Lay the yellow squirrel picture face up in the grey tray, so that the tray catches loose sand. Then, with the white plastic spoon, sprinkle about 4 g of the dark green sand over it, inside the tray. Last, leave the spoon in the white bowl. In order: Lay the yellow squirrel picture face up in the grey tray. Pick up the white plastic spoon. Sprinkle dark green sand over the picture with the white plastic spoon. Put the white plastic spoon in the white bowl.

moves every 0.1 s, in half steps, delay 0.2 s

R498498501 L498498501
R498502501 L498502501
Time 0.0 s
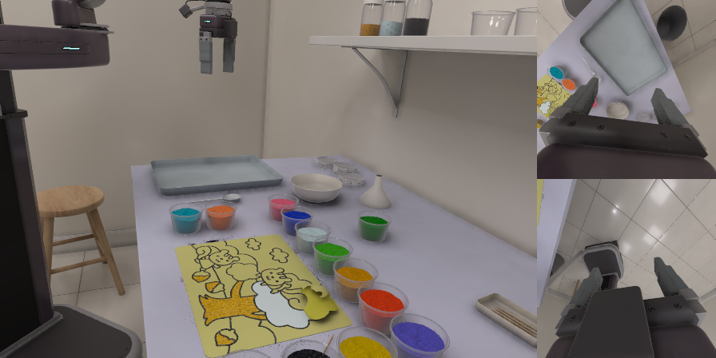C519 R407533345500600500458500409094e383415372 L466516504499600500542500591094e426401501

R498514501e500516500 L498514501e500516500
R498528501e500530500 L498528501e498530501
R498540501e500540500 L498540501e500540500
R498548501e503548496 L498548501e506546499
R498550501e503548496 L498550501e507546501
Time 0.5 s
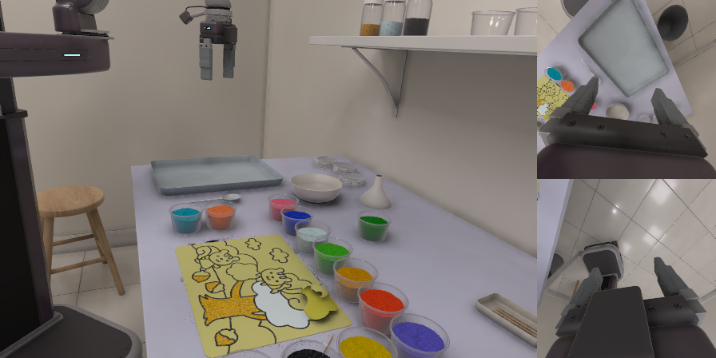C519 R407539345500600500458500409094e384422372 L466522504499600500542500591094e426407501

R498544501e502544499 L498542501e502542499
R498538501e500540500 L498538501e497540499
R498538501e500540500 L498538501e500542500
R498540501e500542500 L498540501e502542499
R498538501e500540500 L498540501e500540500
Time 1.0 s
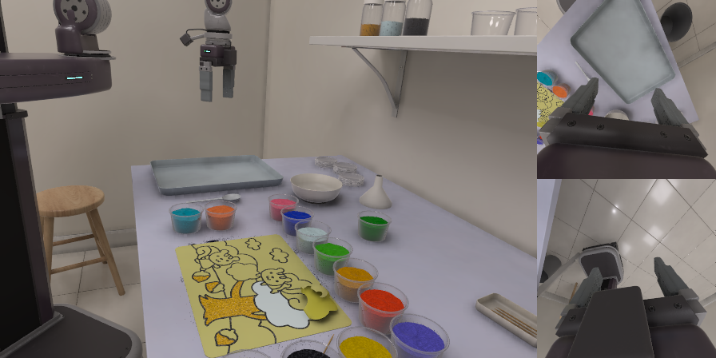C519 R407552345500600500458500409094e384434371 L466535504499600500542501591094e427420501

R498536501e498538501 L498538501e499540498
R498536501e498540501 L498536501e497538499
R498530501e497536504 L497530499e493536499
R498518501e495524504 L498516501e491526500
L498504501
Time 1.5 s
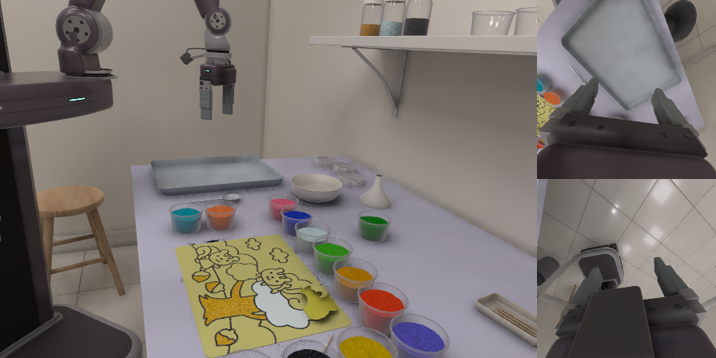C519 R407563345500600500458500409094e384445372 L465546504499600500542500591094e426431501

hold
hold
hold
hold
L511502495500498496500
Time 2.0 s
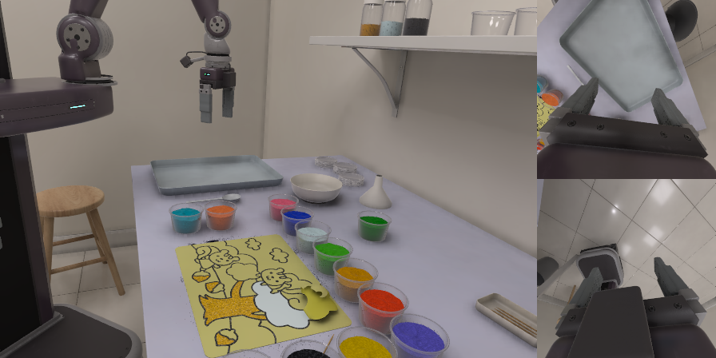C519 R407563345500600500458500409094e383446372 L465546504499600500542500591094e426432501

L527506487500494491490
L548510475500488487500
L568512461498484481482
L583514446494480474500
L593514435492476470474
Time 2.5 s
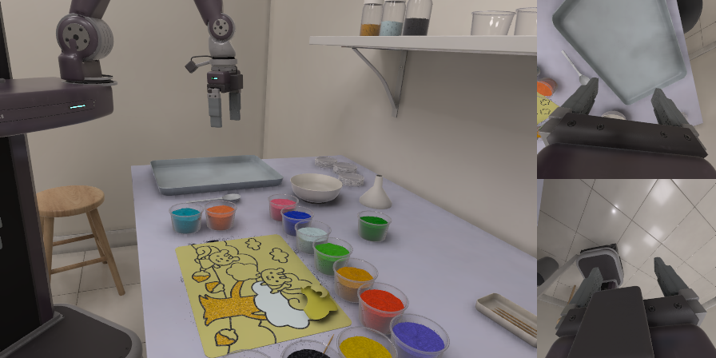C519 R407563345500600500458500409094e383446372 L476549498508600500534497594094e430435498

L590512425488476470500
L586510416483478470492
L579508411479478470500
L574506404477480471492
L566502397474480475500
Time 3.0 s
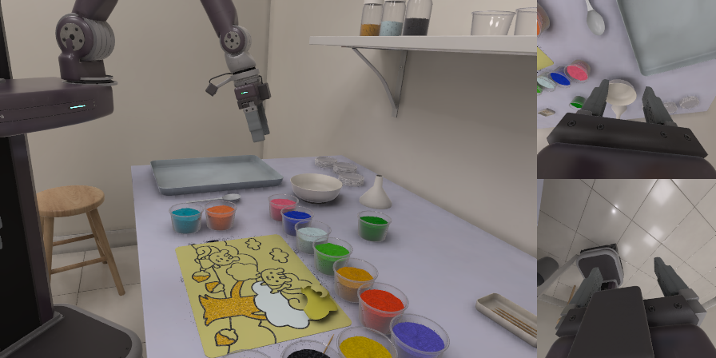C519 R407563345500600500458500409094e383446372 L500553477535594494512502599060e439443488

L559500393473480476493
L547500400472484478500
L534498406473488482500
R498498501 L527494405472488484492
L525496395466488485500
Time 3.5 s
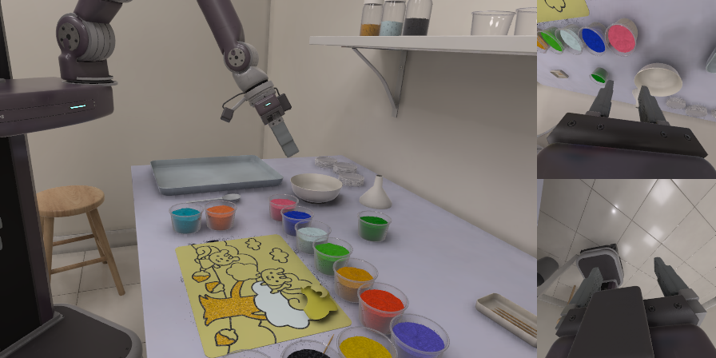C519 R407564345500600500458500409094e383446372 L516554451555582481498524597045e443452477

L521494383461488483494
L514494378458490487500
L504492380457492490500
L493492381456494492500
L484496384456494497500
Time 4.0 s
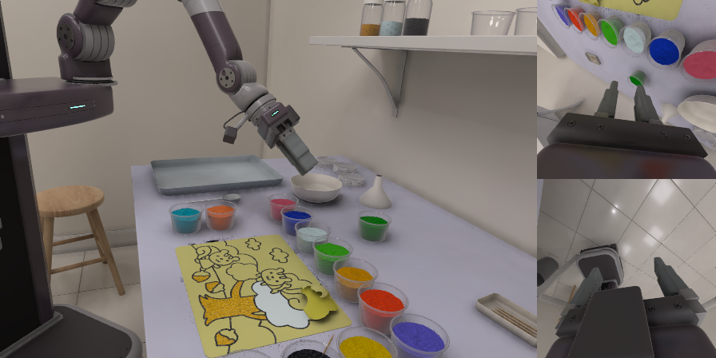C519 R407564345500600500458500409094e383446372 L521553419567564462492557582031e444462464

L471508390460496504500
L457522401466498512500
L443540414473498522500
L434554423481498529500
L427562433487498533500
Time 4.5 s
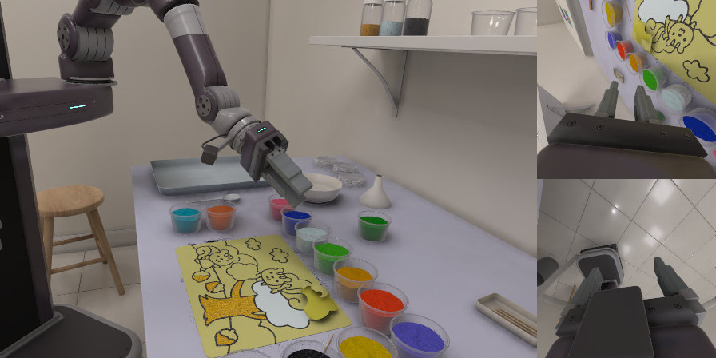C519 R407564345500600500458500409094e383446372 L512559391564554446482579558031e441473451

L428564444492498533500
Re504502498 L437564457496498529500e477554480
L450560471497498521500
L468550484497500512500
L483540493499500507500
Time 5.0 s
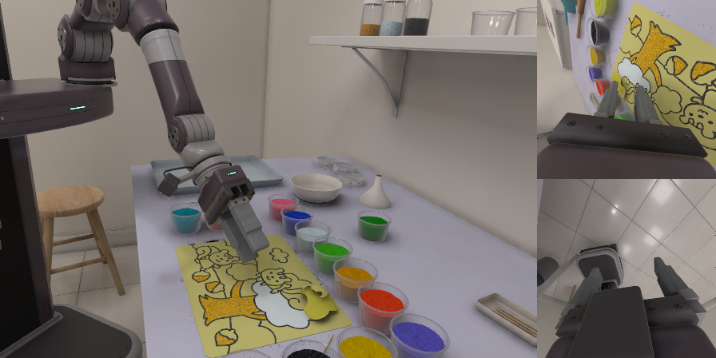C519 R407564345500600500458500409094e383446372 L495576376550566444459575552031e435486443

L493528499499500503500
L498518501
L499510503
hold
hold
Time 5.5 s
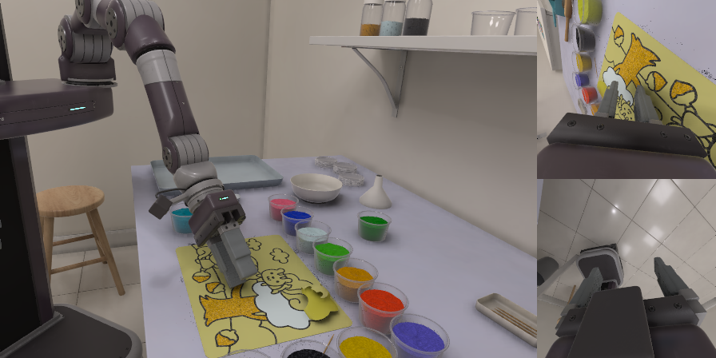C519 R406563345500600500458500409094e383446372 L493583374548567443457575551030e435492442

hold
hold
Re502500499 Le509498491
Re501500497 Le514492487
L497510504
Re498500501 Le509498491
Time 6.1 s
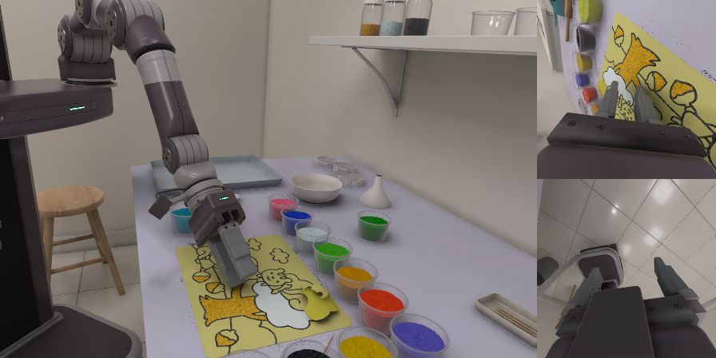C519 R407563345500600500458500409094e384446372 L493583374548566443457575551030e437490440

L495508503
L487508502
L476508496
L459508489
L447508486
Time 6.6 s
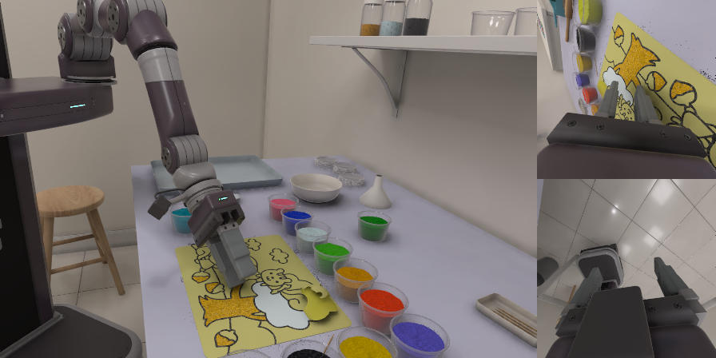C519 R407564345500600500458500409094e384446372 L492583374549566443457575551030e437488438

L443508483
L440508482
L440508482
L441508484
L441506484501502502500
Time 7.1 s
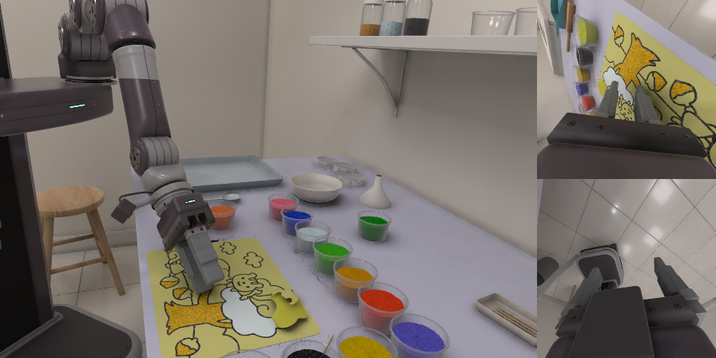C519 R407564345500600500458500409094e384446372 L479583369549566443457575551030e428486433

L447504486
L458502491
L467496500501502502500
L468486517498504501500
L464480535496508497500
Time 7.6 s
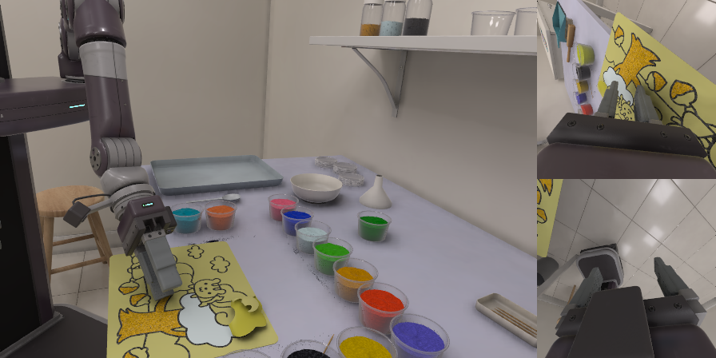C519 R407564345500600500458500409094e384446372 L466583365548566443458575551031e421484429

L450480553494514496500
Re500502500 L437486566491516495500e495470509
L431492573490518494500
L431494573489516492500
L432496575488508493500
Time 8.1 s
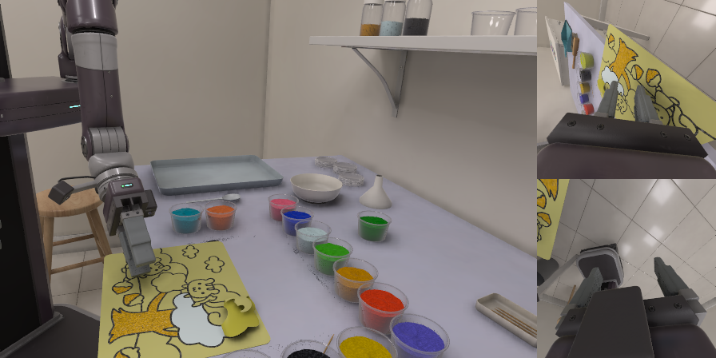C519 R407563345500600500458500409094e383446372 L452579378543562434466579551031e419476432

L438498570484498490500
L451500559480488485500
L465504546473480482500
L481510529465480475500
L489520519461484470500
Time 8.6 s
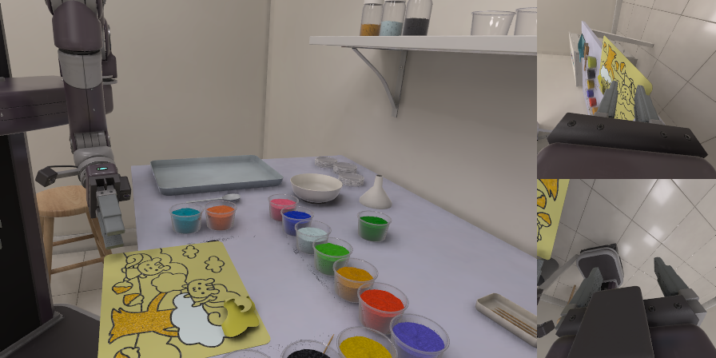C519 R407564345500600500458500409094e383446372 L436578395550547427474588539031e408485429

Re500502500 L492530515461490470500e458638491
L493534512464494471500
L494526512473498477500
L495514509484500485500
L496506506
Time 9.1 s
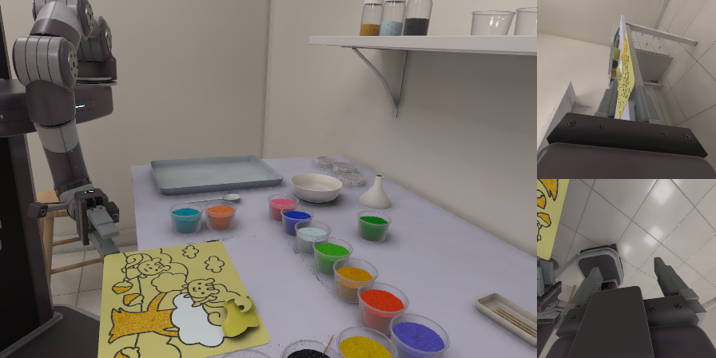C519 R407564345500600500458500409094e383446372 L434586399564507424496600505031e399517428

hold
hold
hold
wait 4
L506498495
L515498486
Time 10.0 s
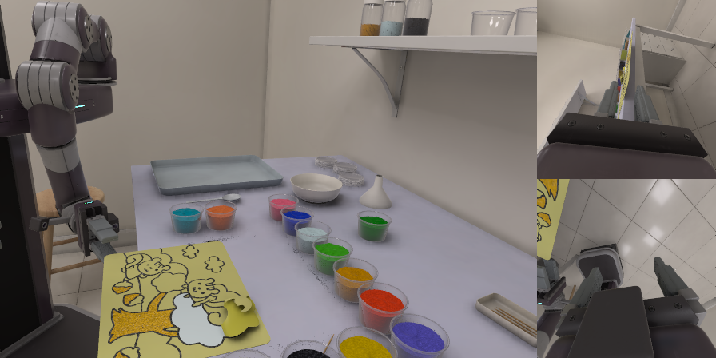C519 R407564345500600500458500409094e383446372 L434587400564500423500600500031e398520429

L523498478
L526496472
L524496475
L516498483
L507498492
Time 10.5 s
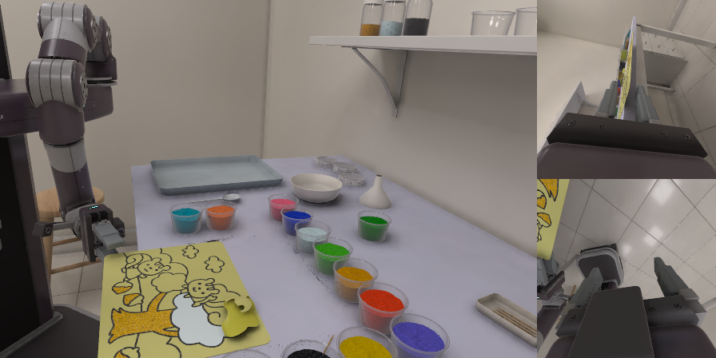C519 R407564345500600500458500409094e383446372 L439587393564500423500600500031e404519429

L502498499
hold
L499498503500500500469
hold
hold
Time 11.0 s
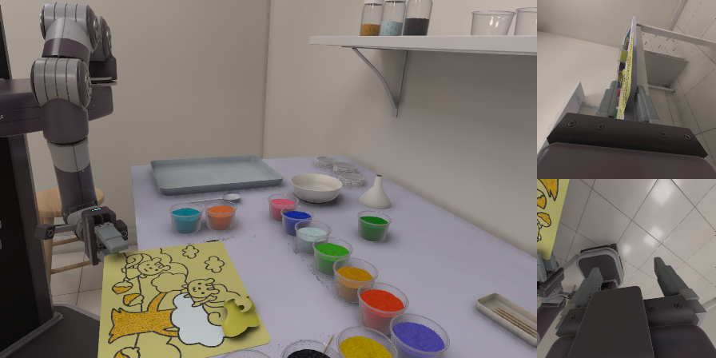C519 R407564345500600500458500409094e383446372 L441587392564500423500600500029e405519429

hold
hold
hold
L499492503
L499482503
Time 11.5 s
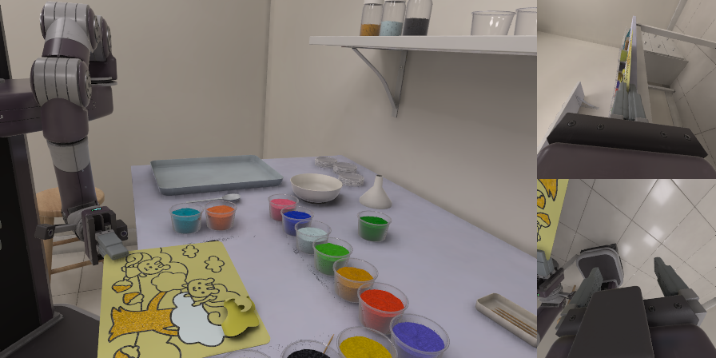C519 R407564345500600500458500409094e383446372 L441587392564501423500600501004e405519429

L501468502
L504456503
L512442506
L520432510497500499500
L532424516
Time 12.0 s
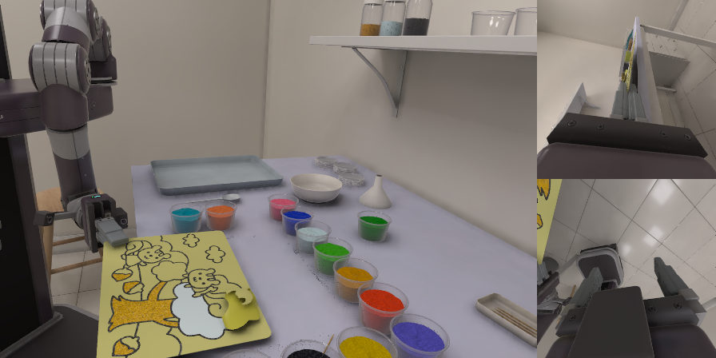C519 R407564345500600500458500409094e383446372 L442577392564501423499600501004e407509428

Re498500501 L540424523499496498500e545432510
L545432534499490498500
L546446549499484498500
L545460565499476498500
L543472579497468499500
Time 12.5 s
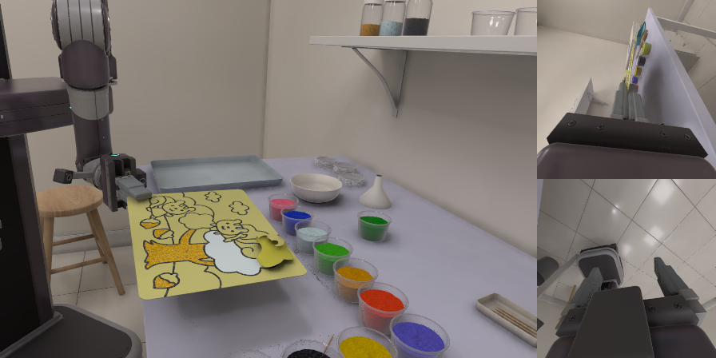C519 R407564345500600500458500409094e383446372 L453559400569501427499600501004e417491431

L537486591497462499500
L533494600499456498500
L526498599499454498500
L519500593500454500500
L511500586501454502500
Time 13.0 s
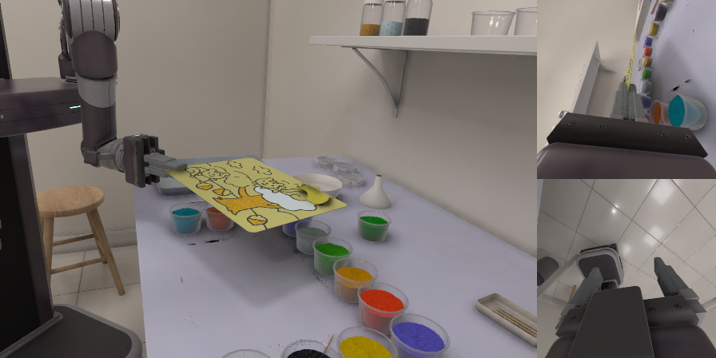C519 R407564345500600500458500409094e383446372 L462555425590501456500600500004e418489433

L500500578499454503500
L489500570500454504500
L484500563502454504500
L480500561500454504500
L478502560501454506500
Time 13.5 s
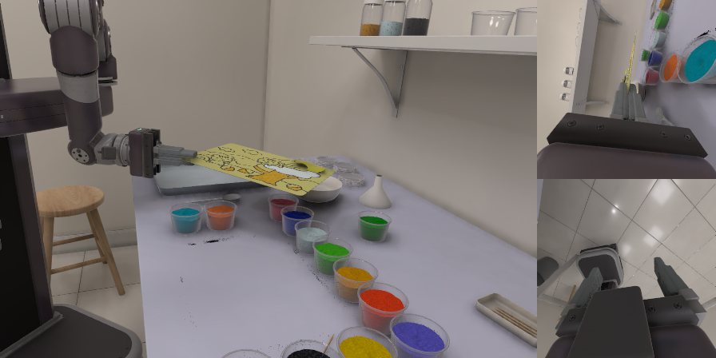C519 R407564345500600500458500409094e383446372 L462555445600504497496600501004e409486430

L476502561501454506500
L474502561501454506500
L471504559501456506500
L466508559500458509500
Re498500501 L459512562499462512500e498490492
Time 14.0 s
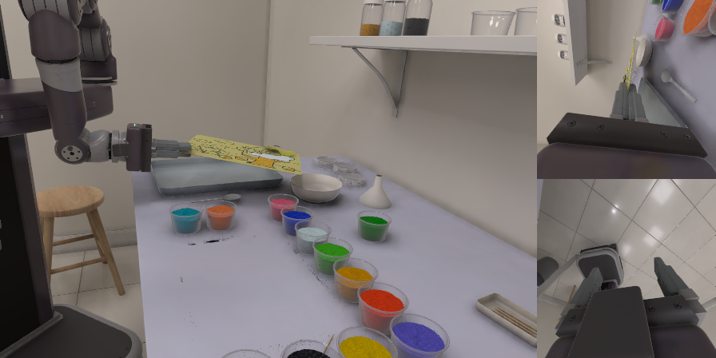C519 R407564345500600500458500409094e383446372 L456555461592509539491600499004e404482429

L456514561497466512500
L458514551497472512500
L463514542497478512500
L471512532496486511500
L481508520498492505500
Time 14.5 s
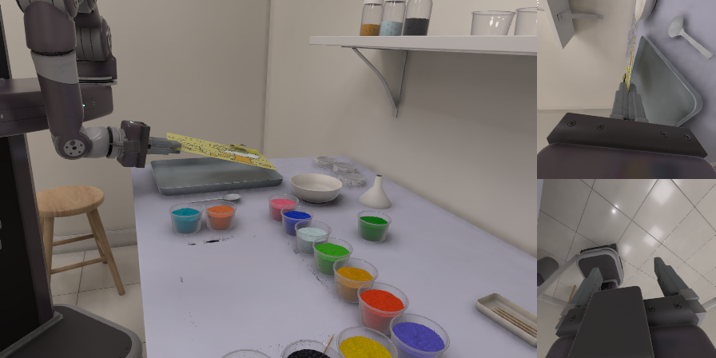C519 R407564345500600500458500409094e383446372 L445559476575520563480598493004e403479428

L491504509499496503500
L497502504
L499500503
hold
hold
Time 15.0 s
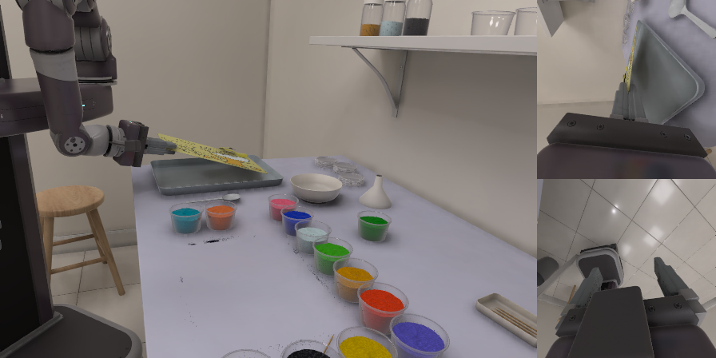C519 R407564345500600500458500409094e383446372 L443560478572523565477597491004e403479429

hold
L504504505500498500500
L512510506501496502500
L519516506501496502500
L521518507499496503500
L517516507500496504500
L512512506500496504510
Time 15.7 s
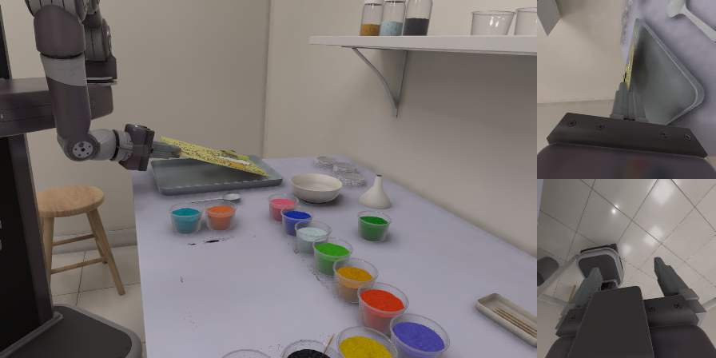C519 R407564345500600500458500409094e383446372 L446563479569524568476597490004e409481429

L506510504494500505505
L502510504487504511514
L499516503479508517500
L498522501469512524521
L496524500466514530500
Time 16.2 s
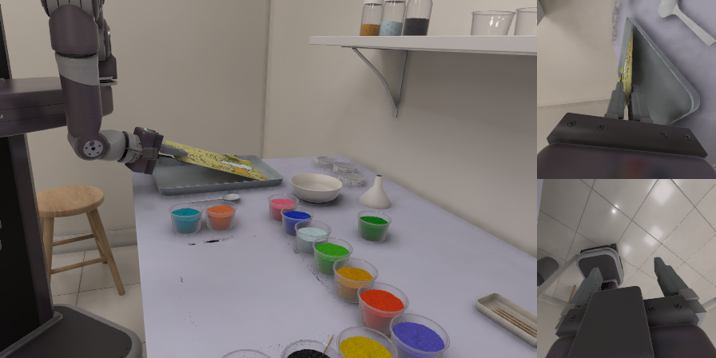C519 R407564345500600500458500409094e383446372 L448567479568536564467593482020e412478432

L496526500466514530510
L496528500467514532500
L496528497468516535507
L496526497474520537500
L497526499478522537504
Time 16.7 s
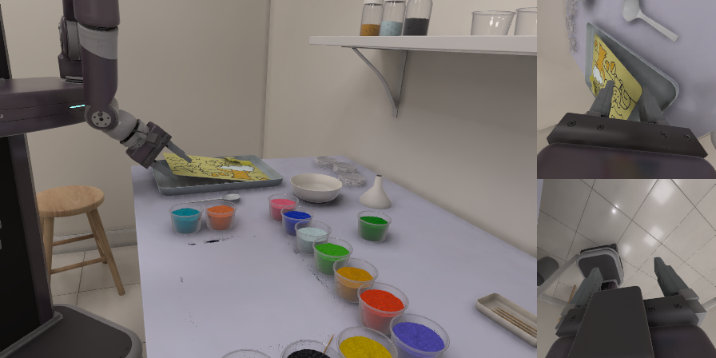C519 R407564345500600500458500409094e383446372 L447575479558572538438569462051e421466445

L496524497480518532500
L494516496485514525500
L491504495492510515500
L489494496495506507500
L488480497
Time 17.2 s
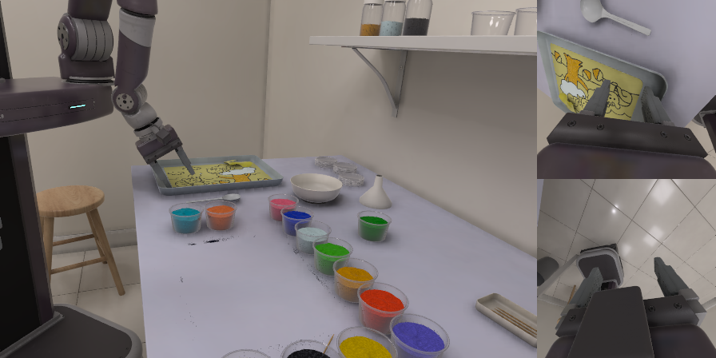C519 R407564345500600500458500409094e383446372 L446581478540590518417544464055e430460460

L487468495
L489470496
L493478499
L496488500
hold
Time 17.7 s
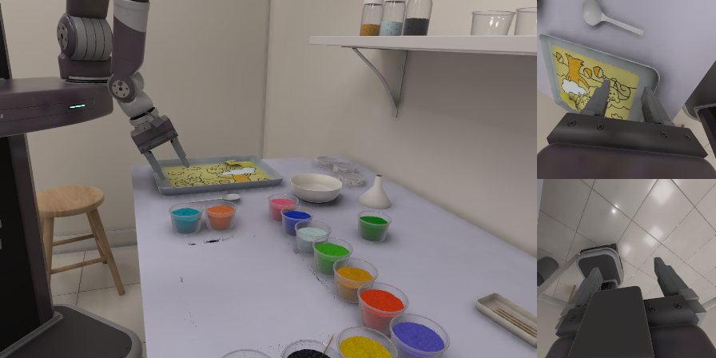C519 R407564345500600500458500409094e383446372 L443574477539590516417543465055e426453461

hold
L503498501504506500500
L504496498510516502497
L507492497514528502500
L513488494521540501500
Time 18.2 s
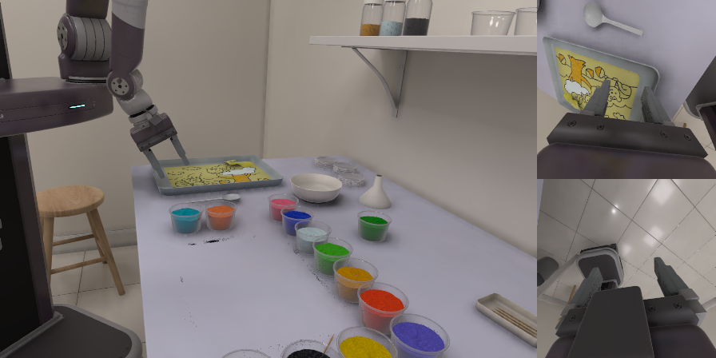C519 R407564345500600500458500409094e383446372 L443573476540590517414543471052e426452461

L514488493528550502500
L516486492532556502496
L518486491533558504500
L518486491536558505500
L516486492536558505500
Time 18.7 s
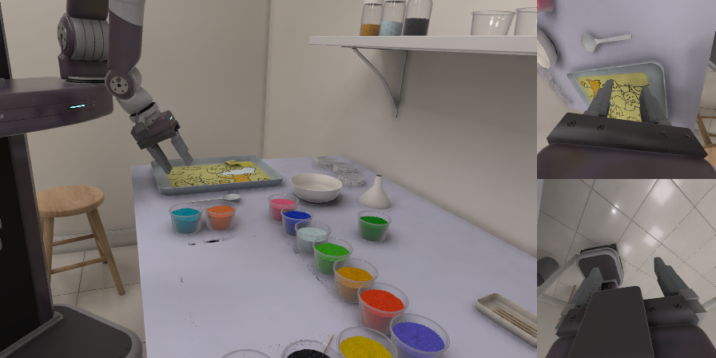C519 R407564345500600500458500409094e383446372 L448570474546587520412541525048e426451457

L514486491536558505496
L515488490538558504500
L515490490540556505500
L514490493540556505500
L513490494540556505495
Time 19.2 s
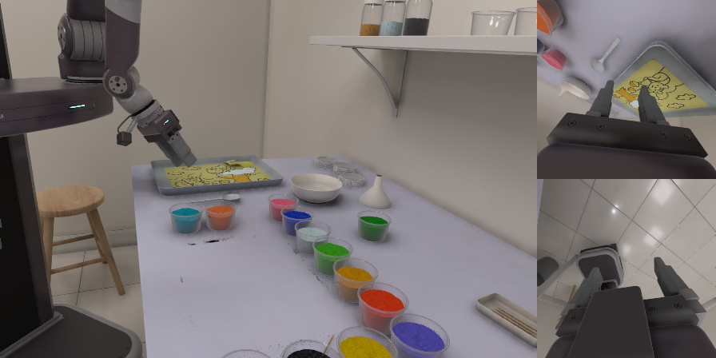C519 R407564345500600500458500409094e383446372 L453567471553582523441517579044e425451453

L512492492541554507500
L512494492543552506500
L512494492543552506500
L512496492544552508496
L512496492546552507500
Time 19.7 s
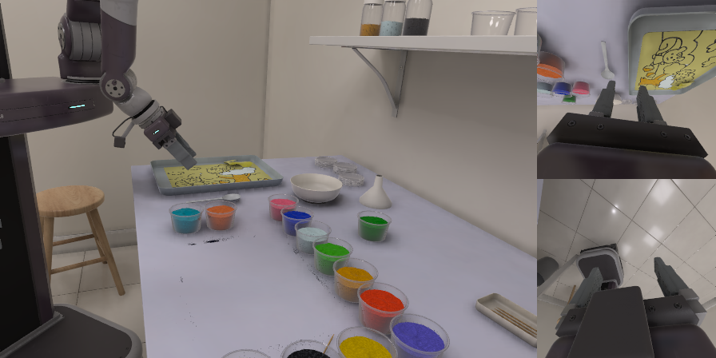C519 R407564345500600500458500409094e383446372 L456565468560576524489478597039e425452449

L510498493546550507500
L507500492546548509500
L507502492548548508496
L508502494548548508500
L506502495549546510500
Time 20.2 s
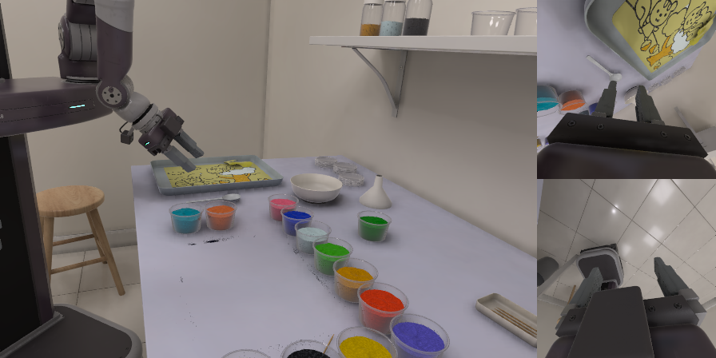C519 R407564345500600500458500409094e383446372 L459565466567570526535439571031e424456444

L506504495551546509500
L506506495551544509500
L505506493551544509500
L505506493553544508500
L505508496554542510500
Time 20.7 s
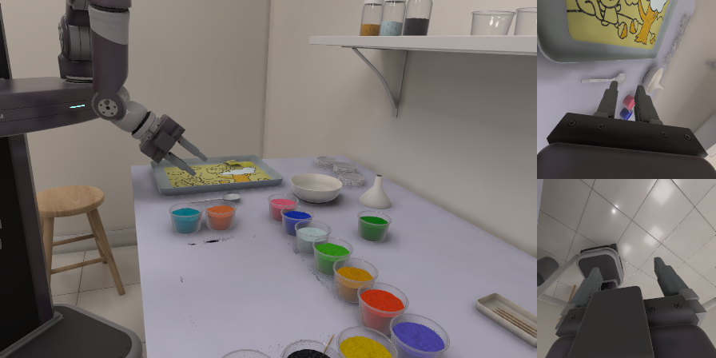C519 R407564345500600500458500409094e383446372 L461567463573563528562423514031e424462439

L503510496554540510500
L502510495555538509500
L502510495556538511500
L502510495556538511500
L501512497556536511500
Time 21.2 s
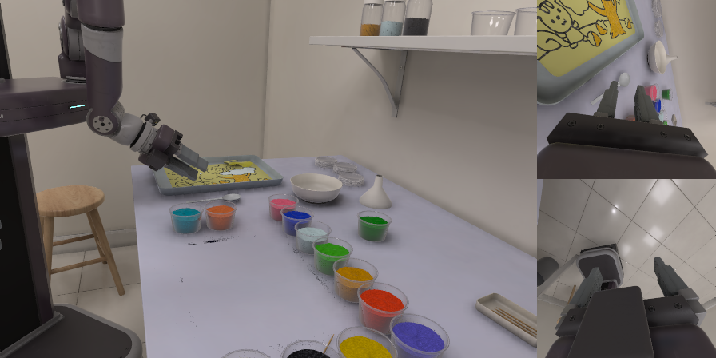C519 R407564345500600500458500409094e383446372 L463570462578555530562439451031e422470434

L501512497556534511500
L500512496556534511500
L498510496552530510500
L499508498544526508500
L500506500531518505500
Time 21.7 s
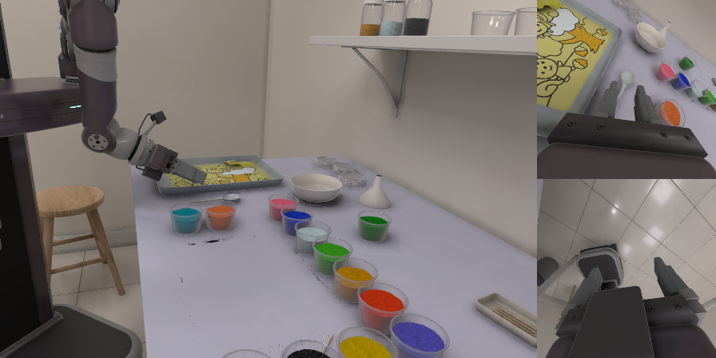C519 R407564345500600500458500409094e383446372 L463573460582547531543483412031e420478429

L498504501520510504500
L498500501510506502500
hold
hold
L501508502
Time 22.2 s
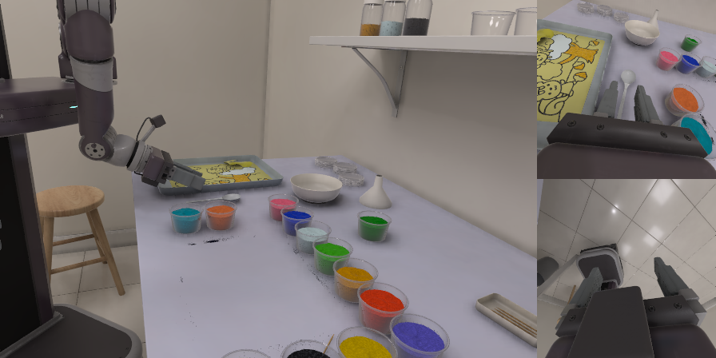C519 R407564345500600500458500409094e383446372 L463574460584544531534501406031e420481428

L503520501497498499500
L504530498
L504536498500496500500
L502532499
L500526500
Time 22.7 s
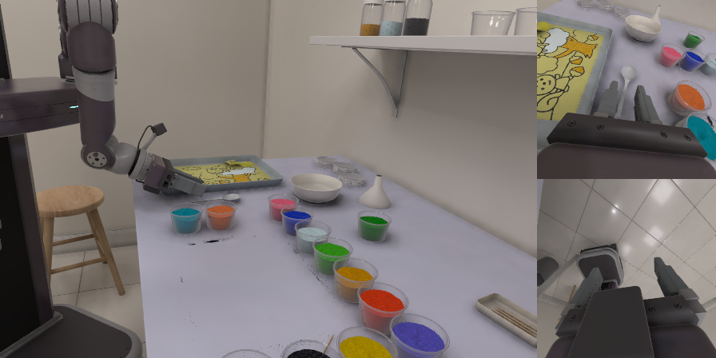C519 R407564345500600500458500409094e383446372 L464581459584544532536500407031e421488427

L498516501
L498508501
L499508503498500501469
hold
L503508492
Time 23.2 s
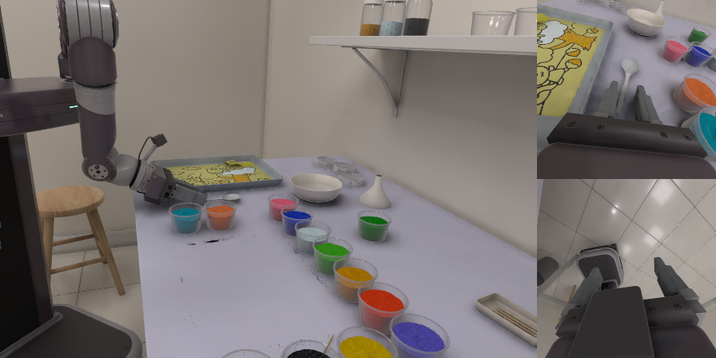C519 R406563345500600500458500409094e383446372 L463584460584543534537501407015e421492427

hold
hold
hold
L504500494
L504490494
L506470499
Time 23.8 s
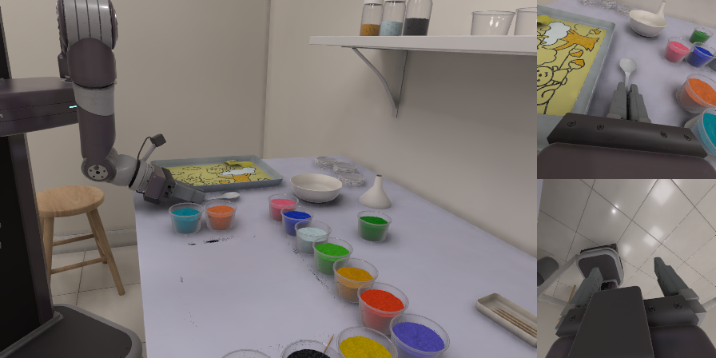C519 R406563345500600500458500409094e383446372 L463584460584543534537501407009e420492427

L507450501
L517436494496500500500
L532432484489500501500
L551440473480502505500
L568452461470502508500
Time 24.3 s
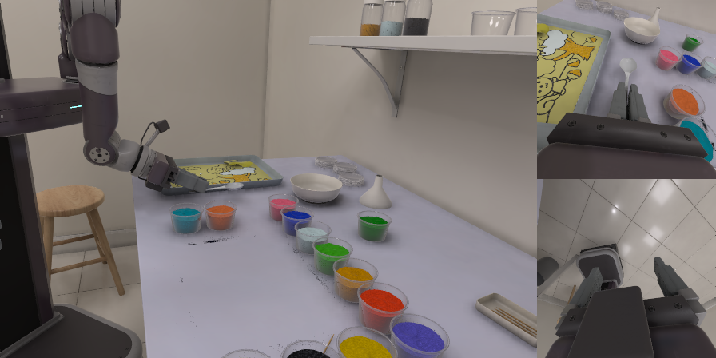C519 R407563345500600500458500409094e383446372 L467573457583546531536497407009e423475431

L579464453462504509500
L587470447456508510500
L591472445457512512500
L594470446460514513500
L592470451464518513500
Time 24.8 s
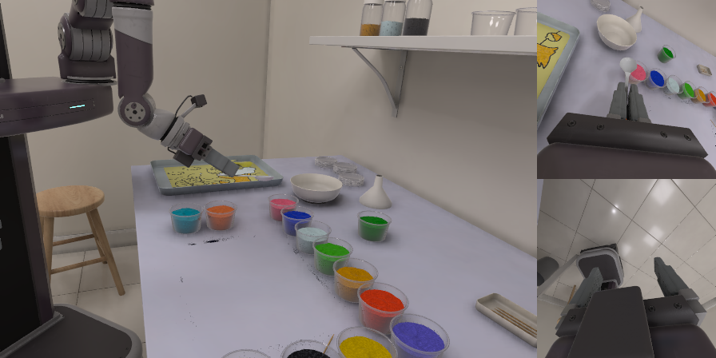C519 R407564345500600500458500409094e383446372 L488562444579560510534470411009e434458448

L587470455470522512500
L579472462477524511500
L572476470486526511500
L561482479495528513500
L551490486504530513500
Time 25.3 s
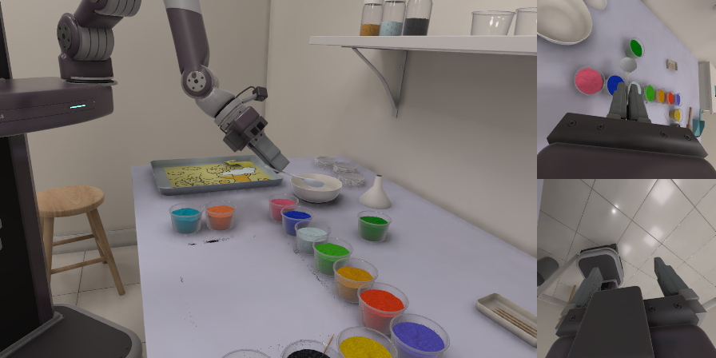C519 R407564345500600500458500409094e383446372 L512555432570568479523450417009e443455463

L543500492516528510500
L534508497524526508500
L526506499522520505500
L515506504518512500500
L512506506516508497500
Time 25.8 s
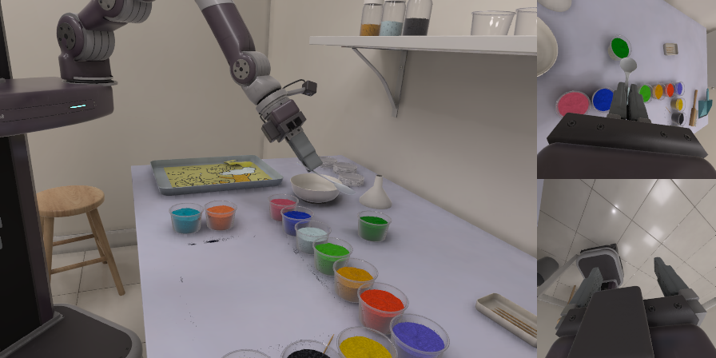C519 R407563345500600500458500409094e383446373 L526554429556578472505463407009e449460467

L511506504518506496500
L511506504520506495500
L517510503526508494500
L521514503532510493500
L520510504530508492500
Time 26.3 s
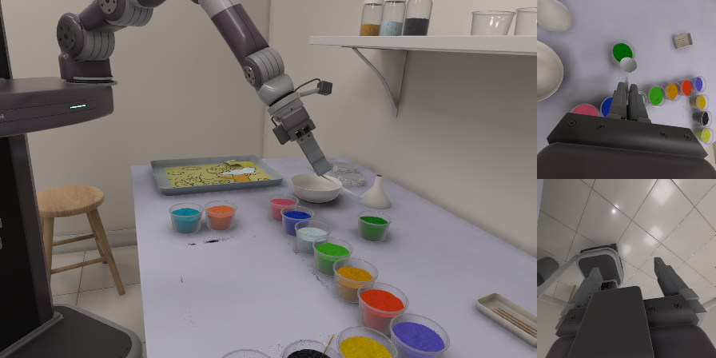C519 R407563345500600500458500409094e383446373 L530556430556581482497480402009e450465464

L514506502519504493500
L507502501509502496500
L500500500504502498500
hold
hold
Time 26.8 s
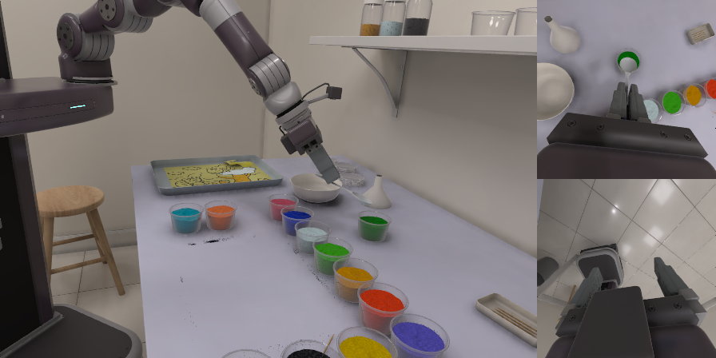C519 R407564345500600500458500409094e383446373 L534559430559581494491500400009e451470461

hold
hold
L497498504
L495498504
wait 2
L505502502502500504500
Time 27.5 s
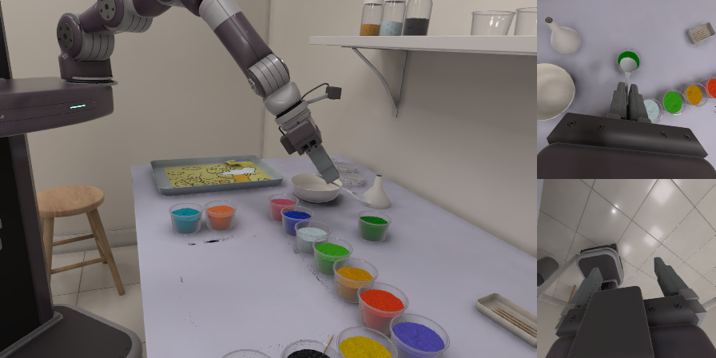C519 R407564345500600500458500409094e383446373 L533559430559581494491500400009e451469461

L513508500503500510500
L521516497502500517500
L522522496501500520500
L513524496501500515500
L505522497500500509500
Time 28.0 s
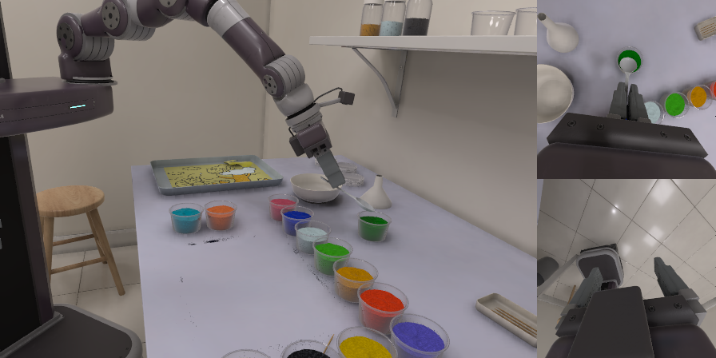C519 R407564345500600500458500409094e383446373 L538563429549587496491500400009e455480461

L504518500
L504516503
L503512501
L501510502
hold
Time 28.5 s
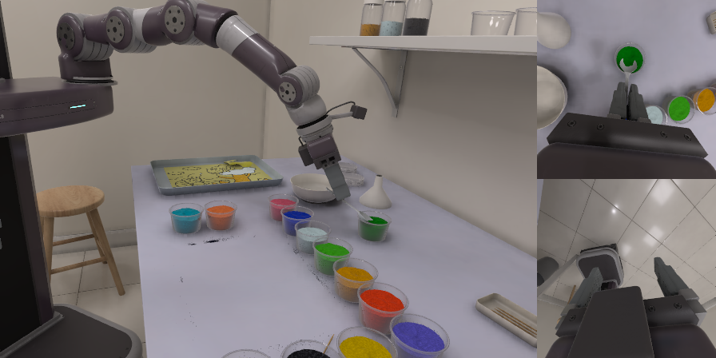C519 R407563345500600500458500409094e383446373 L539568429545589496491500400009e457488461

hold
hold
L498500501
hold
hold
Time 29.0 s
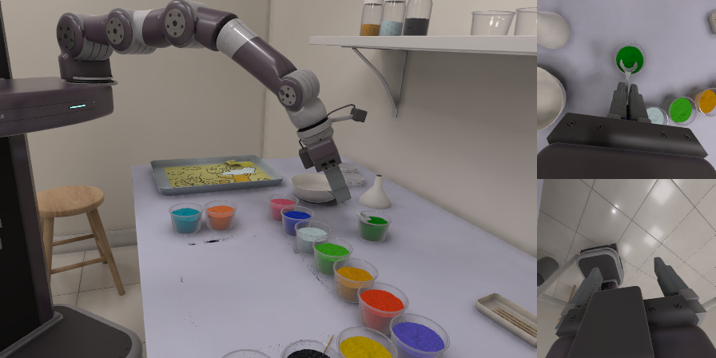C519 R407564345500600500458500409094e383446372 L540569429545589496491500400009e457489461

hold
hold
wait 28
L501502502
L505506502
L509508500
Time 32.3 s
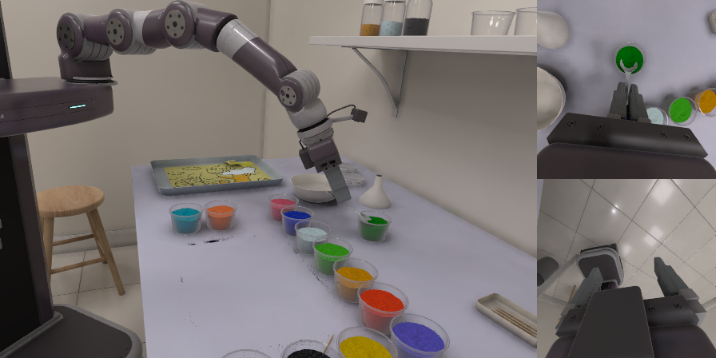C519 R407563345500600500458500409094e383446373 L540569429545589496491500400009e457490460

L509508500
L505504502
L501502502
L499498503498500496500
L497492504498500492500
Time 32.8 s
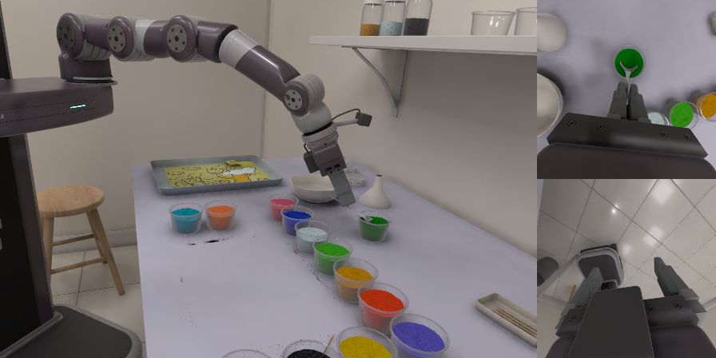C519 R407564345500600500458500409094e383446372 L542571428545589496491500400009e457496461

L493484503500500487500
L488478503500500482500
L488478503498500477500
L488486503497500475500
L489494501497500475500
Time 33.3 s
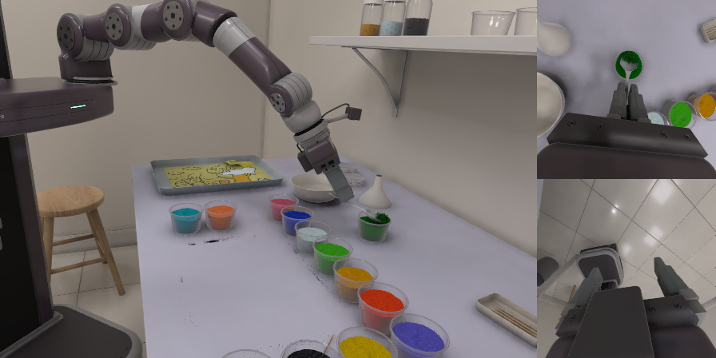C519 R407564345500600500458500409094e383446373 L541567429558581495491500400009e455483460

L489500501498500477500
L490502503499500476500
L490502503498500472500
L492500502495500471500
L495498498497500479500
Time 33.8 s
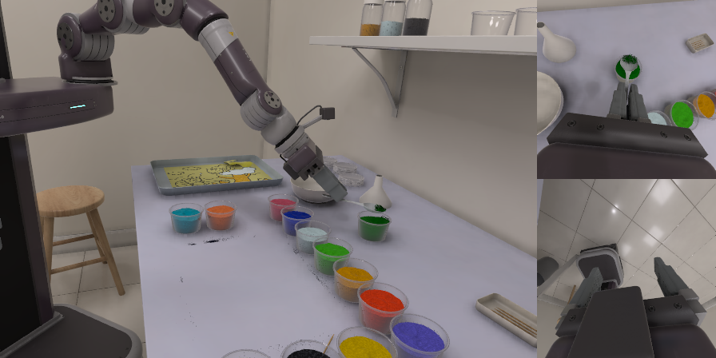C519 R407564345500600500458500409094e383446372 L538567429576565494491501400009e452481458

L497496499498500487500
hold
L499498503499500498500
hold
hold
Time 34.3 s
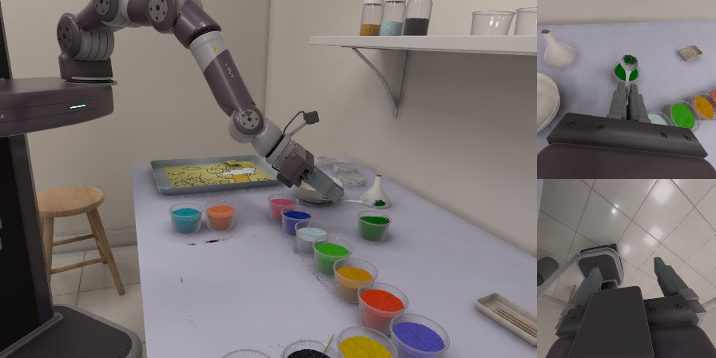C519 R407564345500600500458500409094e383446372 L538567429582556492491500400009e450483458

hold
L492496506501496502500
L485492514500492504500
L473486526498486505500
L461482539499480507500
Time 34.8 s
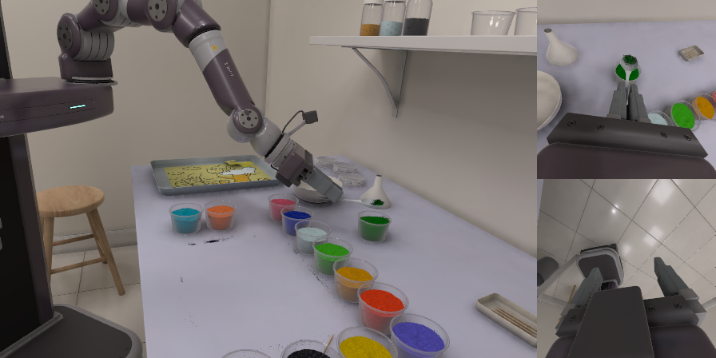C519 R407564345500600500458500409094e383446373 L536567430582557495494500400009e449481457

L450484553500476509500
L442488564500474509500
L436494571499474507500
L433496577499474507500
L431498578500474504500
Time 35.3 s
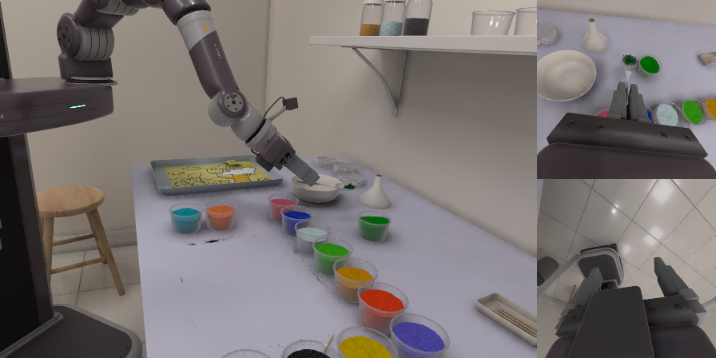C519 R407564345500600500458500409094e383446372 L522563445577563511515499401009e445469459

L431500578500472504500
L433500577500472504500
L433498577498474505500
L432498580498474505500
L430498581500474504500
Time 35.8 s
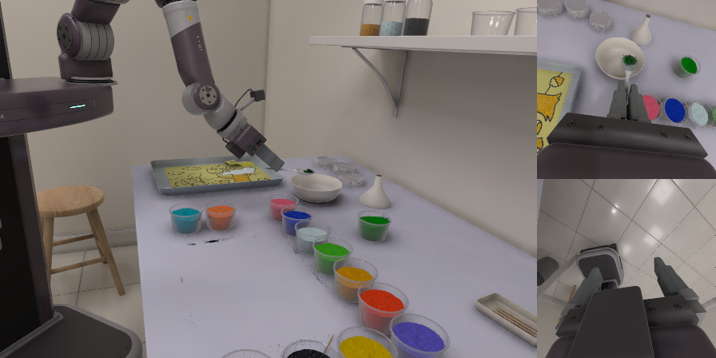C519 R407564345500600500458500409094e383446372 L504563465570566527538498408009e440461464

L429500579500474504500
L431500578499474507500
L435502576499474507500
L436504573499478507500
L441508571498482510500
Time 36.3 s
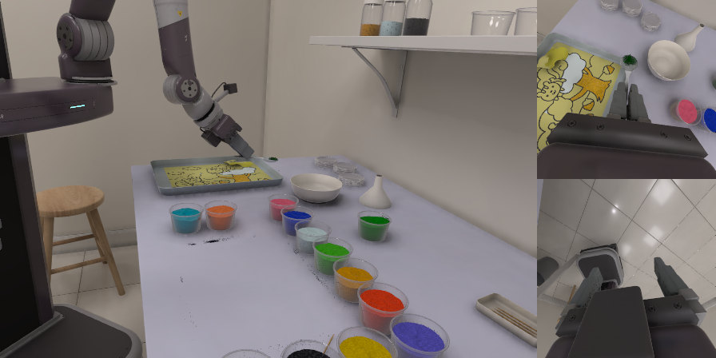C519 R407564345500600500458500409094e383446372 L485563486558570542559499419009e436455470

L446510568496484511500
L454510562495486513500
L461506552494488516500
L474502537493492521500
L486496527493496526500
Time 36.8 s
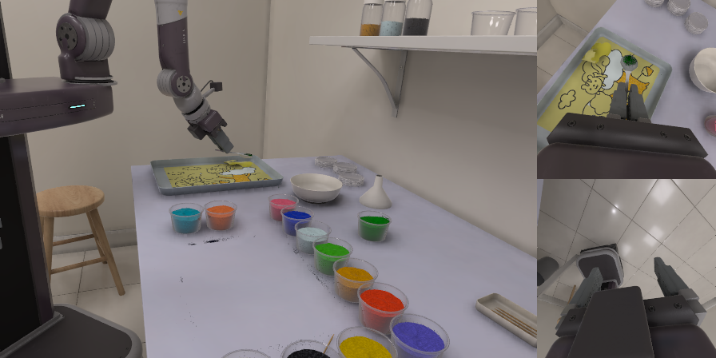C519 R407563345500600500458500409094e383446372 L471565503544577546569504428009e436452480

L496492515492498529500
L503488507490500529500
L504488505491500527500
L504490503492500524500
L497490504491500527500
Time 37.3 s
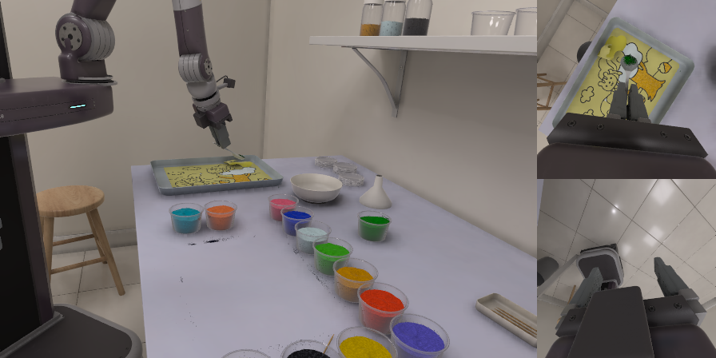C519 R407564345500600500458500409094e383446372 L470563507521590539568516428009e439444487

L491492504491500527500
L492494497492500524500
L496494487494502519500
L493494495493502517500
L487494506493500517500
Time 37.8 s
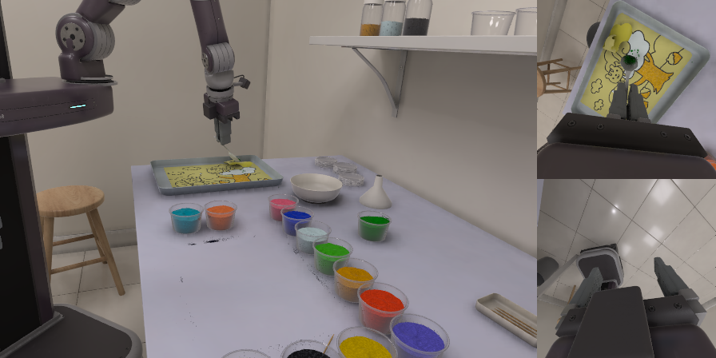C519 R407563345500600500458500409094e383446372 L470561506499595532563525427009e443442491

L490494503490498516500
L497492493485496514500
L494492501481496511500
L489492514483496511500
L491492509483494511500
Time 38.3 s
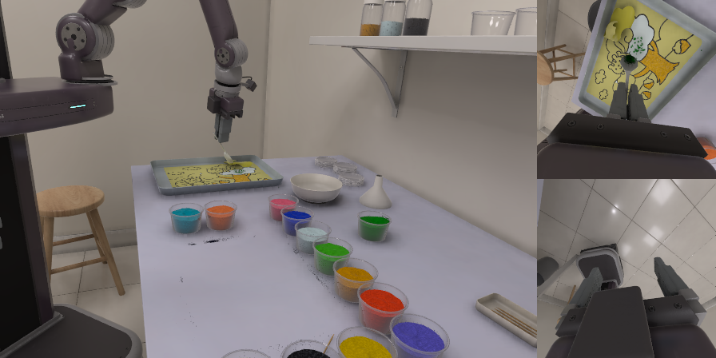C519 R407564345500600500458500409094e383446372 L468560506485597519561524425009e443442496

L495492498481494511500
L493494508478494510500
L488494521476492510500
L487494520473492509500
L492494511472492507500
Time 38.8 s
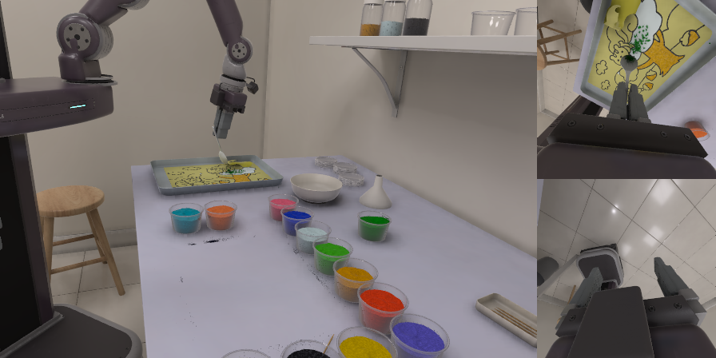C519 R407564345500600500458500409094e383446372 L466558508475597498564516425009e444443505

L492496511470488506500
L491496513470488506500
L492498511481492502500
L495498504494498501500
L497498499
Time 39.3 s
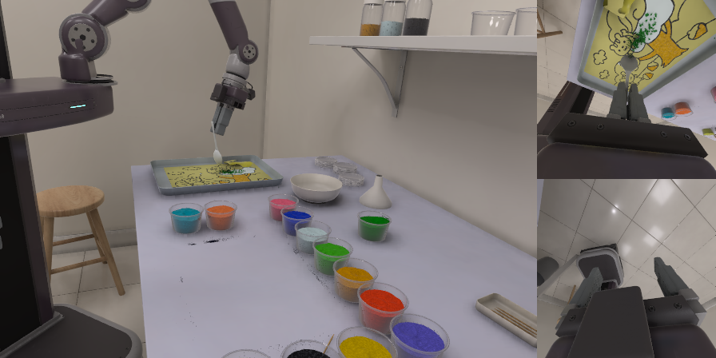C519 R407563345500600500458500409094e383446372 L464557511472592472571500429009e444446516

hold
hold
hold
hold
L508492503507502497500
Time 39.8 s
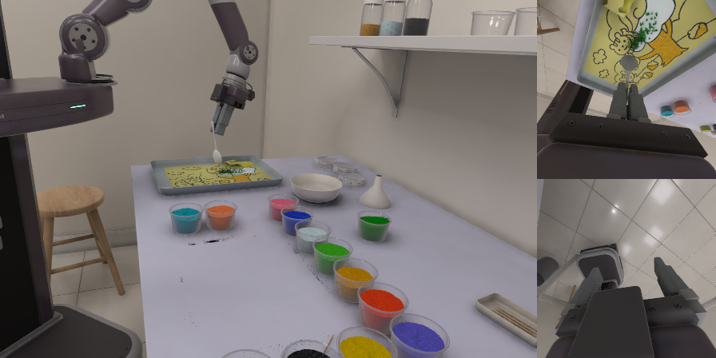C519 R407563345500600500458500409094e383446372 L464557511471591471570500429009e444446516

L525484506514506491500
L547474506523512484500
L571468504533516477500
L591468491537520471500
L603470479536524465500
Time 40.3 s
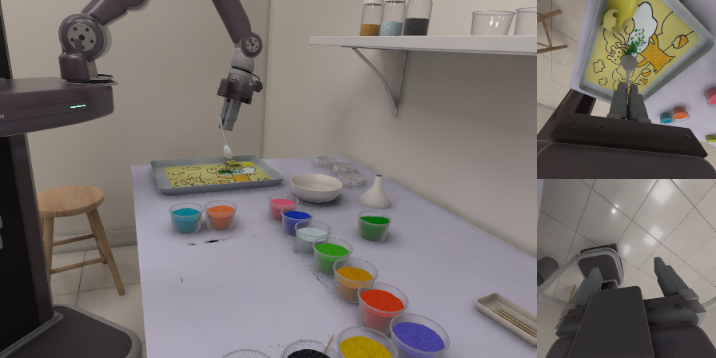C519 R407563345500600500458500409094e383446372 L474553513480597490565506424009e443443509

L605478460532524460500
L601488442525524459500
L591500427517524461500
L581508414511524463500
L566520408506524466500
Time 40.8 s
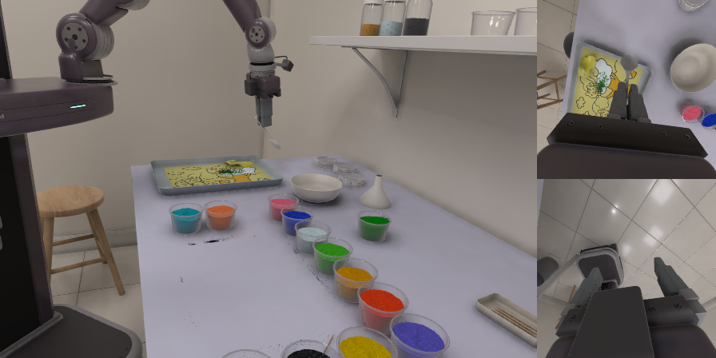C519 R407563345500600500458500409094e383446373 L502549500515597518549508413009e444443493

L554530405503524470500
L540534412501522475500
L528536424499518480500
L517528447499512485500
L507520468497508490500
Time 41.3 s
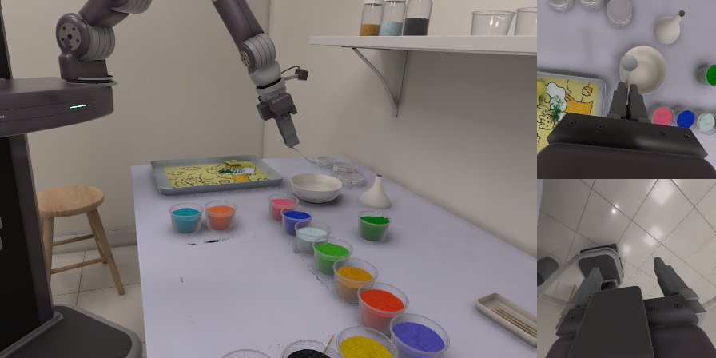C519 R407564345500600500458500409094e383446373 L517556476543589516531502405009e448452480

L500510487
hold
hold
L500510500
L504524498
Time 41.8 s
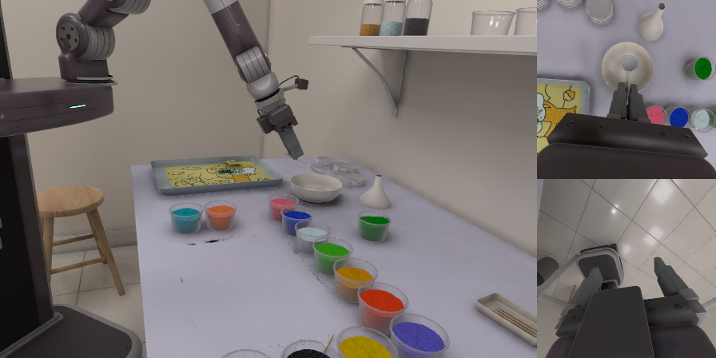C519 R407563345500600500458500409094e383446372 L518559472547587513528500404009e449454477

L505538497502500499500
L505546497
L505544497
L506534499
L504522500
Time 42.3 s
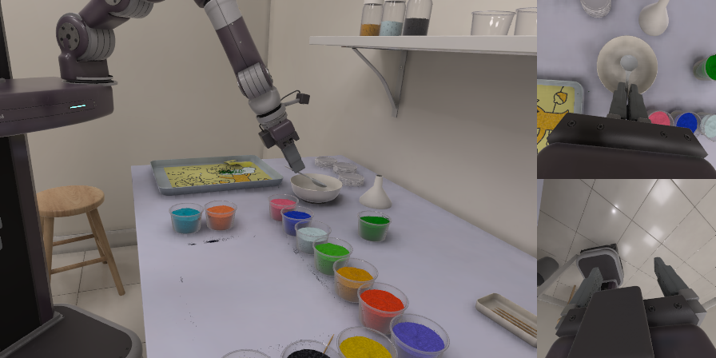C519 R407564345500600500458500409094e383446373 L520570471547587514528500404009e453463475

L501514502
hold
L499500503
hold
hold
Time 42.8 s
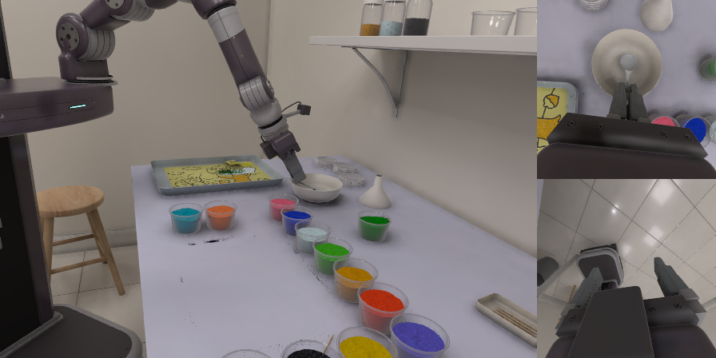C519 R407563345500600500458500409094e383446372 L521574471548587514528500404009e455466475

L498498501500500500513
hold
hold
hold
hold
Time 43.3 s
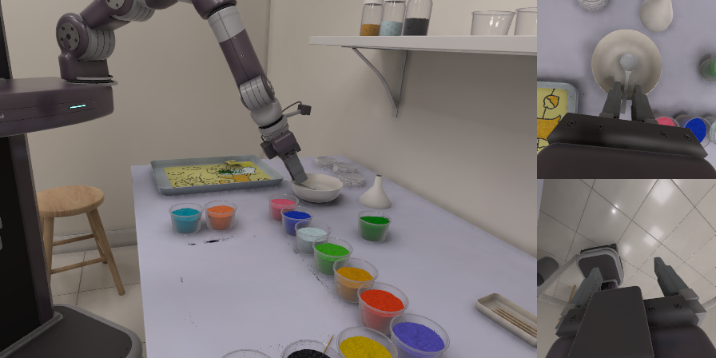C519 R407563345500600500458500409094e383446373 L521574471548587514528500404022e455466475

L496492500
L494482501
L487470502
L479460502500500500512
L462448505
L448442512500500500513
L433442517
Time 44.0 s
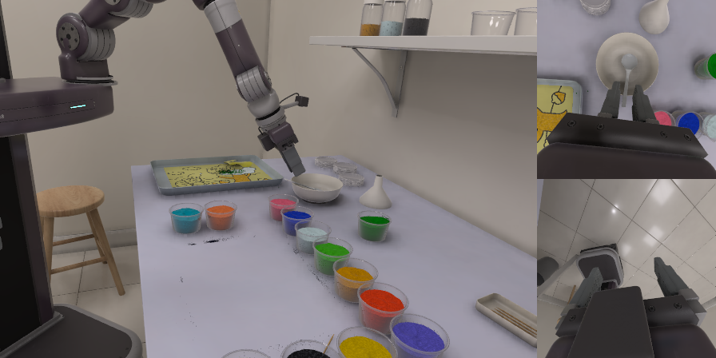C519 R407564345500600500458500409094e383446373 L517566471548587514528500404034e450457476

L421444520501500502510
L424450521
L435458518
L453472514
L469484509
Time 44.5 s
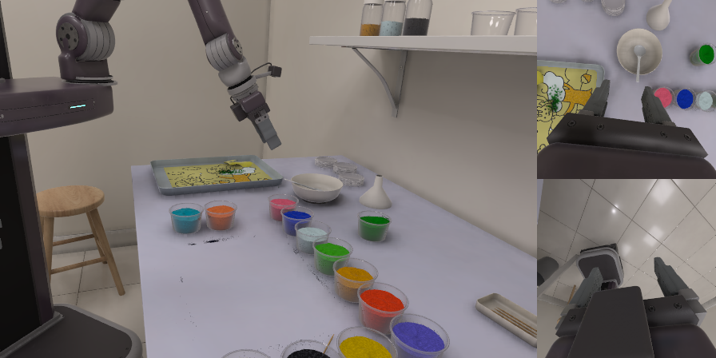C519 R407563345500600500458500409094e383446372 L499551475548586514528500404057e435441480

L485492505
hold
hold
hold
hold
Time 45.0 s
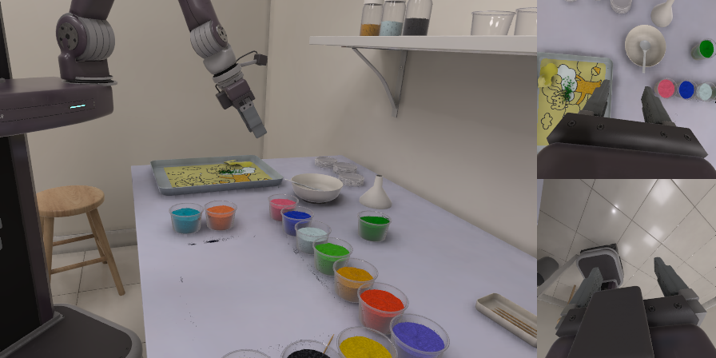C519 R407564345500600500458500409094e383446372 L494547477548587514528501404057e432438481

hold
hold
hold
hold
hold
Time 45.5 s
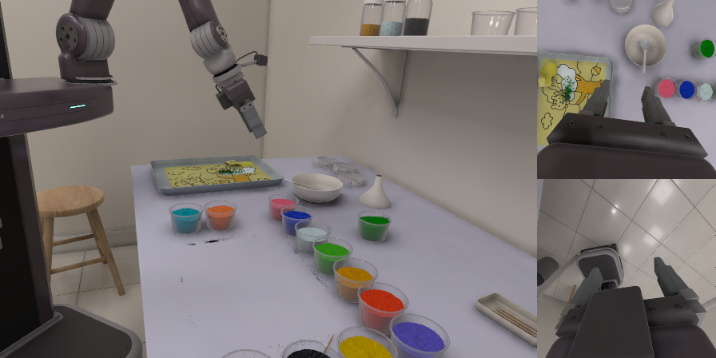C519 R407563345500600500458500409094e383446372 L494547477547587514528501404057e432438481

hold
hold
hold
hold
hold
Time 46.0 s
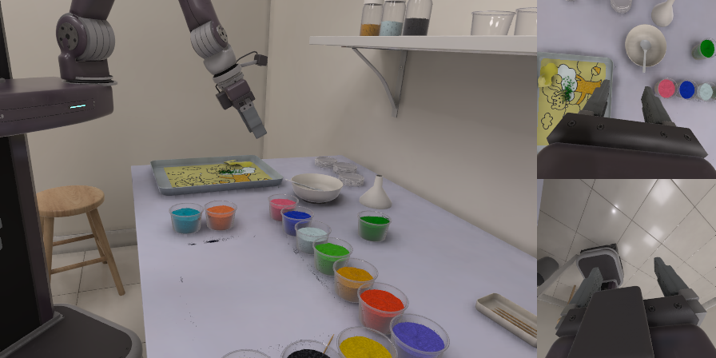C519 R407564345500600500458500409094e383446372 L494547477547587514528501404057e432438481

done
